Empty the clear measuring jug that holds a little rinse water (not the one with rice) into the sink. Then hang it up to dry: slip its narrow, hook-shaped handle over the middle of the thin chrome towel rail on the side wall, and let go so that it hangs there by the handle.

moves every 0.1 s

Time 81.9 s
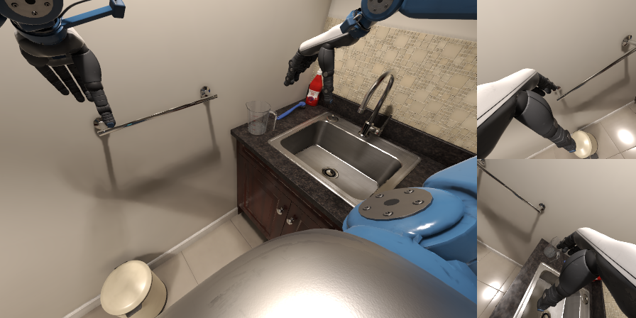C543 R556570410499600500440500580136t521485675i530648677m506649678r482650673l460647646e649502303 L413561366501600500560500420136t521516675i530351677m506351678r482350673l460353646e353523261

R500499498 L500499498
R499500501500501500500
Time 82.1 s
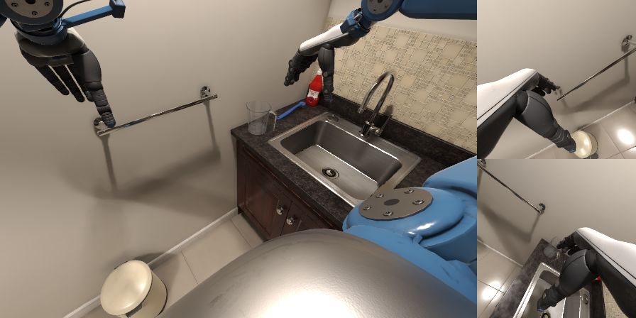C543 R556570410499600500440500580136t521485675i530648677m506649678r482650673l460647646e649502304 L413561366501600500560500420136t521516675i530351677m506351678r482350673l460353646e353523261

R496503505500503500500
R493507513500507500500
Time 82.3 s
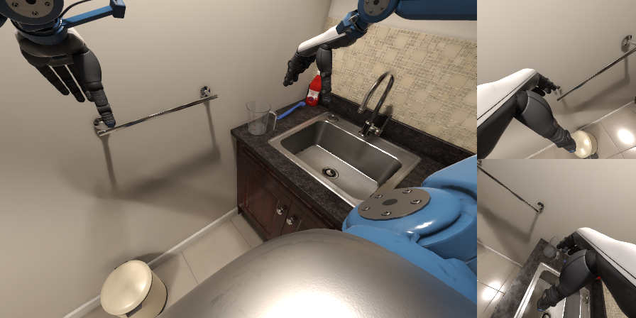C543 R555571412499600499443500582136t521484675i530648677m506649678r482650673l460647646e648501305 L413561366501600500560500420136t521516675i530351677m506351678r482350673l460353646e353523262

R489512521501511500500
R486516527501514500500e484496534 L499499498
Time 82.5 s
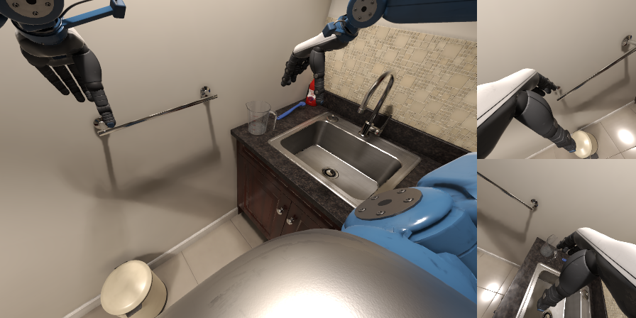C543 R552575418500600499451501587136t521484675i530648677m506649678r482650673l460647646e645499310 L413561366501600500560500420136t521516675i530351677m506351678r482350673l460353646e353523262

R484518530501516500500e482501540 L499499498
R485518530501516500500
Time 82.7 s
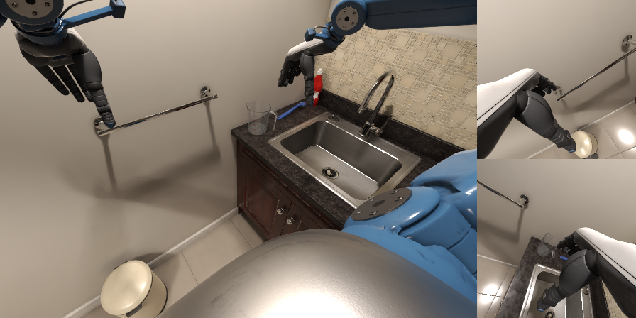C543 R549579424500600498462502592136t521484675i530648677m506649678r482650673l460647646e642499317 L413561366501600500560500420136t521516675i530351677m506351678r482350673l460353646e353523261

R486516529502515500500
R486515527502514500500
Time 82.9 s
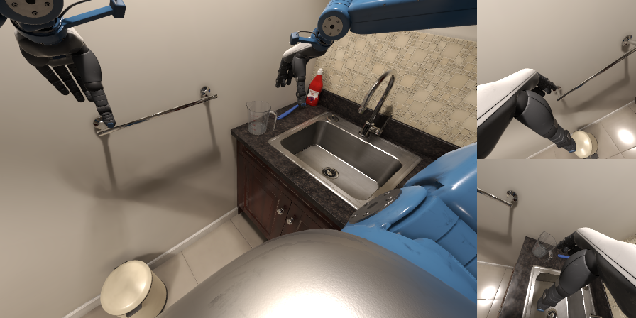C543 R546583431500600498472502596136t521484675i530648677m506649678r482650673l460647646e638499325 L413561366500600500560500420136t521516675i530351677m506351678r482350673l460353646e353523261

R486514525502514500500
R486514524502513500500e477503534
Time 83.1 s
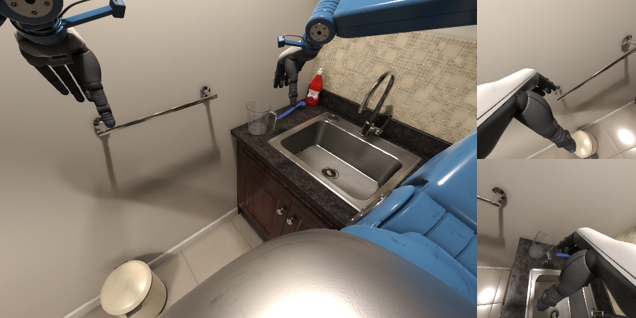C543 R544586436500600498482502598136t521484675i530648677m506649678r482650673l460647646e633500332 L413561365500600500560500420136t521516675i530351677m506351678r482350673l460353646e353523261

R487514524503512500500e475500531
R488513524502512500500
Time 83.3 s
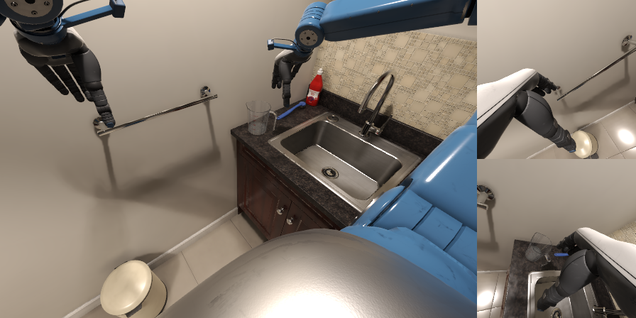C543 R541590442500600499491501600136t521484675i530648677m506649678r482650673l460647646e628499338 L413560365500600500560500420136t521516675i530351677m506351678r482350673l460353646e353523261

R488513524502513500500
R488513524502513500500e472503531
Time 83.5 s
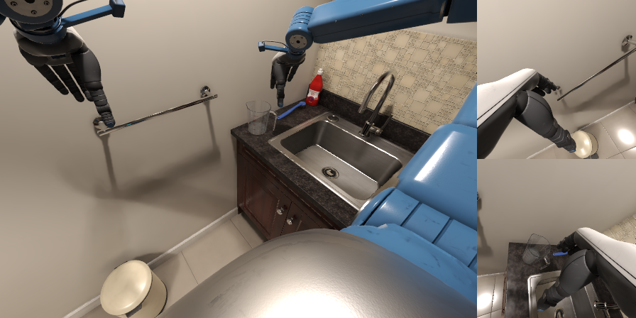C543 R539593447500600498501502600136t521484675i530649677m506649678r482650673l460647646e622498344 L413560365500600500560500420136t521516675i530351677m506351678r482350673l460353646e353523261

R487514524502512500500
R487514525502513501500
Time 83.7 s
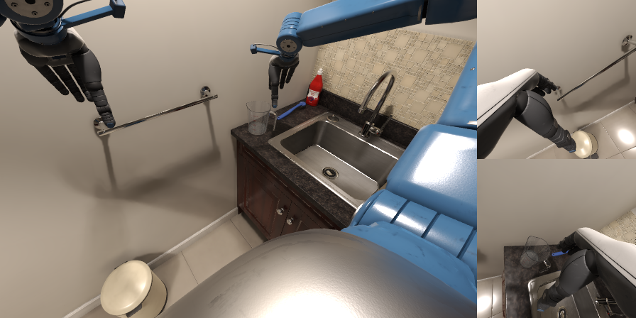C543 R536596453500600498510501599136t521484675i530648677m506649678r482650673l460647646e616499350 L413561365500600500560500420136t521516675i530351677m506351678r482350673l460353646e353523261

R486514526502513501500
R486514526502514500500
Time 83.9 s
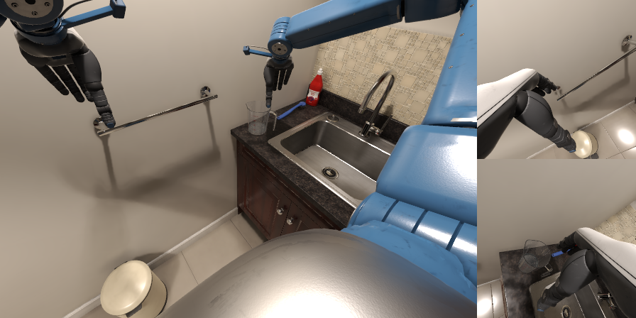C543 R533600459500600499520501598136t521484675i530649677m506649678r482650673l460647646e608498355 L413561365500600500560500420136t521516675i530351677m506351678r482350673l460353646e353523261

R486514526502514500500
R487513523502512500500
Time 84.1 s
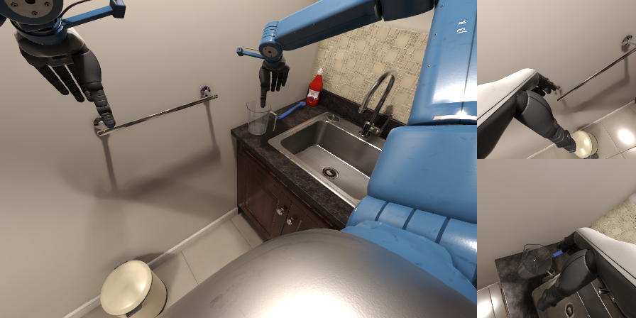C543 R531603465500600499531501595136t521484675i530649677m506649678r482650673l460647646e599497361 L413561365500600500560500420136t521516675i530351677m506351678r482350673l460353646e353523261

R490509516502508500500
R494504509502505500500
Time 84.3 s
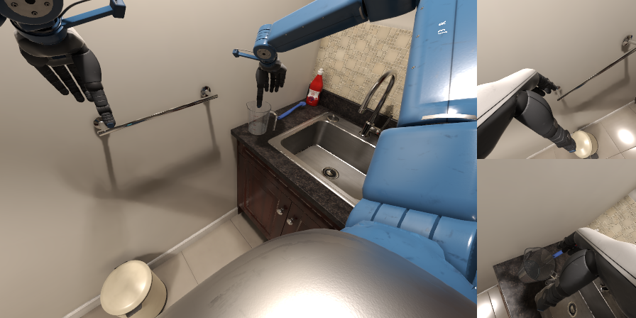C543 R529606468500600499535501593136t521484675i530649677m506649678r482650673l460647646e593497364 L413561365501600500560500420136t521516675i530351677m506351678r482350673l460353646e354523261

hold
hold
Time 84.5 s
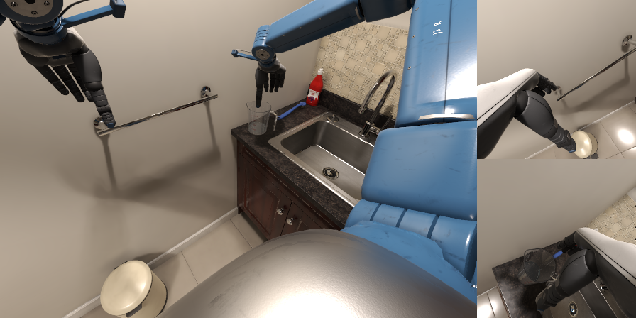C543 R529606468500600500537500593136t521484675i530649677m506649678r482650673l460647646e591498365 L413561365501600500560500420136t521516675i530351677m506351678r482350673l460353646e354523261

hold
hold
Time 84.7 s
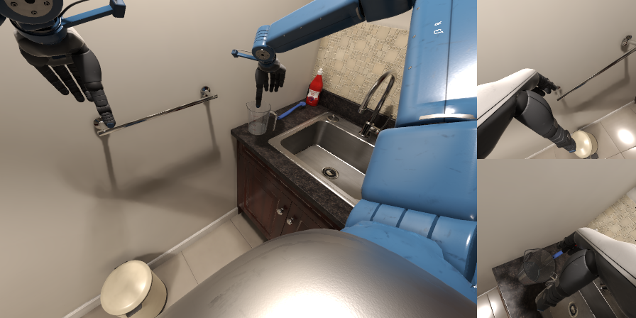C543 R529606469500600500536500593136t521484675i530649677m506649678r482650673l460647646e591497365 L413561365501600500560500420136t521516675i530351677m506351678r482350673l460353646e353523261

hold
hold
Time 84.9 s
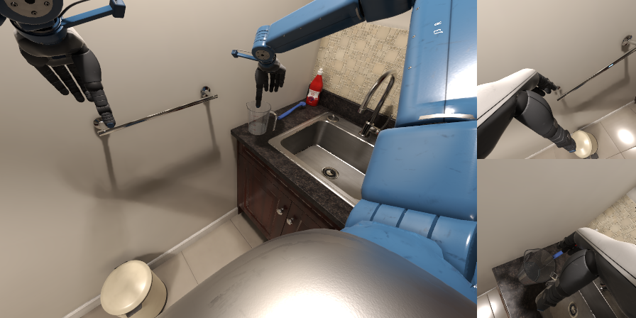C543 R529606469500600500536500593136t521484675i530649677m506649678r482650673l460647646e591497365 L413561365501600500560500420136t521516675i530351677m506351678r482350673l460353646e353523261

R499497497
hold
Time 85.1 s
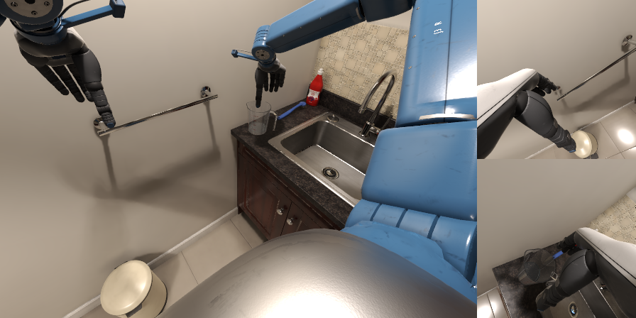C543 R529606468500600500536500593136t521484675i530648677m506649678r482650673l460647646e591497365 L413561365501600500560500420136t521516675i530351677m506351678r482350673l460353646e353523261

hold
hold
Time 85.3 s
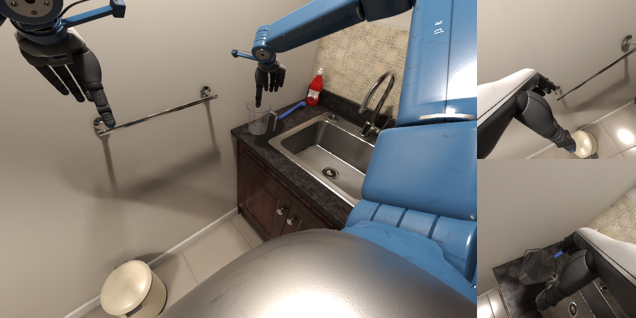C543 R529605468500600500536500593136t521484675i530649677m506649678r482650673l460647646e591497365 L413561365501600500560500420136t521516675i530351677m506351678r482350673l460353646e353523261

hold
R499501501
R498505503500499500500
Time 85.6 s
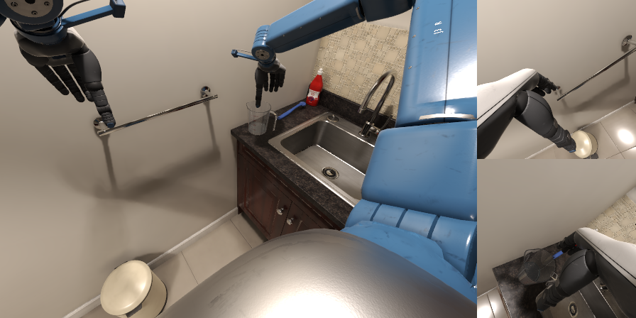C543 R528606469500600500536500593136t521484675i530649677m506649678r482650673l460647646e591497365 L413561365501600500560500420136t521516675i530351677m506351678r482350673l460353646e353523261

R497511507500497500500
R495515511500496500500
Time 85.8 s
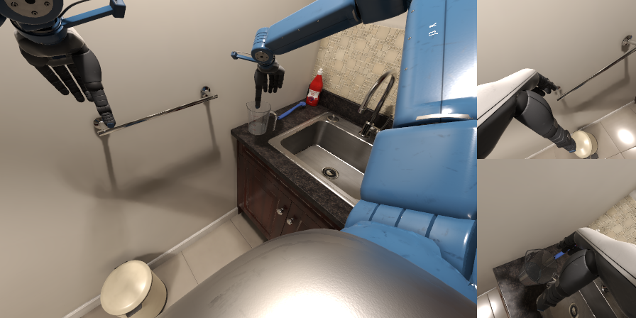C543 R528608471500600500535500594136t521484675i530649677m506649678r482650673l460647646e590499367 L413561365501600500560500420136t521516675i530351677m506351678r482350673l460353646e353523261

R495519513500496500500
R495520513500496501500
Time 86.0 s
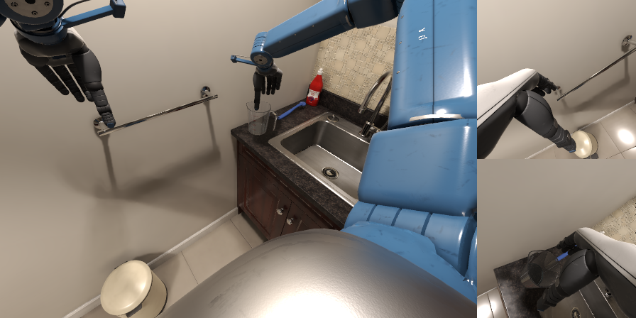C543 R527613474501600499532501595136t521484675i530649677m506649678r482650673l460647646e587501369 L413561365501600500560500420136t521516675i530351677m506351678r482350673l460353646e353523261

R496520508501497501500
R498520504
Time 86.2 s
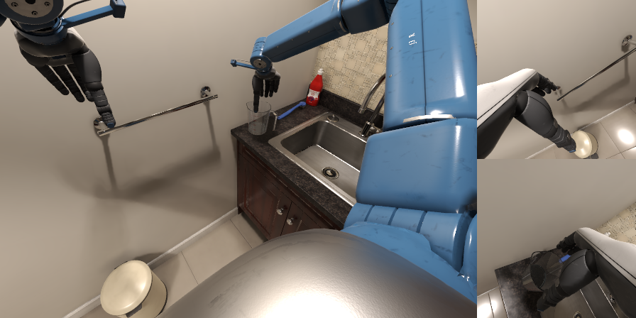C543 R526618476500600498529502596136t521484675i530649677m506649678r482650673l460647646e585504371 L413561365501600500560500420136t521516675i530351677m506351678r482350673l460353646e353523261

R500520501
R500520499501500500500
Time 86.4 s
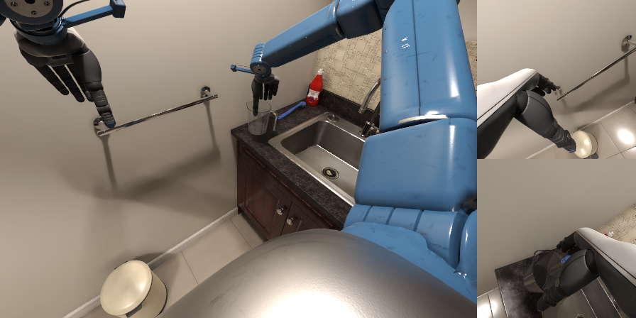C543 R526622477500600499529501596136t521484675i530649677m506649678r482650673l460647646e584506372 L413561365501600500560500420136t521516675i530351677m506351678r482350673l460353646e353523261

R500518498
R500516498
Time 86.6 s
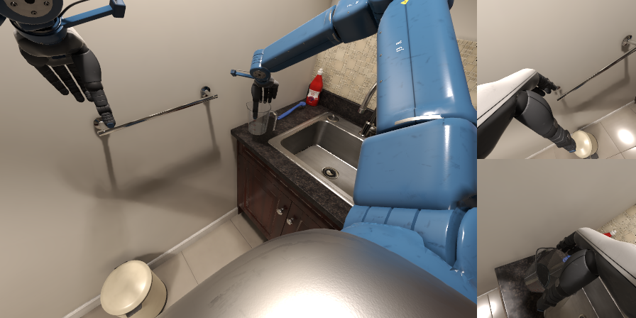C543 R526627477500600499529501596136t521484675i530649677m506649678r482650673l460647646e583508374 L413561365501600500560500420136t521516675i530351677m506351678r482350673l460353646e353523261

R500512498
R500507498
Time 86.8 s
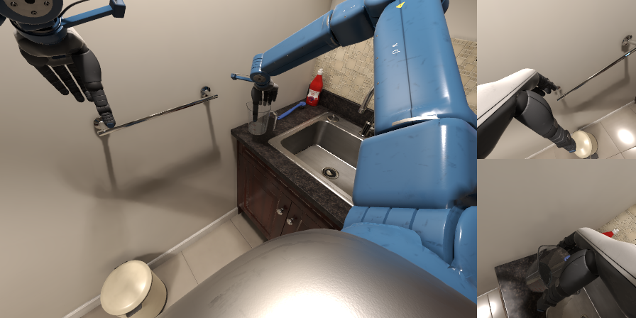C543 R526630477500600499529501596136t521484675i530649677m506649678r482650673l460647646e582509374 L413561365501600500560500420136t521516675i530351677m506351678r482350673l460353646e353523261

hold
R500499498
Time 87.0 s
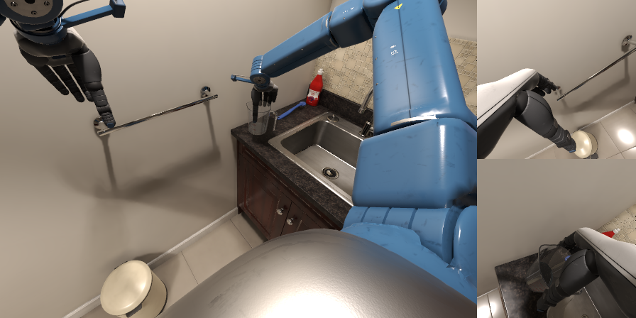C543 R526631477500600500529500596136t521484675i530649677m506649678r482650673l460647646e582510375 L413561365501600500560500420136t521516675i530351677m506351678r482350673l460353646e353523261

hold
Rt500502500m500498500r500498500l500499501
Rt500505501m500495500r500495500l500496502
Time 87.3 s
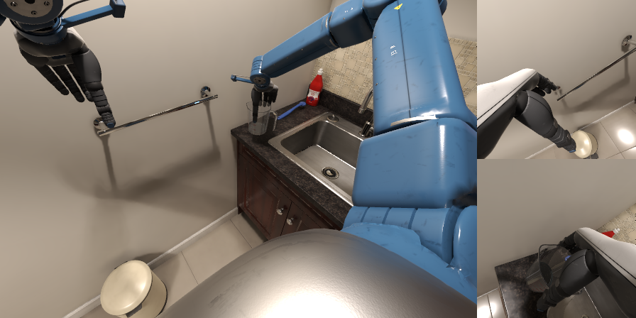C543 R526631477500600500529500596136t521485675i530649677m506649678r482649673l460647646e582510375 L413561365501600500560500420136t521516675i530351677m506351678r482350673l460353646e353523261

Rt500507501m500492500r500492500l500494503
Rt500509501m500490500r500491500l500494503
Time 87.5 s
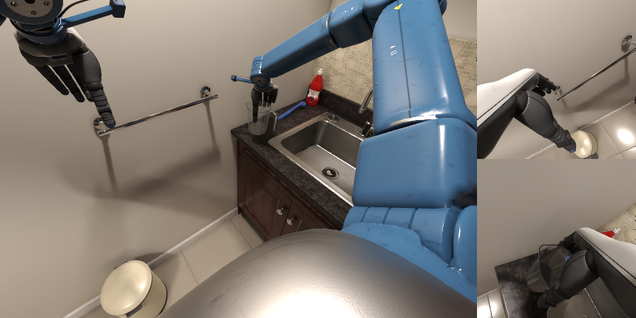C543 R526631477500600500529500596135t522490676i530649677m506644678r482644673l460643648e582510375 L413561365501600500560500420136t521516675i530351677m506351678r482350673l460353646e353523261

Rt500510500m500490500r500490500
Rt499500500m500490500r500490500l500497502
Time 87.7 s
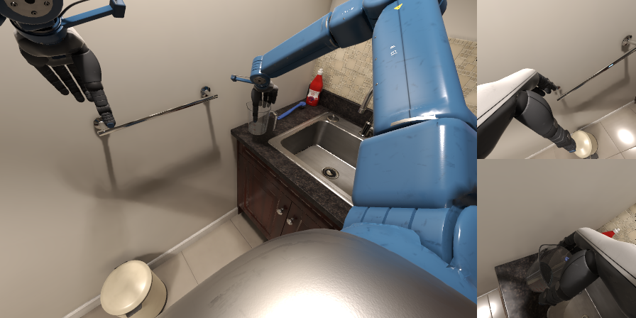C543 R526631477500600500529500596126t522496677i530649677m506637678r482637673l460639650e582510375 L413561365501600500560500420136t521516675i530351677m506351678r482350673l460353646e353523261

Rt499500500i500499500m500501500r500501500l500499501
R500498498t500512502i500492502m500501500r500504500
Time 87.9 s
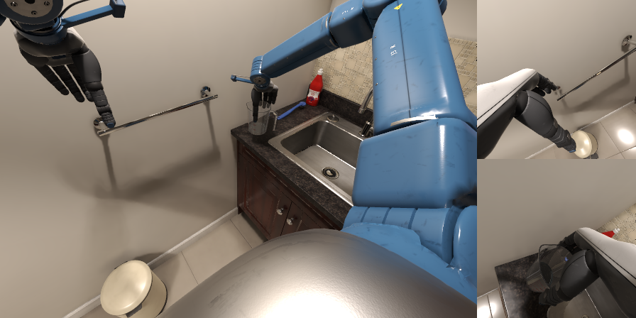C543 R526631477500600500529500596125t521494676i530648677m506633678r482634673l460639650e582510375 L413561365501600500560500420136t521516675i530351677m506351678r482350673l460353646e353523261

Rt501529502i499485504m500495500r500503500
Rt501536500i499483504m500490500r500499500l500499500
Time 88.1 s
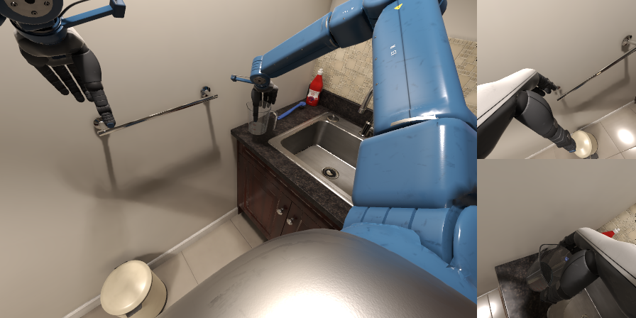C543 R526631477500600500529500596116t521503678i530645678m506634678r482637673l460637651e582510375 L413561365501600500560500420136t521516675i530351677m506351678r482350673l460353646e353523261

R501497498t501530500i499482505
R501490497t501530499i499479505m500490500r500497500l500499500
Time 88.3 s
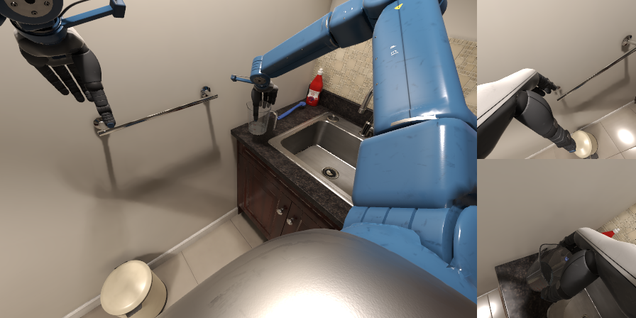C543 R526631477500600500529500596114t521505678i530646678m506634678r482636673l461633653e582510375 L413561365501600500560500420136t521516675i530351677m506351678r482350673l460353646e353523261

R502482495l499503499e500494497
R502475494i499477505e501491496
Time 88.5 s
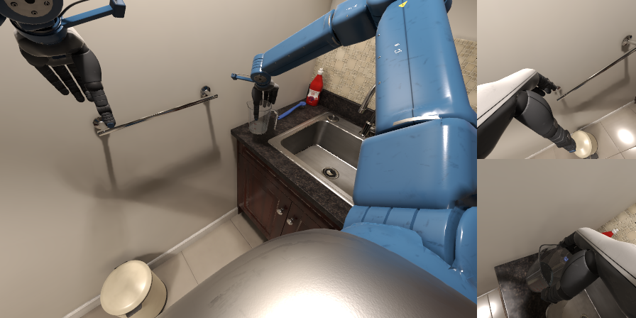C543 R526628476500600500529500596115t520503677i530646678m505631678r482634673l461632653e584508373 L413561365501600500560500420136t521516675i530351677m506351678r482350673l460353646e353523260

R503475494e501492496
R501483496
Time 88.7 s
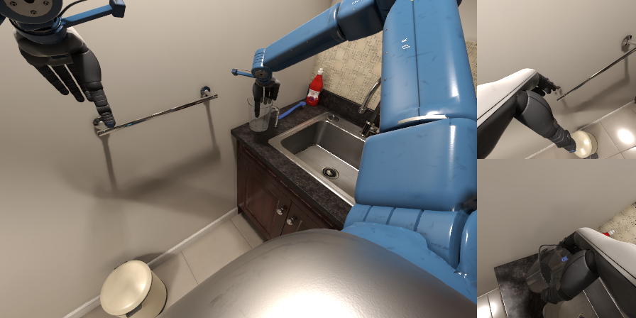C543 R527623475500600500529500596114t520502677i530644678m505631678r482634673l460636652e585505371 L413561365501600500560500420136t521516675i530351677m506351678r482350673l460353646e353523261

Rt503533500i499481504m501493500
hold
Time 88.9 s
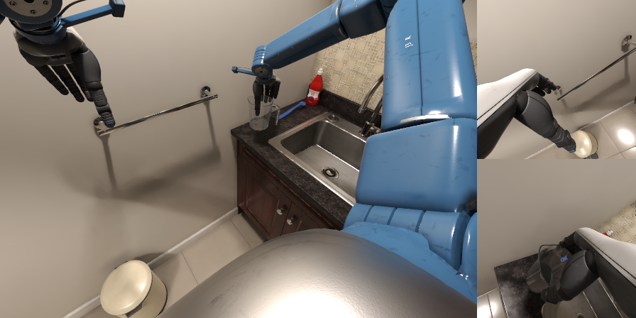C543 R527622475500600500529500596114t520503677i530644678m506631678r482634673l460636652e585505372 L413560365501600500560500420136t521516675i530351677m506351678r482350673l460353646e353523261

hold
R503497497500498499500
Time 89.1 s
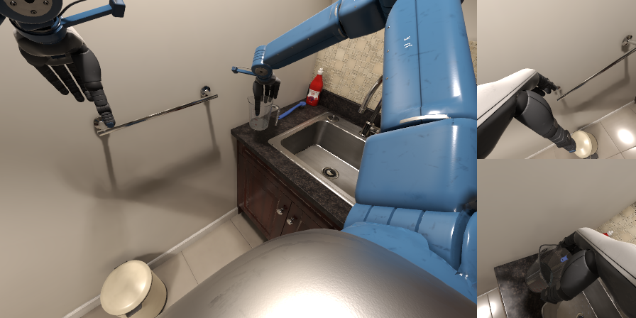C543 R527622475500600500529500596114t520503677i530644678m506631679r482634673l460636652e585505371 L413561365501600500560500420136t521516675i530351677m506351678r482350673l460353646e353523261

R506496495500496499500
R511495493500493498500
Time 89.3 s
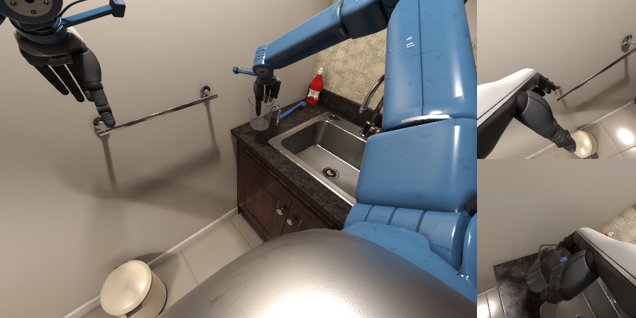C543 R528622474501600499526500597114t521503677i530644678m506631679r482634673l460636652e587505370 L413561365501600500560500420136t521516675i530351677m506351678r482350673l460353646e354523260

R515494492500490497500
R519493491499487496500 L500499498
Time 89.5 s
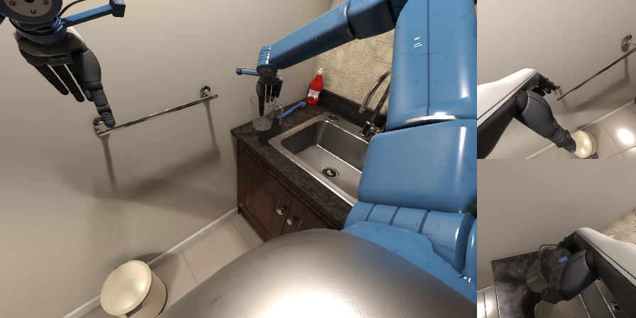C543 R531621473503600500519500598114t521503677i530644678m506631679r482634673l460636652e591505369 L413560365501600500560500420136t521516675i530351677m506351678r482350673l460353646e353523261

R523493489499485495500
R526493488499483495500
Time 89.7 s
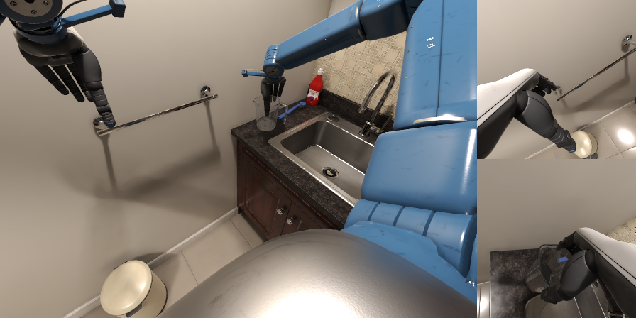C543 R536620472507600500508500600114t521503677i530644678m506631679r482634673l460636652e597505366 L413561365501600500560500420136t521516675i530351677m506351678r482350673l460353646e353523261

R526494487498482495500
R527493488498482494500
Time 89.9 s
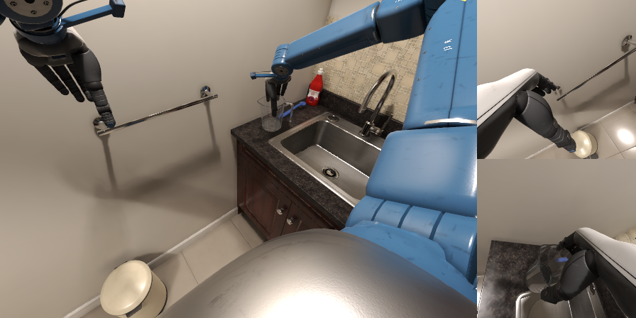C543 R542619469511599500494501600114t521503677i530644678m506631679r482634673l460636652e605507363 L413561365501600500560500420136t521516675i530351677m506351678r482350673l460353646e353523261

R527493487499482494500
R529493487499483494500
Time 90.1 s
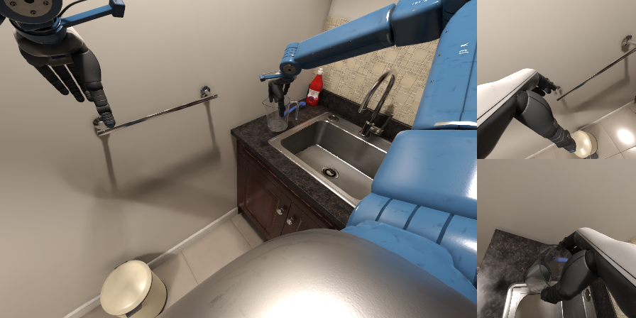C543 R548618467515599502480501598114t521503677i530644678m506631679r482634673l460636652e612509359 L413561365501600500560500420136t521516675i530351677m506351678r482350673l460353646e353523261

R530494488500484493500e521506487
R533495489501485491500
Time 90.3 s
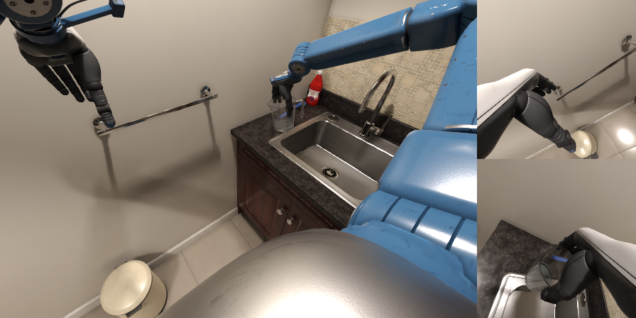C543 R554618465519598504468502595114t521503677i530644678m506631679r482634673l460636652e618511355 L413561365501600500560500420136t521516675i530351677m506351678r482350673l460353646e353523261

R536496490502485489500
R539497490502486488500
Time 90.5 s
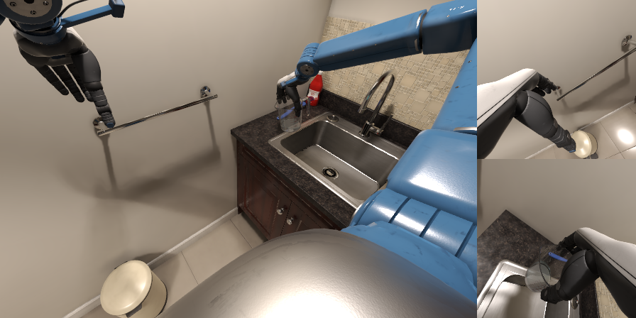C543 R562617464526596509457503590114t521503677i530644678m506631679r482634673l460636652e624511351 L413561365501600500560500420136t521516675i530351677m506351678r482350673l460353646e353523261

R542498491503488487500e509492487
R544499491505488486500e505486487
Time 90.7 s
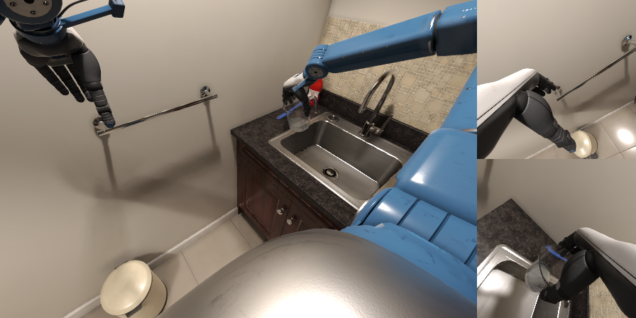C543 R571617462533593515449505586114t521503677i530644678m506631679r482634673l460636652e627510346 L413561365501600500560500420136t521516675i530351677m506351678r482350673l460353646e353523261

R544499491505488486500e503484487
R544499491505488486500e503486488
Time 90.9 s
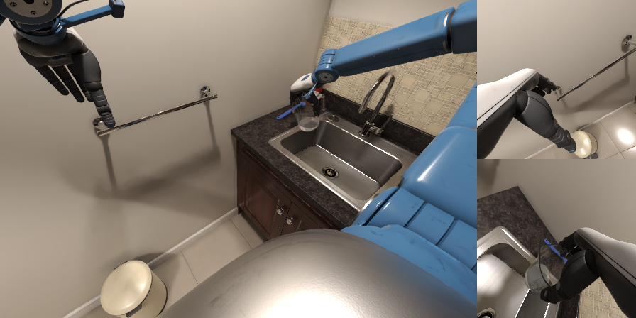C543 R581618461540589522441506581114t521503677i530644678m506631679r482634673l460636652e628506342 L413561365501600500560500420136t521516675i530351677m506351678r482350673l460353646e353523261

R543499491505488486500
R539500491505489486500
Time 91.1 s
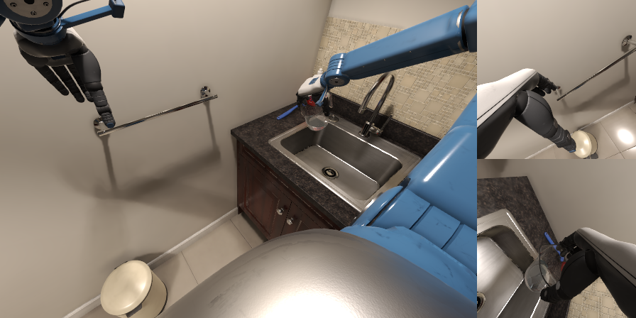C543 R590618460546583530434509575114t522503677i530644678m506631679r482634673l460636652e630503339 L413561365501600500560500420136t521516675i530351677m506351678r482350673l460353646e353523261

R532502491506490486500
R524504491508491485500
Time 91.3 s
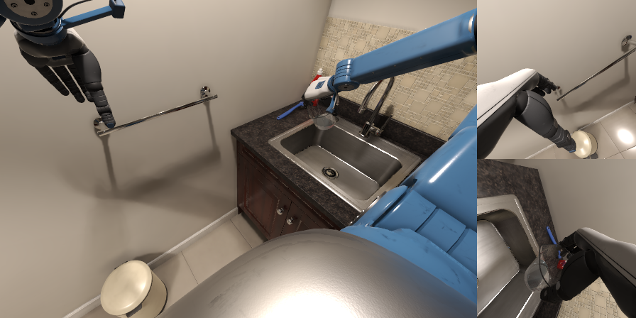C543 R598618459551577538430512570114t522503677i530644678m506631679r482634673l460636652e633503335 L413561365501600500560500420136t521516675i530351677m506351678r482350673l460353646e353524261

R516505491509493485500
R506507492510494485500
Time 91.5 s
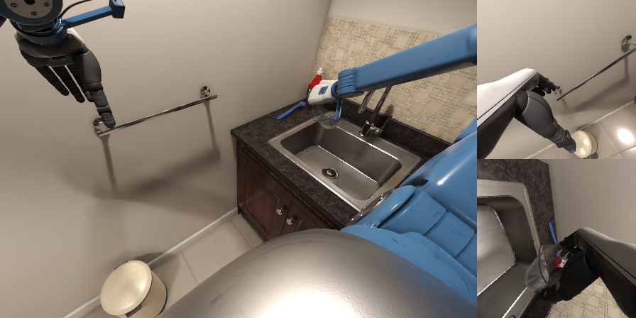C543 R602619458556569546427515566114t522503677i530644678m506631679r482634673l460636652e637507332 L413561365501600500560500420136t521516675i530351677m506351678r482350673l460353646e353524261

R499507493511495485500
R494508493511496485500
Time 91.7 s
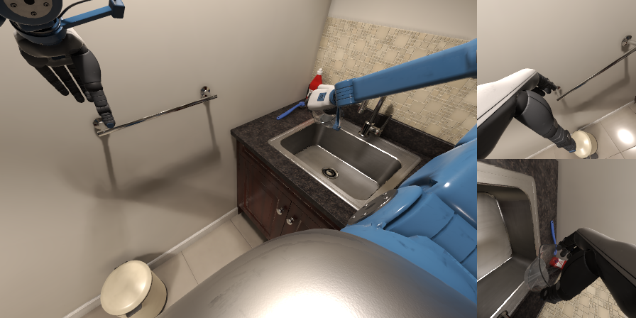C543 R602621458560559554426517565114t522503677i530644678m506631679r482634673l460636652e640513332 L413561365501600500560500420136t521516675i530351677m506351678r482350673l460353646e352524261

R493507493511496485500
R493506493511497487500
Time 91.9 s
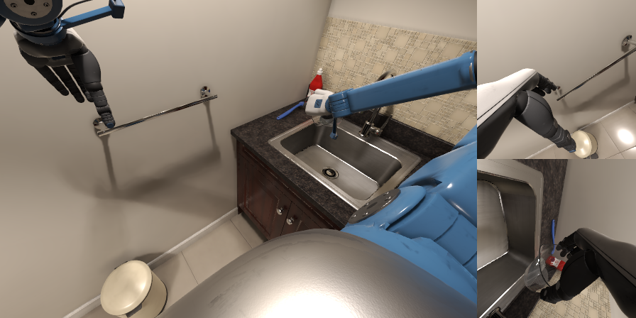C543 R601622457564548560425519564114t522503677i530644678m506631679r482634673l460636652e641518333 L413561366501600500560500420136t521516675i530351677m506351678r482350673l460353646e353524261

R494505493510498488500
R494504493509499489500
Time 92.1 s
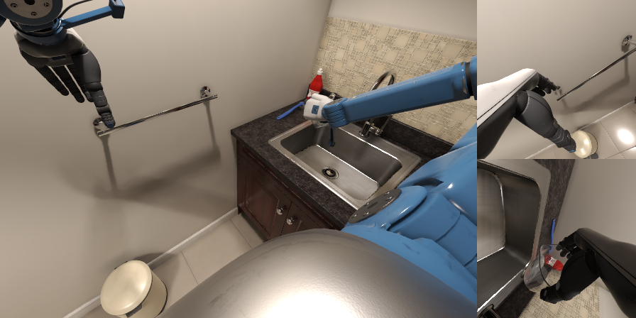C543 R600623456566538564426521564114t522503677i530644678m506631679r482634673l460636652e642522334 L413561365501600500560500420136t521516675i530351677m506351678r482350673l460353646e353524261

R495503493509499490500
R495502493508500491500
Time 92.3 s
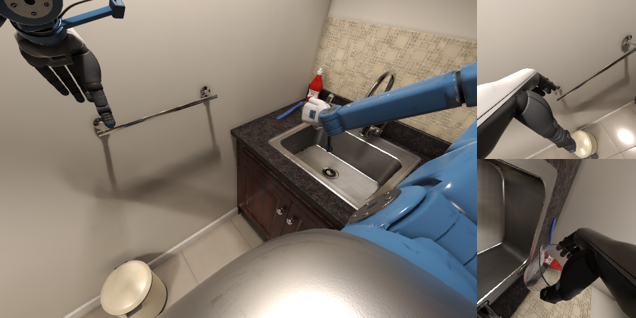C543 R599624455568529567427521565114t523503677i530644678m506631679r482634673l460636652e642525336 L413561365501600500560500420136t521516675i530351677m506351678r482350673l460353646e353524261

R495501494508500491500
R495501494508500491500
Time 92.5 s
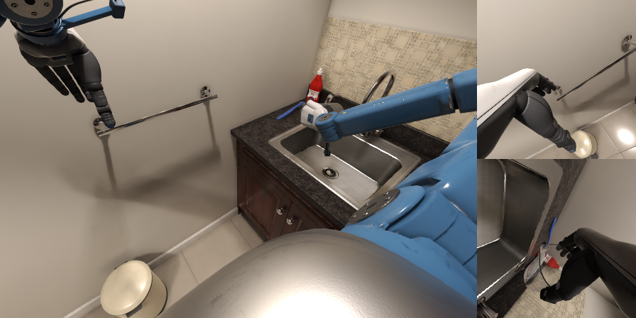C543 R598624454570521568428522566114t523503677i530644678m506631679r482634673l460636652e642529337 L413561365501600500560500420136t521516675i530351677m506351678r482350673l460353646e353523261

R495501494508500491500
R495501494508500491500
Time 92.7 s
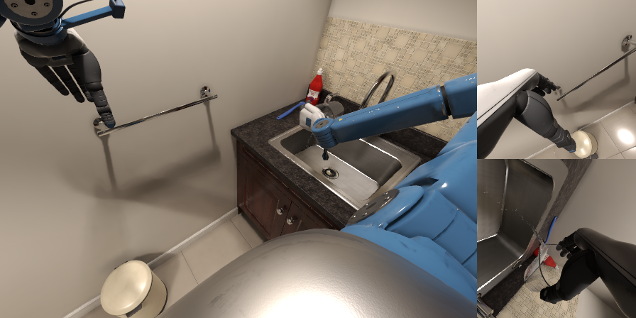C543 R597624453571513570429523567114t523503677i530644678m506631679r482634673l460636652e642533339 L413561365501600500560500420136t521516675i530351677m506351678r482350673l460353646e353524261

R495500494509500491500
R495499493509500491500i499482504m499493499
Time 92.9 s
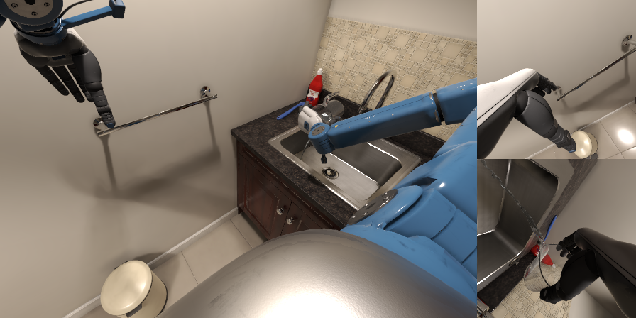C543 R596624453571505570431523568114t523503677i530644678m506631679r482634673l460636652e641537341 L413561365501600500560500420136t521516675i530351677m506351678r482350673l460353646e353523261

R494496493510501490500
R494495492510501489500
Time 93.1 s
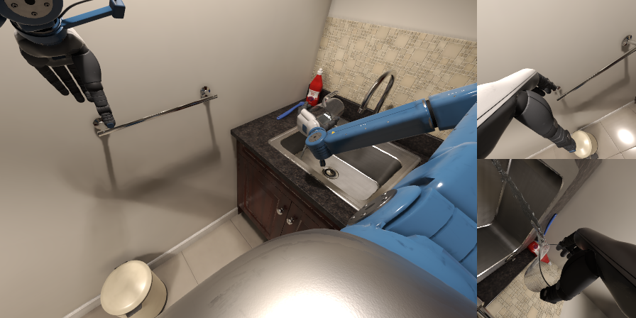C543 R595623451571495570432522570114t522503677i530645678m505631678r482634673l460636652e641541342 L413561365501600500560500420136t521516675i530351677m506351678r482350673l460353646e353523261

R494494492510500489500
R494493493510500489500t499533499m501494499
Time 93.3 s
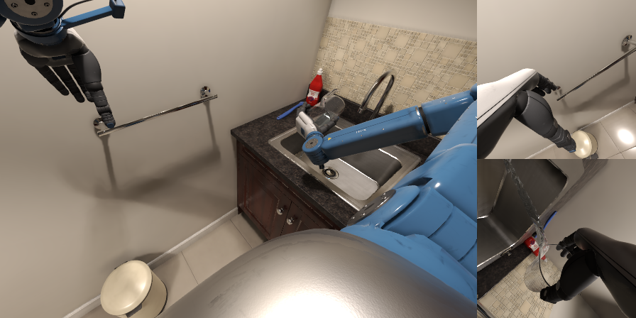C543 R594622450570485569434522572114t522503677i530645678m505631678r482634673l460636652e640546343 L413561365501600500560500420136t521516675i530351677m506351678r482350673l460353646e353524261

R494493493510500490500
R496494494508500491500
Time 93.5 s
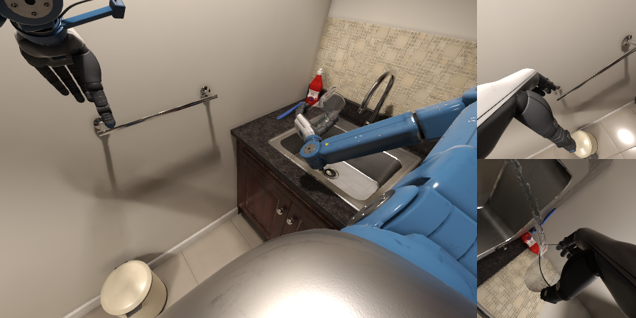C543 R593620449569475568435522573114t521503677i531645678m506632678r482634673l460636652e640550344 L413561366501600500560500420136t521516675i530351677m506351678r482350673l460353646e353524261

R497495495507501493500
R497495497505501495500
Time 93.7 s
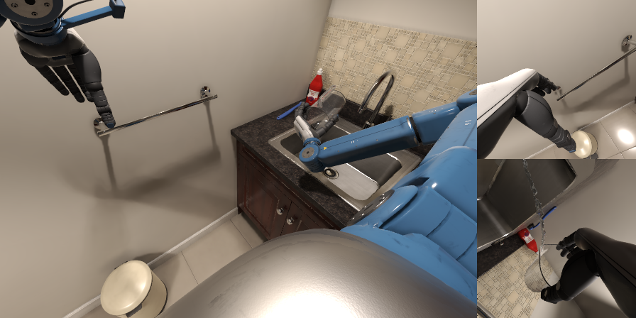C543 R592619448568469567437522574114t521503677i531645678m506632678r482634673l460636652e640553344 L413561366501600500560500420136t521516675i530351677m506351678r482350673l460353646e353523261

R497497497503500496500
hold
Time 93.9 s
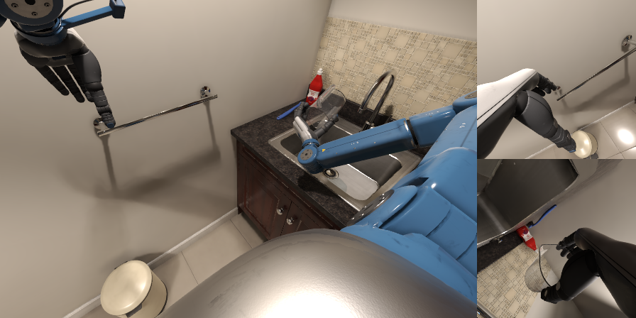C543 R592618448567465566438522575114t521503677i531645678m506632678r482634673l460636652e639554345 L413561366501600500560500420136t521516675i530351677m506351678r482350673l460353646e353523261

hold
hold
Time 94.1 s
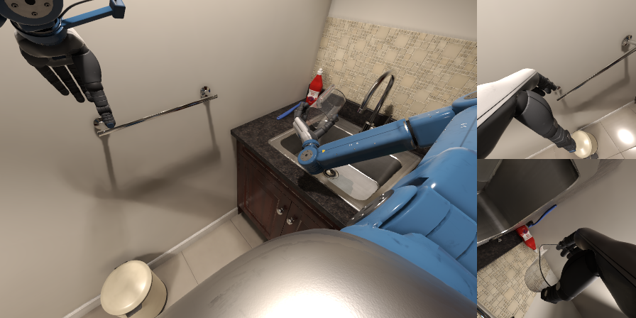C543 R591618448567465566438522575114t521503677i531645678m506632678r482634673l460636652e639554345 L413561366501600500560500420136t521516675i530351677m506351678r482350673l460353646e353524261

hold
hold
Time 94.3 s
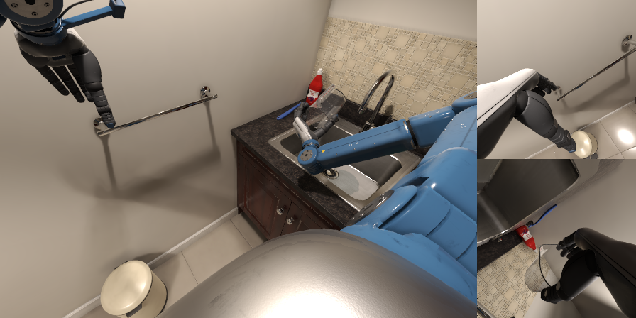C543 R591618448567465566438522575114t521503677i531645678m506632678r482634673l460636652e639554345 L413561366501600500560500420136t521516675i530351677m506351678r482350673l460353646e353523261

R500496499500499501500 L497499495
R500494499498498502500 L495499490
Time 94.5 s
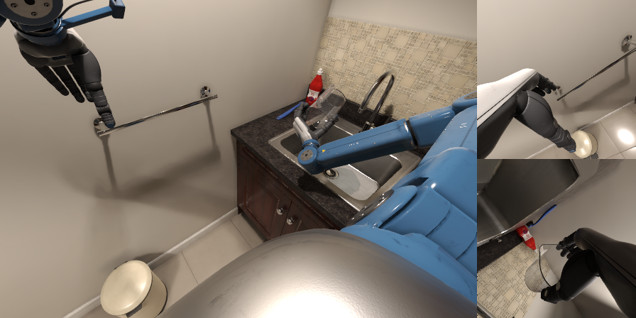C543 R591618448566465566437522575114t521503677i531645678m506632678r482634673l460636652e639554345 L412561365501600500560500420136t521516675i530351677m506351678r482350673l460353646e352524261

R499491499496497504500t502532500 L491498483
R499488500494496506500 L487498477
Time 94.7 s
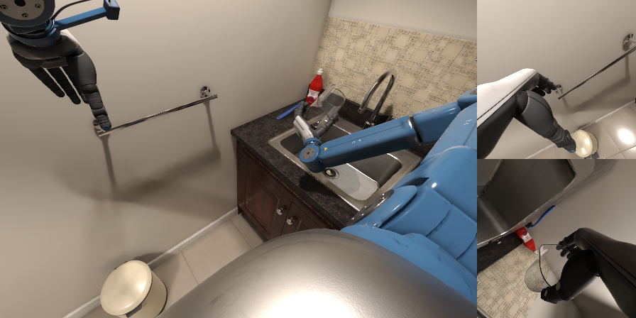C543 R591617448566469569435522573114t521503677i531645678m506632678r482634673l460636652e640550344 L411561362500600500560500420136t521516675i530351677m506351678r482350673l460353646e350524258

R499485501491495508500 L483498470
R499483501489493509500 L480499465
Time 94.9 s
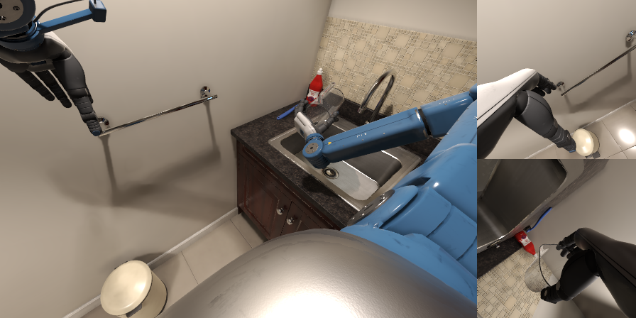C543 R591615449565477573431523569114t521503677i531645678m506632678r482634673l460636652e641542342 L407561357500600501560500420136t521516675i530351677m506351678r482350673l460353646e347525253

R498482501488492510500 L478499463e483502468
R497482500487492510500 L479499464
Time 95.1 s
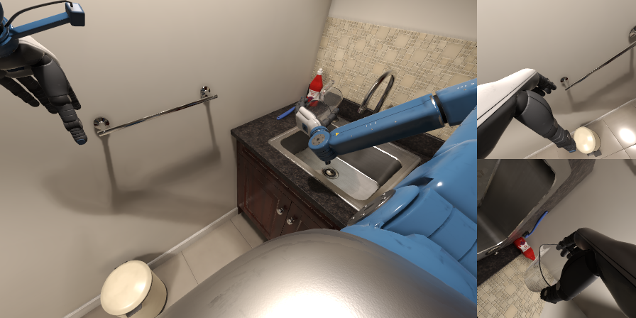C543 R590613450562488578426524563114t521503677i531645678m506632678r482634673l460636652e641532339 L403561349501600501560501420136t521516675i530351677m506351678r482350673l460353646e343526245

R491481497487491509500 L482498469
R485481493488490508500 L486499475
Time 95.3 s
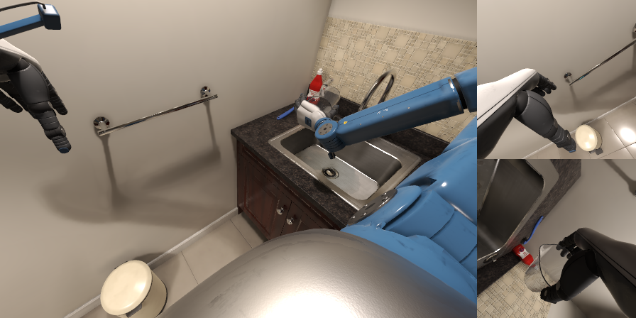C543 R589609450557500582420525555114t521503677i531645678m506632678r482634673l460636652e641521336 L399560343500600501560501420136t521516675i530351677m506351678r482350673l460353646e340526239

R477482488488489506500 L490500482
R470482484488489504500 L493499488
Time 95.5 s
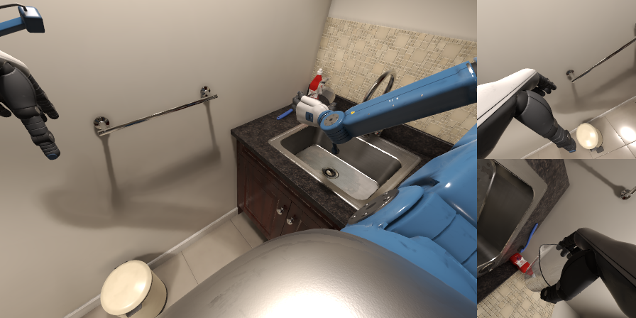C543 R583607448550510586415526547114t521503677i531645678m506632678r482634673l460636652e641513331 L397561339501600501560500420136t521516675i530351677m506351678r482350673l460353646e338527235

R463481479489488502500 L496499493
R458481476490487501500e492470489
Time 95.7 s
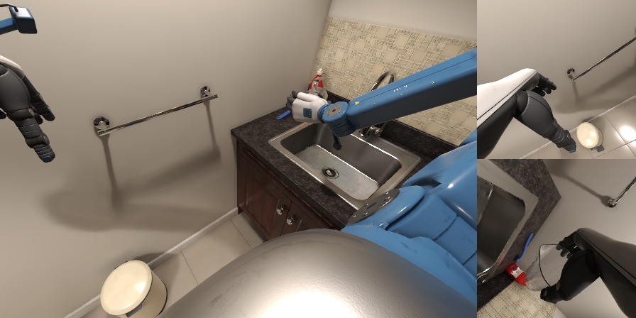C543 R575604444543518589411528537114t521503677i531645678m506632678r482634673l460636652e640506328 L396560338501600501560500420136t521516675i530351677m506351678r482350673l460353646e338527233

R456481474490486500500e489469491
R456481474490486500500e487470492
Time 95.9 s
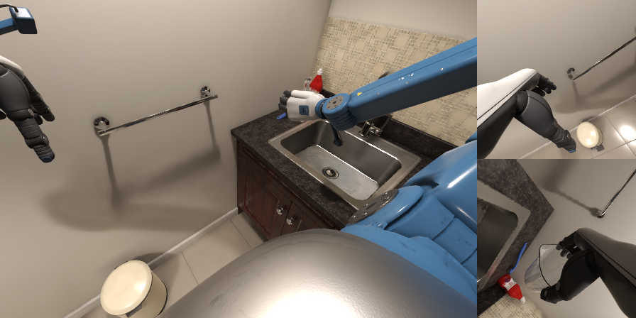C543 R566601439533525591408530526114t521503677i531645678m506632678r482634673l460636652e638499325 L396561338501600500560500420136t521516675i530351677m506351678r482350673l460353646e338527233

R456481475490486500500e485471493
R456481475490486500500e482471494
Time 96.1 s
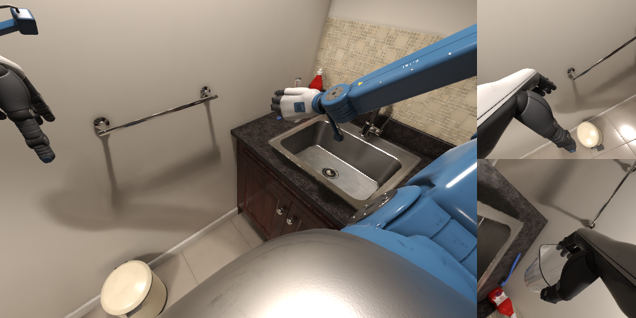C543 R556597434524532592406532514114t521503677i531645678m506632678r482634673l460636652e634492323 L396561338501600500560500420136t521516675i530351677m506351678r482350673l460353646e338527233

R455481475490486500500e480471496
R455481476490486500500e478472497
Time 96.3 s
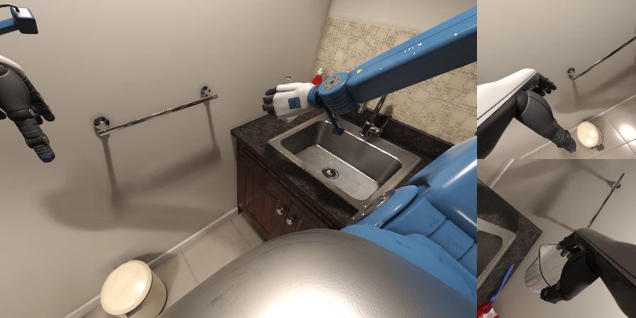C543 R546594428515539591406533502114t521503677i531645678m506632678r482634673l460636652e630485321 L396561338501600500560500420136t521516675i530351677m506351678r482350673l460353646e338527234

R455481476490486500500e477473499
R455482476490486501500i497481504m501493500e476475500
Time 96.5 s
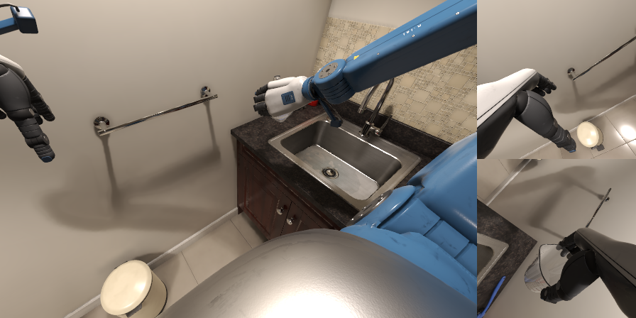C543 R536591423507546589406533490114t521503677i531645678m506632678r482634673l460636652e625478320 L396561338501600500560500420136t521516675i530351677m506351678r482350673l460353646e338527234

R455481476490486501500
R456482477490485500500
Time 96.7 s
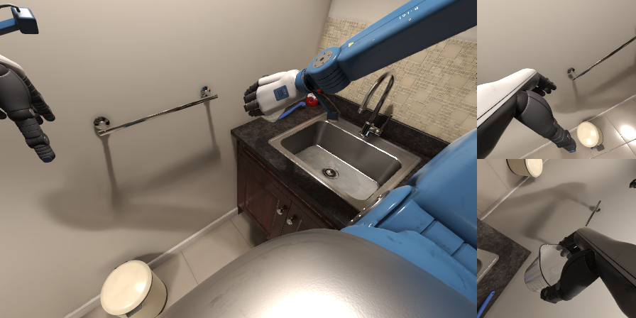C543 R526588418498552585408532478113t522504677i530645678m506632678r482634673l460636652e619472319 L396561338500600500560500420136t521516675i530351677m506351678r482350673l460353646e338527234

R455481477490485500500
R455482477490486501500
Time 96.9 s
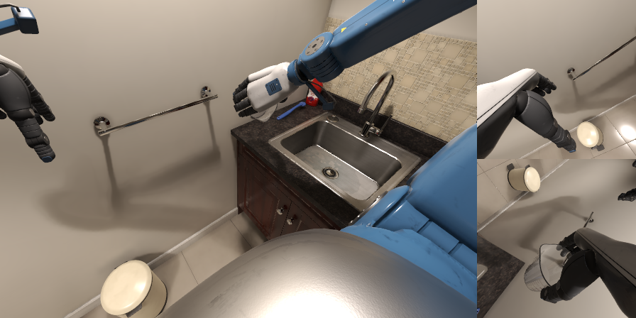C543 R516584413489559580411530466113t522504677i530645678m506632678r482634673l460636652e614468319 L396561338500600500560500420136t521516675i530351677m506351678r482350673l460353646e338527234

R455482477490486501500
R455482478490486501500
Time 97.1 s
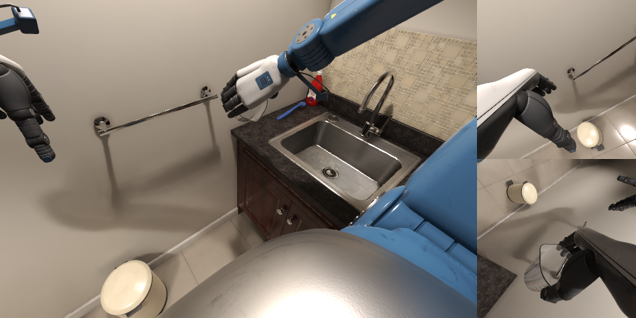C543 R506581407482565574415527455113t522504677i530645678m506632678r482634673l460636652e609465320 L396561338500600500560500420136t521516675i530351677m506351678r482350673l460353646e338527234

R454482478490486501500
R454483479490486501500e481501522
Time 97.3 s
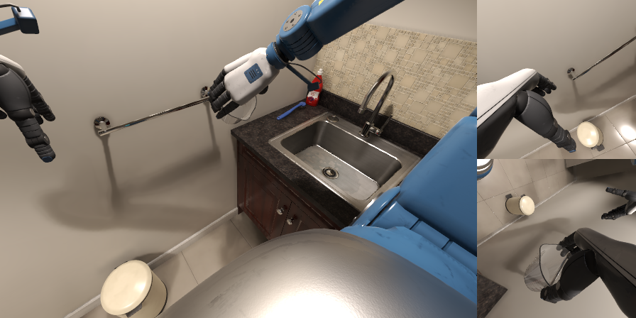C543 R497578402475571566420523445113t522504677i530645678m506632678r482634673l460636652e603462322 L396561338500600500560500420136t521516675i530351677m506351678r482350673l460353646e338527234

R455485481491487501500e487510529
R457489483492489501500e492517534
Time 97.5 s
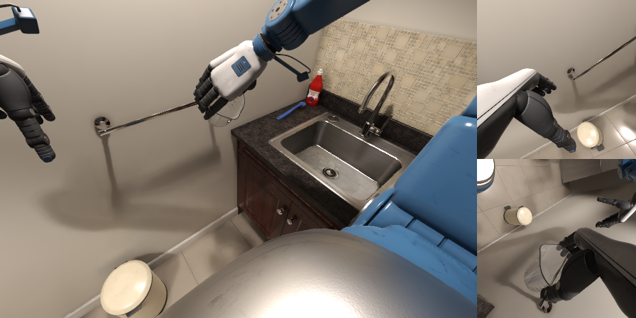C543 R487575398469575558426519436113t522504677i530645678m506632678r482634673l460636652e600463327 L396561338500600500560500420136t521516675i530351677m506351678r482350673l460353646e338527234

R459494486494492501500t500531500i499482504m501492500e491520537
R461498489495494501500e487519536
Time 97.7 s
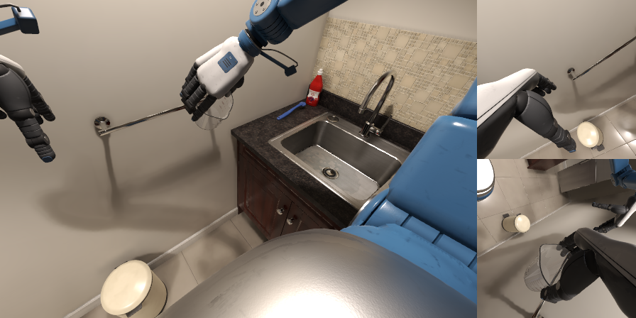C543 R478574394467578552430516431113t522504677i530645678m506632678r482634673l460636652e598466333 L396561338500600500560500420136t521516675i530351677m506351678r482350673l460353646e338527234

R462502493496496501500e481516534
R464506495497498501500e478515533
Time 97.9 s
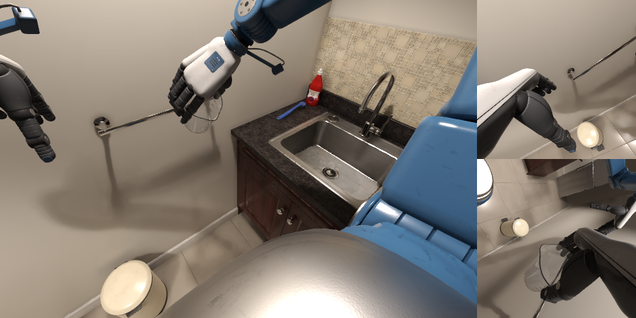C543 R470575392466581548432514428113t522504677i530645678m506632678r482634673l460636652e593468339 L396561338500600500560500420136t521516675i530351677m506351678r482350673l460353646e338527234

R466508497498499501500e476514530
R469508497499499501500e478515528
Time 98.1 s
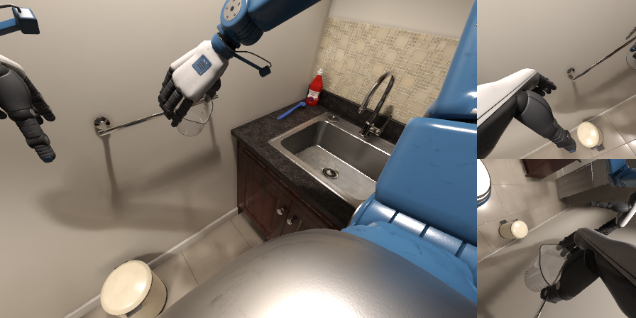C543 R463578391466582547432514427113t522504677i530645678m506632678r482634673l460636652e588469344 L397561338500600500560500420136t521516675i530351677m506351678r482350673l460353646e338527234

R474507497499499501500e483517526
R479505498499500501500e487516522
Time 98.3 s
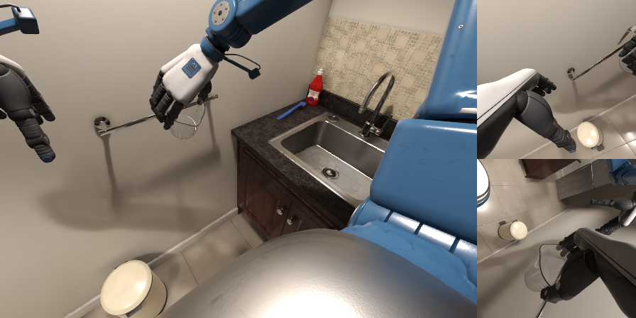C543 R457580390467583545433513427113t522504677i530645678m506632678r482634673l460636652e584471348 L397561337500600500560500420136t521516675i530351677m506351678r482350673l460353646e339527234

R486503499e490512516
R491501500e492508511
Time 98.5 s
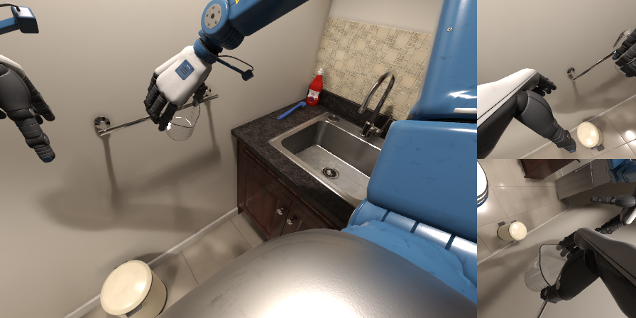C543 R454581390468583545433513427113t522504677i530645678m506632678r482634673l460636652e581472350 L397561337500600500560500420136t521516675i530351677m506351678r482350673l460353646e339527233

R496499500e495506508
R498498499e498506507
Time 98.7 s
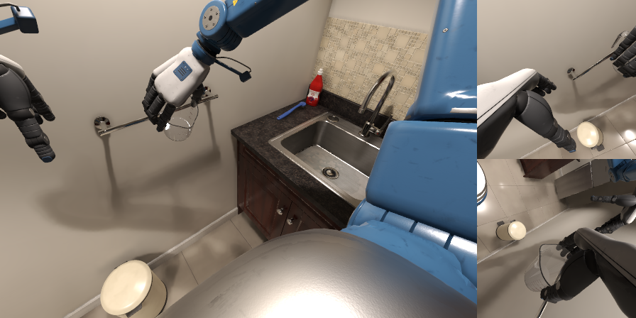C543 R453581391467583545433513427113t522504677i530645678m506632678r482634673l460636652e581473351 L397561337501600500560500420136t521516675i530351677m506351678r482350673l460353646e339527234

hold
hold
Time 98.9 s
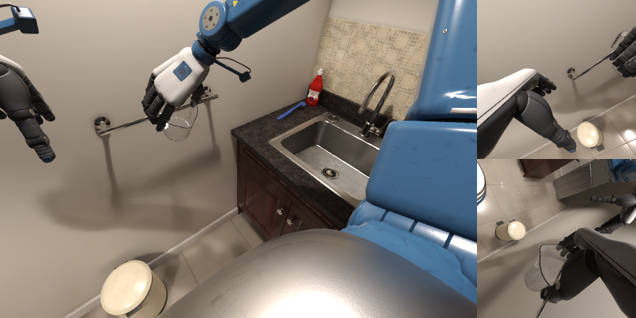C543 R452581391466583545433512427113t522504677i530645678m506632678r482634673l460636652e581474352 L397561337501600500560500420136t521516675i530351677m506351678r482350673l460353646e339527234

hold
hold
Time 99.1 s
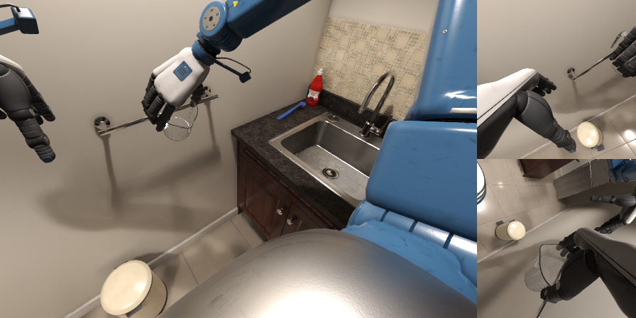C543 R452581391466583545433512427113t522504677i530645678m506632678r482634673l460636652e581474352 L397561337501600500560500420136t521516675i530351677m506351678r482350673l460353646e338527234

L500498498
L500498497
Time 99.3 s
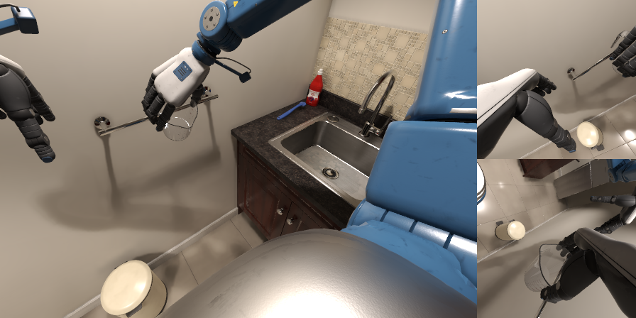C543 R452581391466583545433512427113t522504677i530645678m506632678r482634673l460636652e581474352 L397561337501600500560500420136t521516675i530351677m506351678r482350673l460353646e339527234

Rt499532500
hold
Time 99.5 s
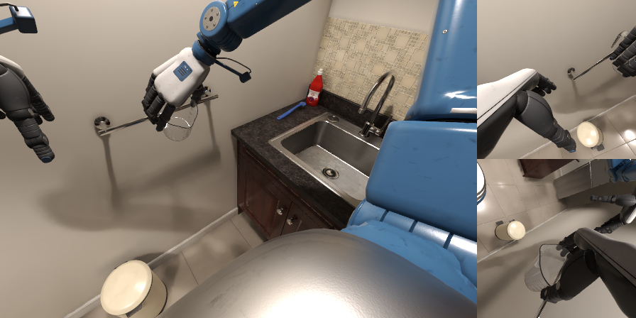C543 R452581391466583545433512427113t521504677i530645678m506632678r482634673l460636652e581474352 L396560337501600500560500420136t521516675i530351677m506351678r482350673l460353646e338527233

hold
R500500500
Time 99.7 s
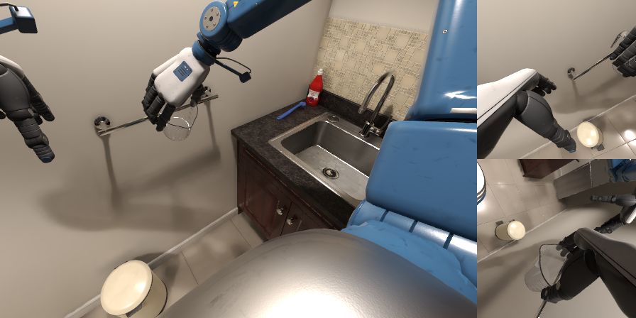C543 R452581391466583545433512427113t520504677i530645678m506632678r482634673l460636652e581474352 L396560337501600500560500420136t521516675i530351677m506351678r482350673l460353646e338527233

R498502501500500501500
R496505503500501502500
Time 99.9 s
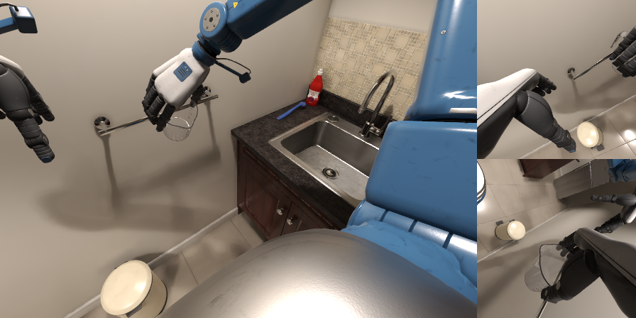C543 R452582391466583545433512427113t520504677i530645678m506632678r482634673l460636652e581475353 L396560337501600500560500420136t521516675i530351677m506351678r482350673l460353646e338527233

R496508505500501503500
R495511507500501503500t501532500
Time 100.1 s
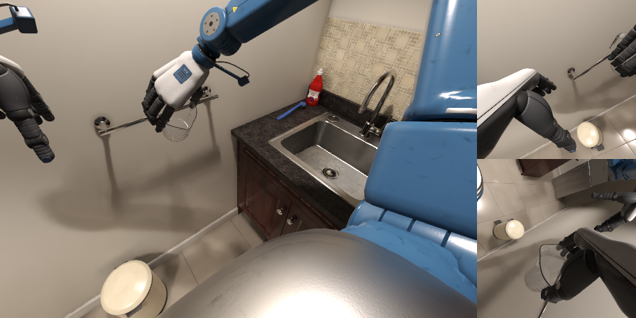C543 R451584393465582545432510428113t520504677i530645678m506632678r482634673l460636652e581476355 L396561337501600500560500420136t521516675i530351677m506351678r482350673l460353646e338527233

R494514507
R493516508
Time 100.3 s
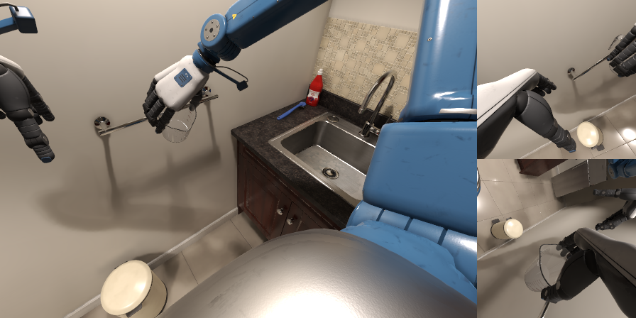C543 R449587394464582545431509428113t521504677i530645678m506632678r482634673l460636652e580479357 L396560337501600500560500420136t521516675i530351677m506351678r482350673l460353646e338527233

R492518508501500501500
R492520509
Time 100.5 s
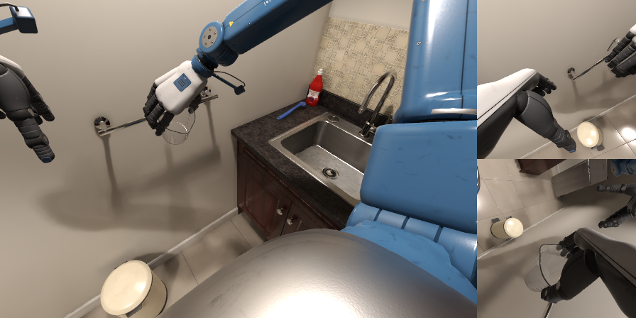C543 R448591397464582545431509428113t521504677i530645678m506632678r482634673l460636652e577482360 L396561337500600500560500420136t521516675i530351677m506351678r482350673l460353646e338527233

R493520509500500501500
R493519508
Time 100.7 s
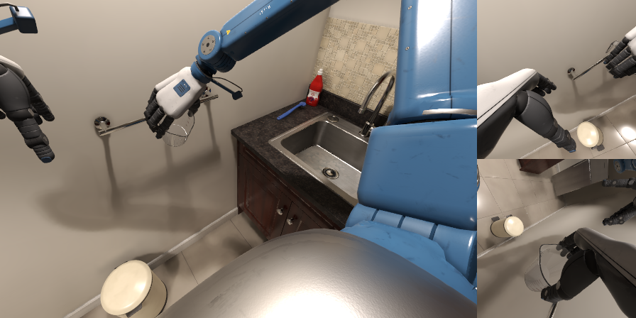C543 R446596399464582545431509428113t521504677i530645678m506632678r482634673l460636652e575485363 L397561337501600500560500420136t521516675i530351677m506351678r482350673l460353646e339527233

R493517508
R495513506
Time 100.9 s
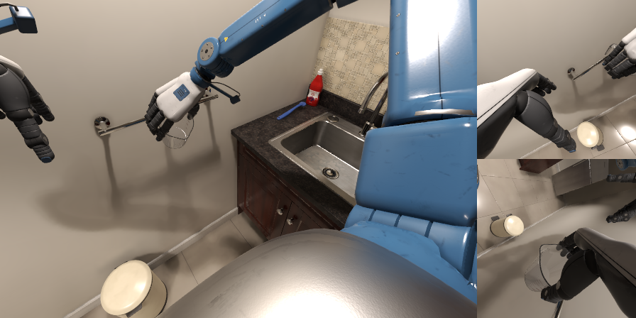C543 R444600401464582545431509428113t521504677i530645678m506632678r482634673l460636652e573488366 L397561337501600500560500420136t521516675i530351677m506351678r482350673l460353646e339527233

R497508503
R499503500t502532500i498483504
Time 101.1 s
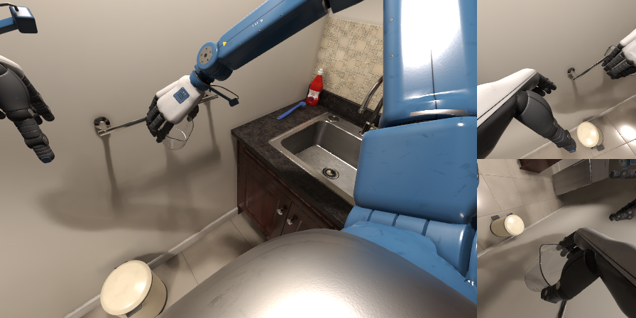C543 R444603402464582545431509428113t521504677i530645678m506632678r482634673l460636652e572490367 L397561337501600500560500420136t521516675i530351677m506351678r482350673l460353646e339527233

hold
hold
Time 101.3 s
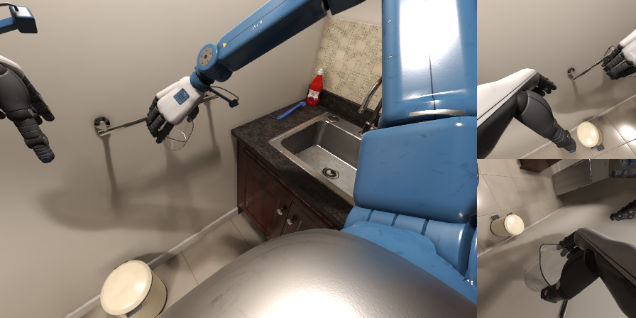C543 R444603402464582545431509428114t521504677i530647677m506632678r482634673l460636652e572490368 L397561337501600500560500420136t521516675i530351677m506351678r482350673l460353646e339527233

hold
hold
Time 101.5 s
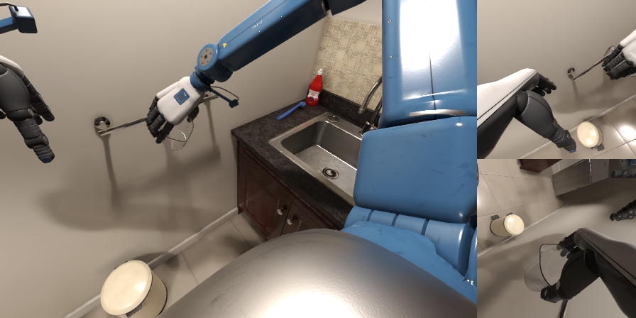C543 R444603402463582545431509428114t521504677i530647677m506632678r482634673l460636652e572490368 L397560337501600500560500420136t521516675i530351677m506351678r482350673l460353646e338527233

R499500500
R498502500
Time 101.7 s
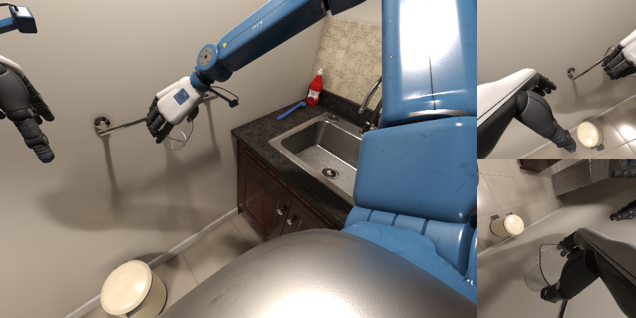C543 R443603402463582545431509428114t521504677i530647677m506632678r482634673l460636652e572490368 L397560337501600500560500420136t521516675i530351677m506351678r482350673l460353646e338527233

R498503500
R499503500
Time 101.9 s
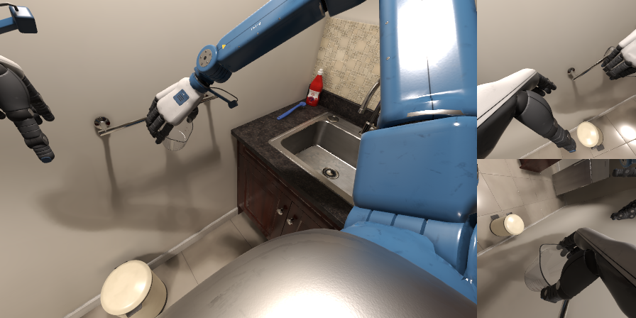C543 R443604403464582545431509428114t521504677i530647677m506632678r482634673l460636652e571491368 L397561337501600500560500420136t521516675i530351677m506351678r482350673l460353646e339527233

R499502501
R499502501
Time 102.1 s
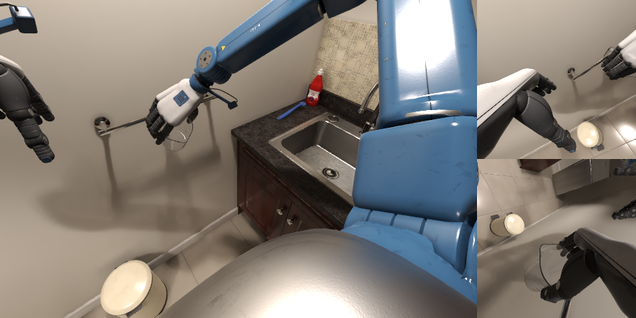C543 R443605403464582545431509428114t522504677i530647677m506632678r482634673l460636652e571492369 L397561337501600500560500420136t521516675i530351677m506351678r482350673l460353646e339527233

R500498498t500531499i498479504
hold
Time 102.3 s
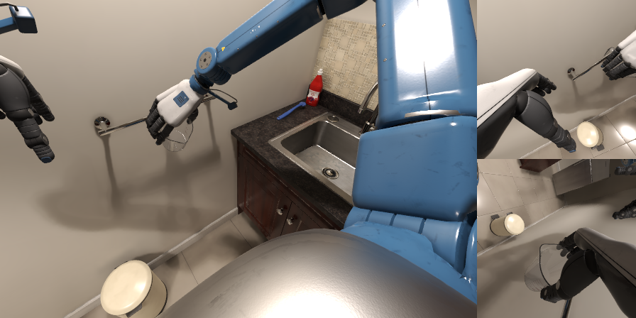C543 R443605403463582545431509428114t522504677i530645678m506632678r482634673l460636652e571492369 L397560337501600500560500420136t521516675i530351677m506351678r482350673l460353646e338527233

R500497499
Ri499485503
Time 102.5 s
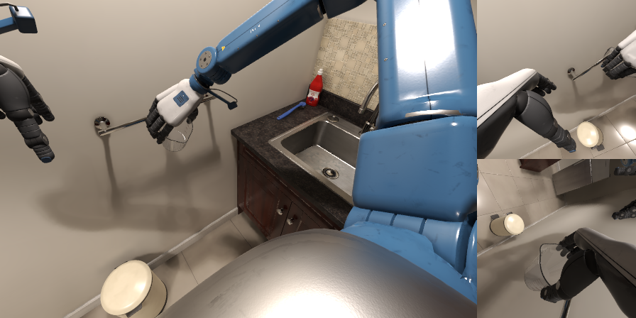C543 R443605403463582545431509428112t522504677i530642678m506632678r482634673l460636652e571492369 L397561337501600500560500420136t521516675i530351677m506351678r482350673l460353646e339527233

hold
hold
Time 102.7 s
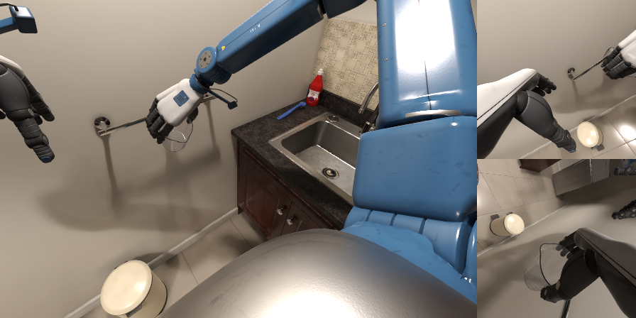C543 R443605403463582545431509428112t522505677i530643678m506633678r482634673l460636652e571492369 L397561337501600500560500420136t521516675i530351677m506351678r482350673l460353646e339527233

hold
R500499499
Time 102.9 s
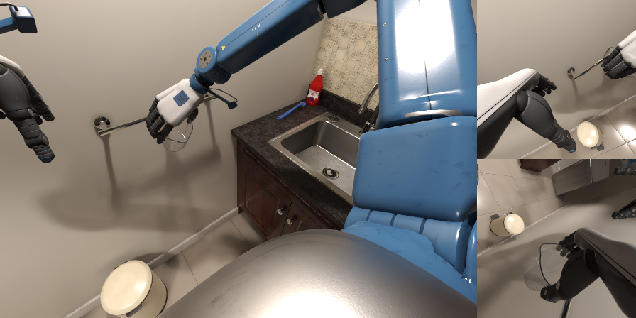C543 R443605403463582545431509428112t522505677i530643678m506633678r482634673l460636652e571492369 L397560337501600500560500420136t521516675i530351677m506351678r482350673l460353646e339527233

R500501500
R499503500
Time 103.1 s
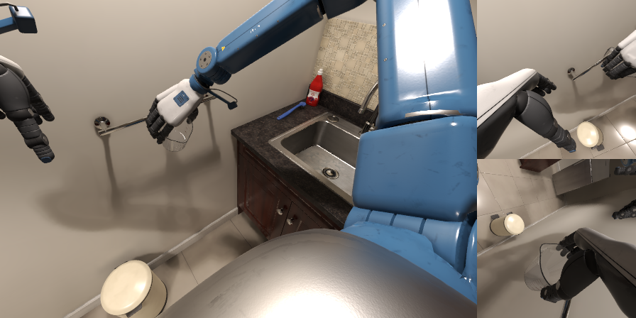C543 R443606404464582545431509428112t522505677i530643678m506633678r482634673l460636652e571492369 L397560337501600500560500420136t521516675i530351677m506351678r482350673l460353646e338527233

R499503500
R500497499
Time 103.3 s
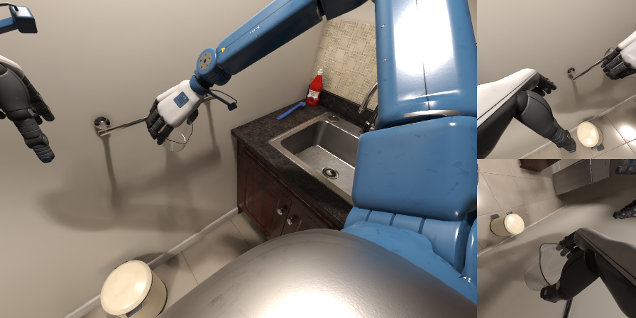C543 R442606404463581545431509428112t522505677i530643678m506633678r482634673l460636652e570492370 L396560337501600500560500420136t521516675i530351677m506351678r482350673l460353646e338527233

hold
hold
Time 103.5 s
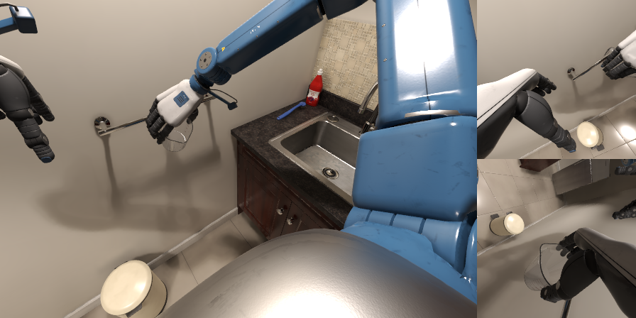C543 R443606404463581545431509428112t522505677i530643678m506633678r482634673l460636652e571492369 L396561337501600500560500420136t521516675i530351677m506351678r482350673l460353646e338527233

hold
Rt498530500m500490500
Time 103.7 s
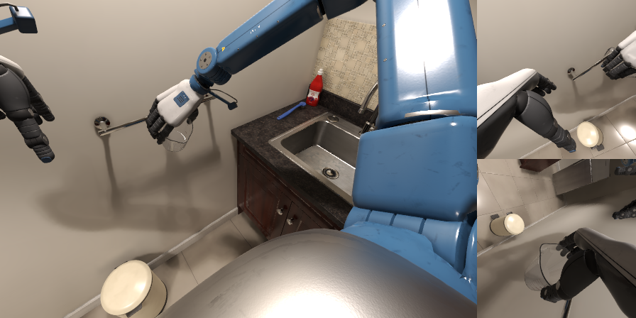C543 R443606403463581545431509428112t522505677i530643678m506633678r482634673l460636652e571492369 L397561337501600500560500420136t521516675i530351677m506351678r482350673l460353646e339527233

hold
Rt499517500i499492502m500495500
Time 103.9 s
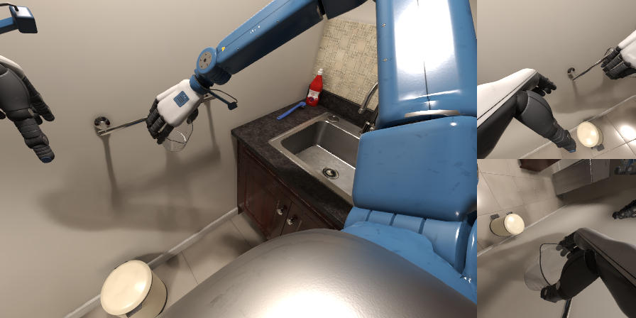C543 R443606403463582545431509428112t522505677i530643678m506633678r482634673l460636652e571492369 L397560337501600500560500420136t521516675i530351677m506351678r482350673l460353646e338527233

Rt500502500i500499500m500499500
Rt501500500i500501500m500501500r500501500
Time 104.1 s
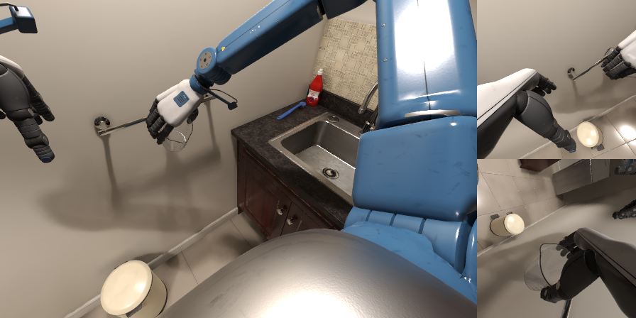C543 R443606404463582545431509428113t522504677i530644678m506633678r482634673l460636652e571492369 L397560337501600500560500420136t521516675i530351677m506351678r482350673l460353646e338527233

Rt501500500l500501500
Rt499500500m500501500r500502500l500502499
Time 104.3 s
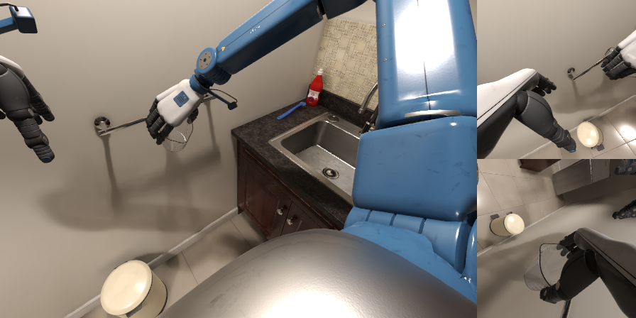C543 R443606404463581545431509428116t523502677i530646677m506634678r482635673l460636652e571492369 L397561337501600500560500420136t521516675i530351677m506351678r482350673l460353646e339527233

Rt499500500i500499500m500501500r500502500
R500499499t499497500i500502499m500505500r500505500l500505498
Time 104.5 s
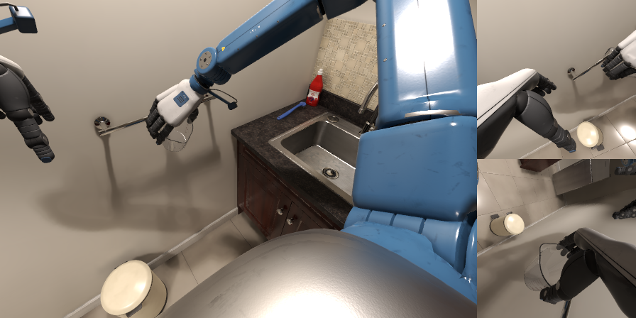C543 R443606404463581545431509428117t522502677i530646677m506635678r482636673l461636652e571492369 L397560337501600500560500420136t521516675i530351677m506351678r482350673l460353646e338527233

Rt499487500m500509500r500509500l499508496
Rt499486499i499503500m500508500l500507497
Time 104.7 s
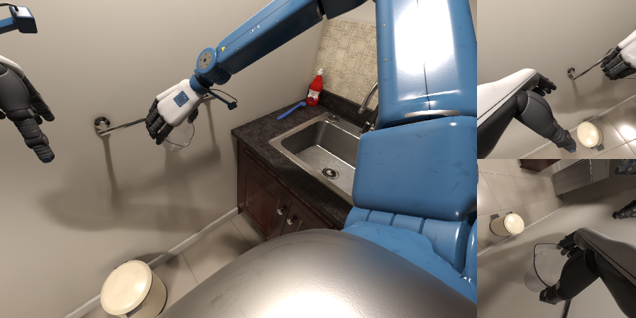C543 R442606404463581545431509428126t522496677i531648677m506640678r482641673l460640650e571492369 L397561337501600500560500420136t521516675i530351677m506351678r482350673l460353646e338527233

Rt500492499
Rt500499500
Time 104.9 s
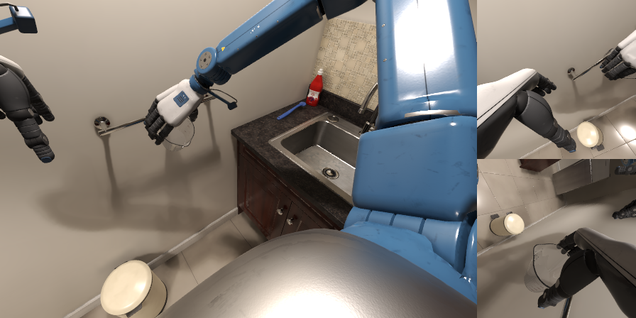C543 R442606404463581545431509428136t521488676i530649676m506644678r482645673l460643648e571492369 L397561337501600500560500420136t521516675i530351677m506351678r482350673l460353646e339527233

hold
R501497497t500498500m500503500r500503500l499504498
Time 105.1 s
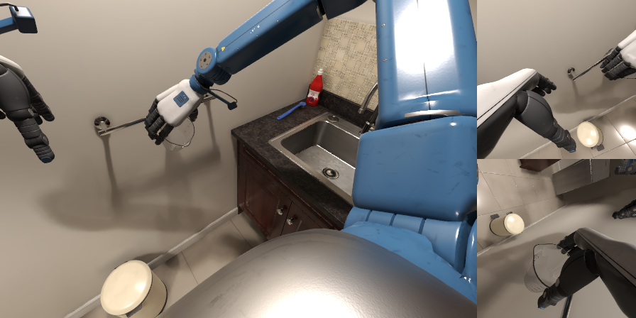C543 R442606404463581545431509428136t521488676i530649676m506644678r482645673l461642649e571492369 L397561337501600500560500420136t521516675i530351677m506351678r482350673l460353646e339527233

R502494496t500496499m500505500r500505500l499505497
R505489493
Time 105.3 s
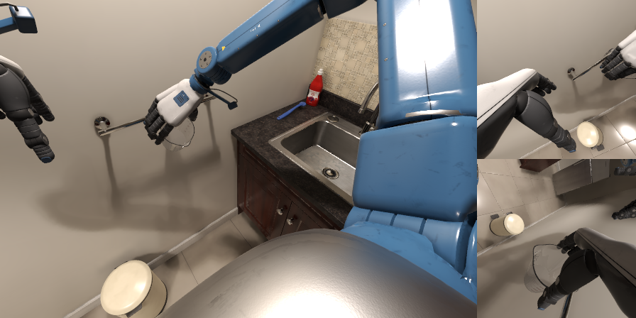C543 R443605403463581545431509428136t521486676i530649676m506647678r482648673l460645647e571491369 L397561337501600500560500420136t521516675i530351677m506351678r482350673l460353646e339527233

R508483490
R511478487
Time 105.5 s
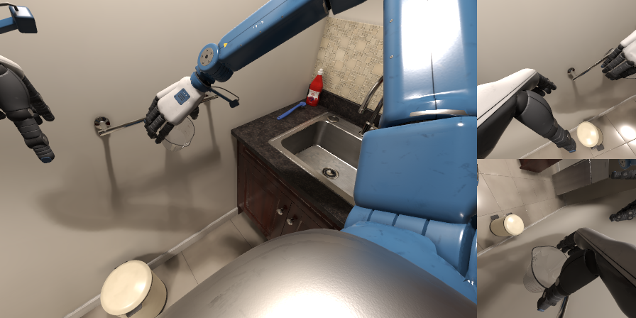C543 R444602401463581545431509428136t521485675i530649676m506649678r482650673l461643648e574489367 L397561337501600500560500420136t521516675i530351677m506351678r482350673l460353646e339527233

R514475485
R520475484
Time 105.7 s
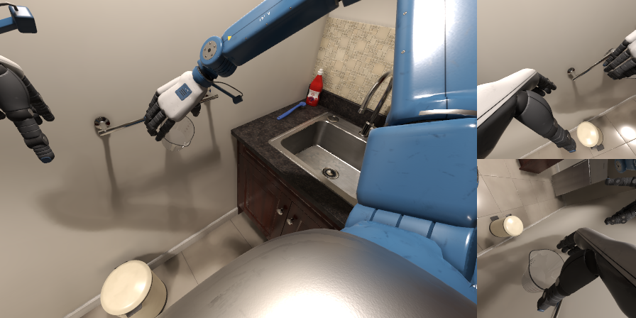C543 R447597399463581545431509428136t521484675i530649676m506649678r482650673l461643648e577486363 L397560337501600500560500420136t521516675i530351677m506351678r482350673l460353646e339527233

R528476484
R535477485
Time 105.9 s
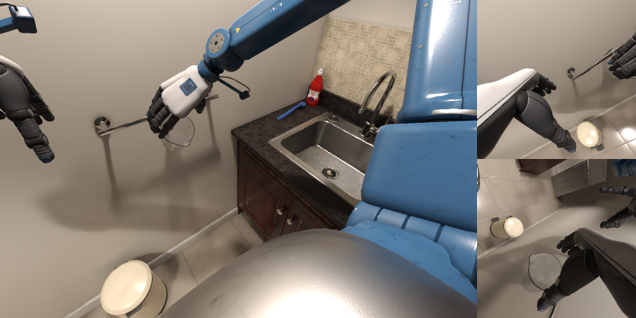C543 R453592395463581545431508428136t521484675i530649676m506649678r482650673l461643648e584483359 L397561337501600500560500420136t521516675i530351677m506351678r482350673l460353646e339527233

R541477485
R543478485500501499500
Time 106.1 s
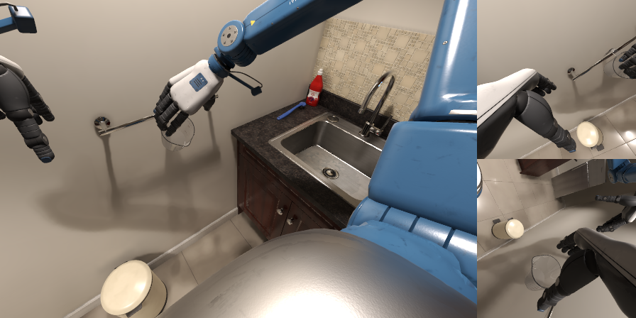C543 R461587392462581545431508428136t521484675i530649676m506649678r482650673l461643648e593481353 L396561337501600500560500420136t521516675i530351677m506351678r482350673l460353646e338527233

R541480485
R534484487
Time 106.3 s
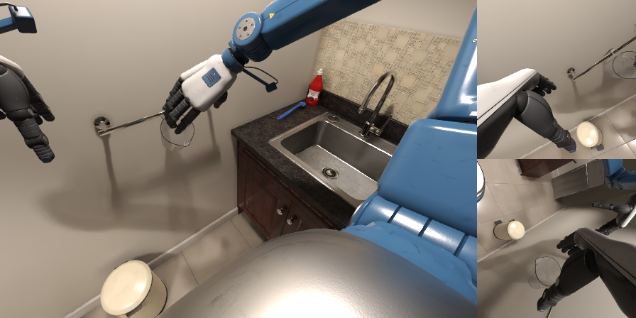C543 R470583389462580546431508428136t521484675i530649676m506649678r482650673l461643648e602480347 L396560337501600500560500420136t521516675i530351677m506351678r482350673l460353646e338527233

R523488491
R513493495
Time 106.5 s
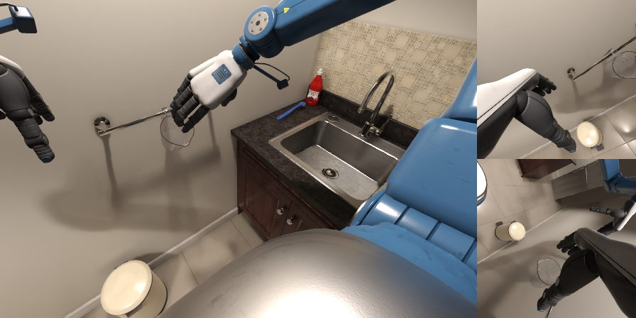C543 R475580388462580546431508428136t521484675i530649676m506649678r482650673l461643648e607480343 L396560337501600500560500420136t521516675i530351677m506351678r482350673l460353646e338527234

hold
hold
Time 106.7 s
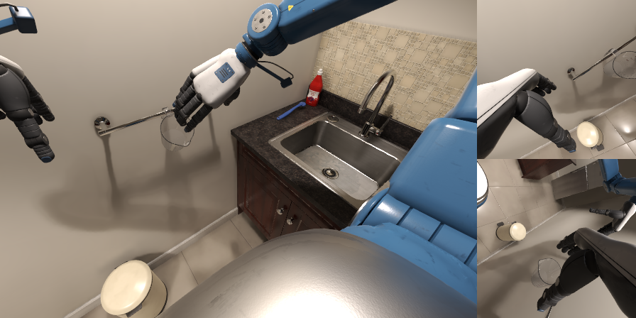C543 R476580387463581546431508428136t521484675i530649676m506649678r482650673l461643648e607479341 L396561337501600500560500420136t521516675i530351677m506351678r482350673l460353646e338527234

R500499499
hold
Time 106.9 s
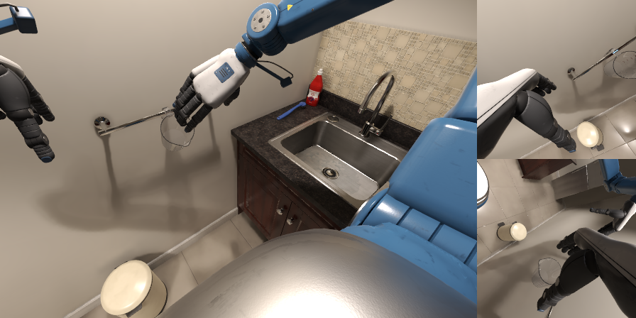C543 R477580387463581545431509428136t521484675i530649676m506649678r482650673l461643648e607479341 L396561337501600500560500420136t521516675i530351677m506351678r482350673l460353646e338527233

hold
hold
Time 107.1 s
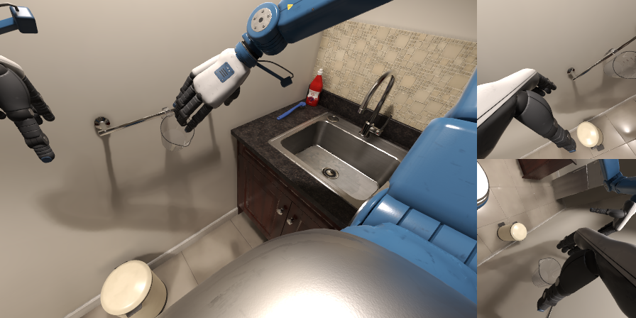C543 R477580387463581545431509428136t521484675i530649676m506649678r482650673l461643648e607478341 L396561337501600500560500420136t521516675i530351677m506351678r482350673l460353646e338527233

R501498497
hold
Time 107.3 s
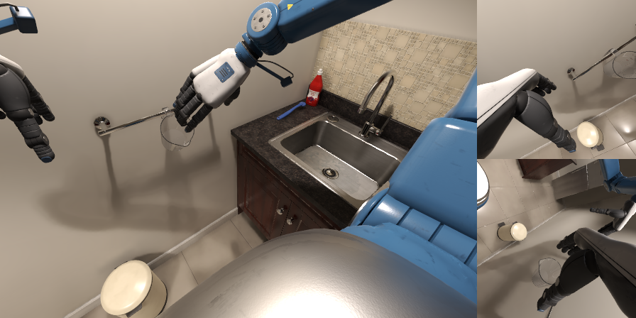C543 R477580387463581545431509428136t521484675i530649676m506649678r482650673l461643648e607478341 L396560337501600500560500420136t521516675i530351677m506351678r482350673l460353646e338527234

hold
hold
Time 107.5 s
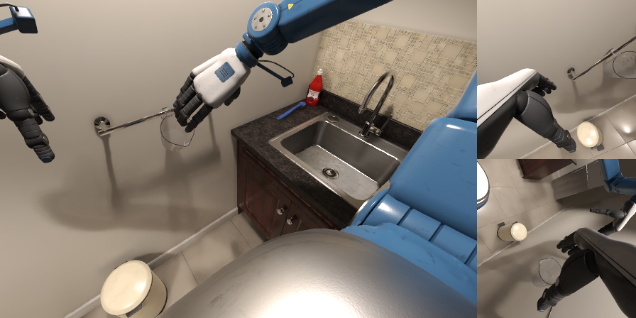C543 R477580387463581546431509428136t521484675i530649676m506649678r482650673l461643648e607478341 L396561337501600500560500420136t521516675i530351677m506351678r482350673l460353646e338527233

hold
hold
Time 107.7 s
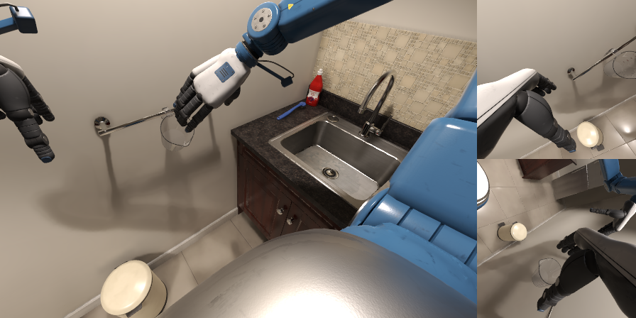C543 R477580387463581545431509428136t521484675i530649676m506649678r482650673l461643648e607478341 L396561337501600500560500420136t521516675i530351677m506351678r482350673l460353646e338527233

hold
hold
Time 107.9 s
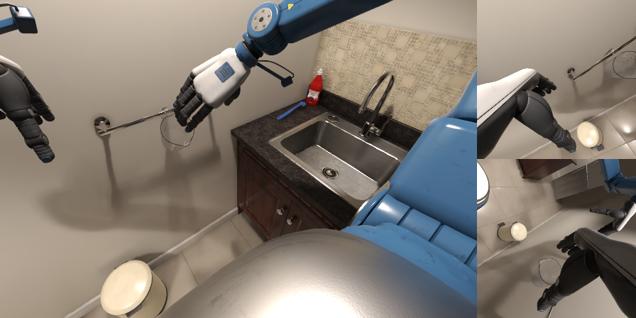C543 R477580387463581545431509428136t521484675i530649676m506649678r482650673l461643648e607478341 L396561337501600500560500420136t521516675i530351677m506351678r482350673l460353646e338527233

hold
hold
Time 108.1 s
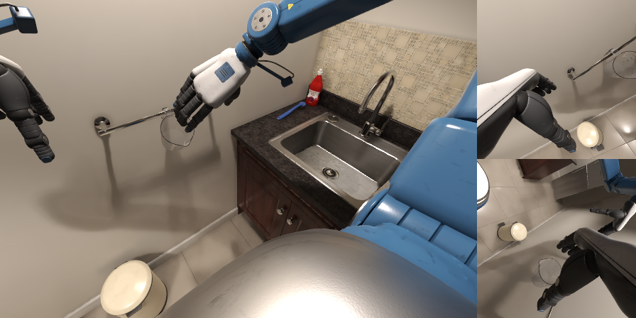C543 R477580387463581545431509428136t521484675i530649676m506649678r482650673l461643648e607478341 L396561337501600500560500420136t521516675i530351677m506351678r482350673l460353646e338527233

hold
hold
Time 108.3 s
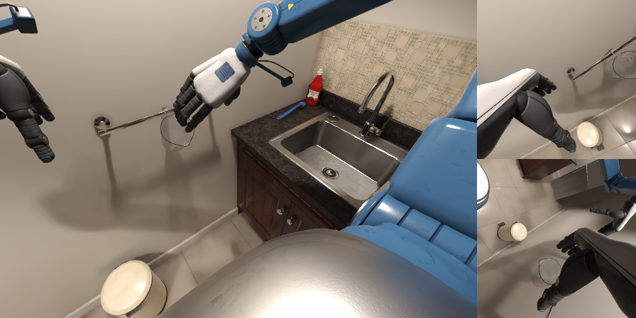C543 R477580387463581545431509428136t521484675i530649676m506649678r482650673l461643648e607478341 L396561337501600500560500420136t521516675i530351677m506351678r482350673l460353646e338527233

hold
hold
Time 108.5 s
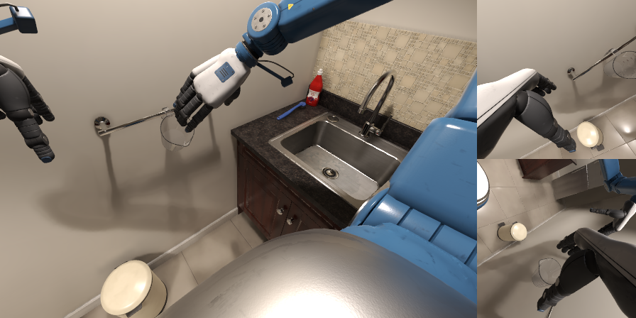C543 R477580387463581545431509428136t521484675i530649676m506649678r482650673l461643648e607478341 L396561337501600500560500420136t521516675i530351677m506351678r482350673l460353646e338527233

hold
hold
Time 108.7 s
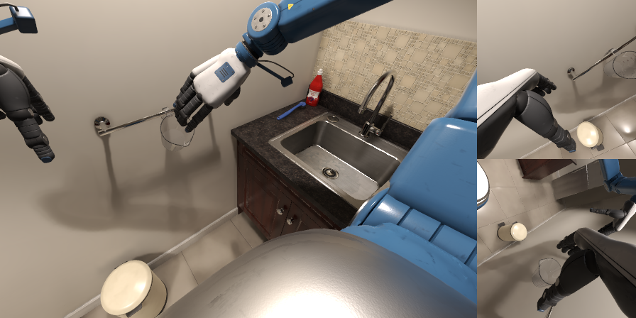C543 R477580387463581545431509428136t521484675i530649676m506649678r482650673l461643648e607478341 L396561337501600500560500420136t521516675i530351677m506351678r482350673l460353646e338527233

done
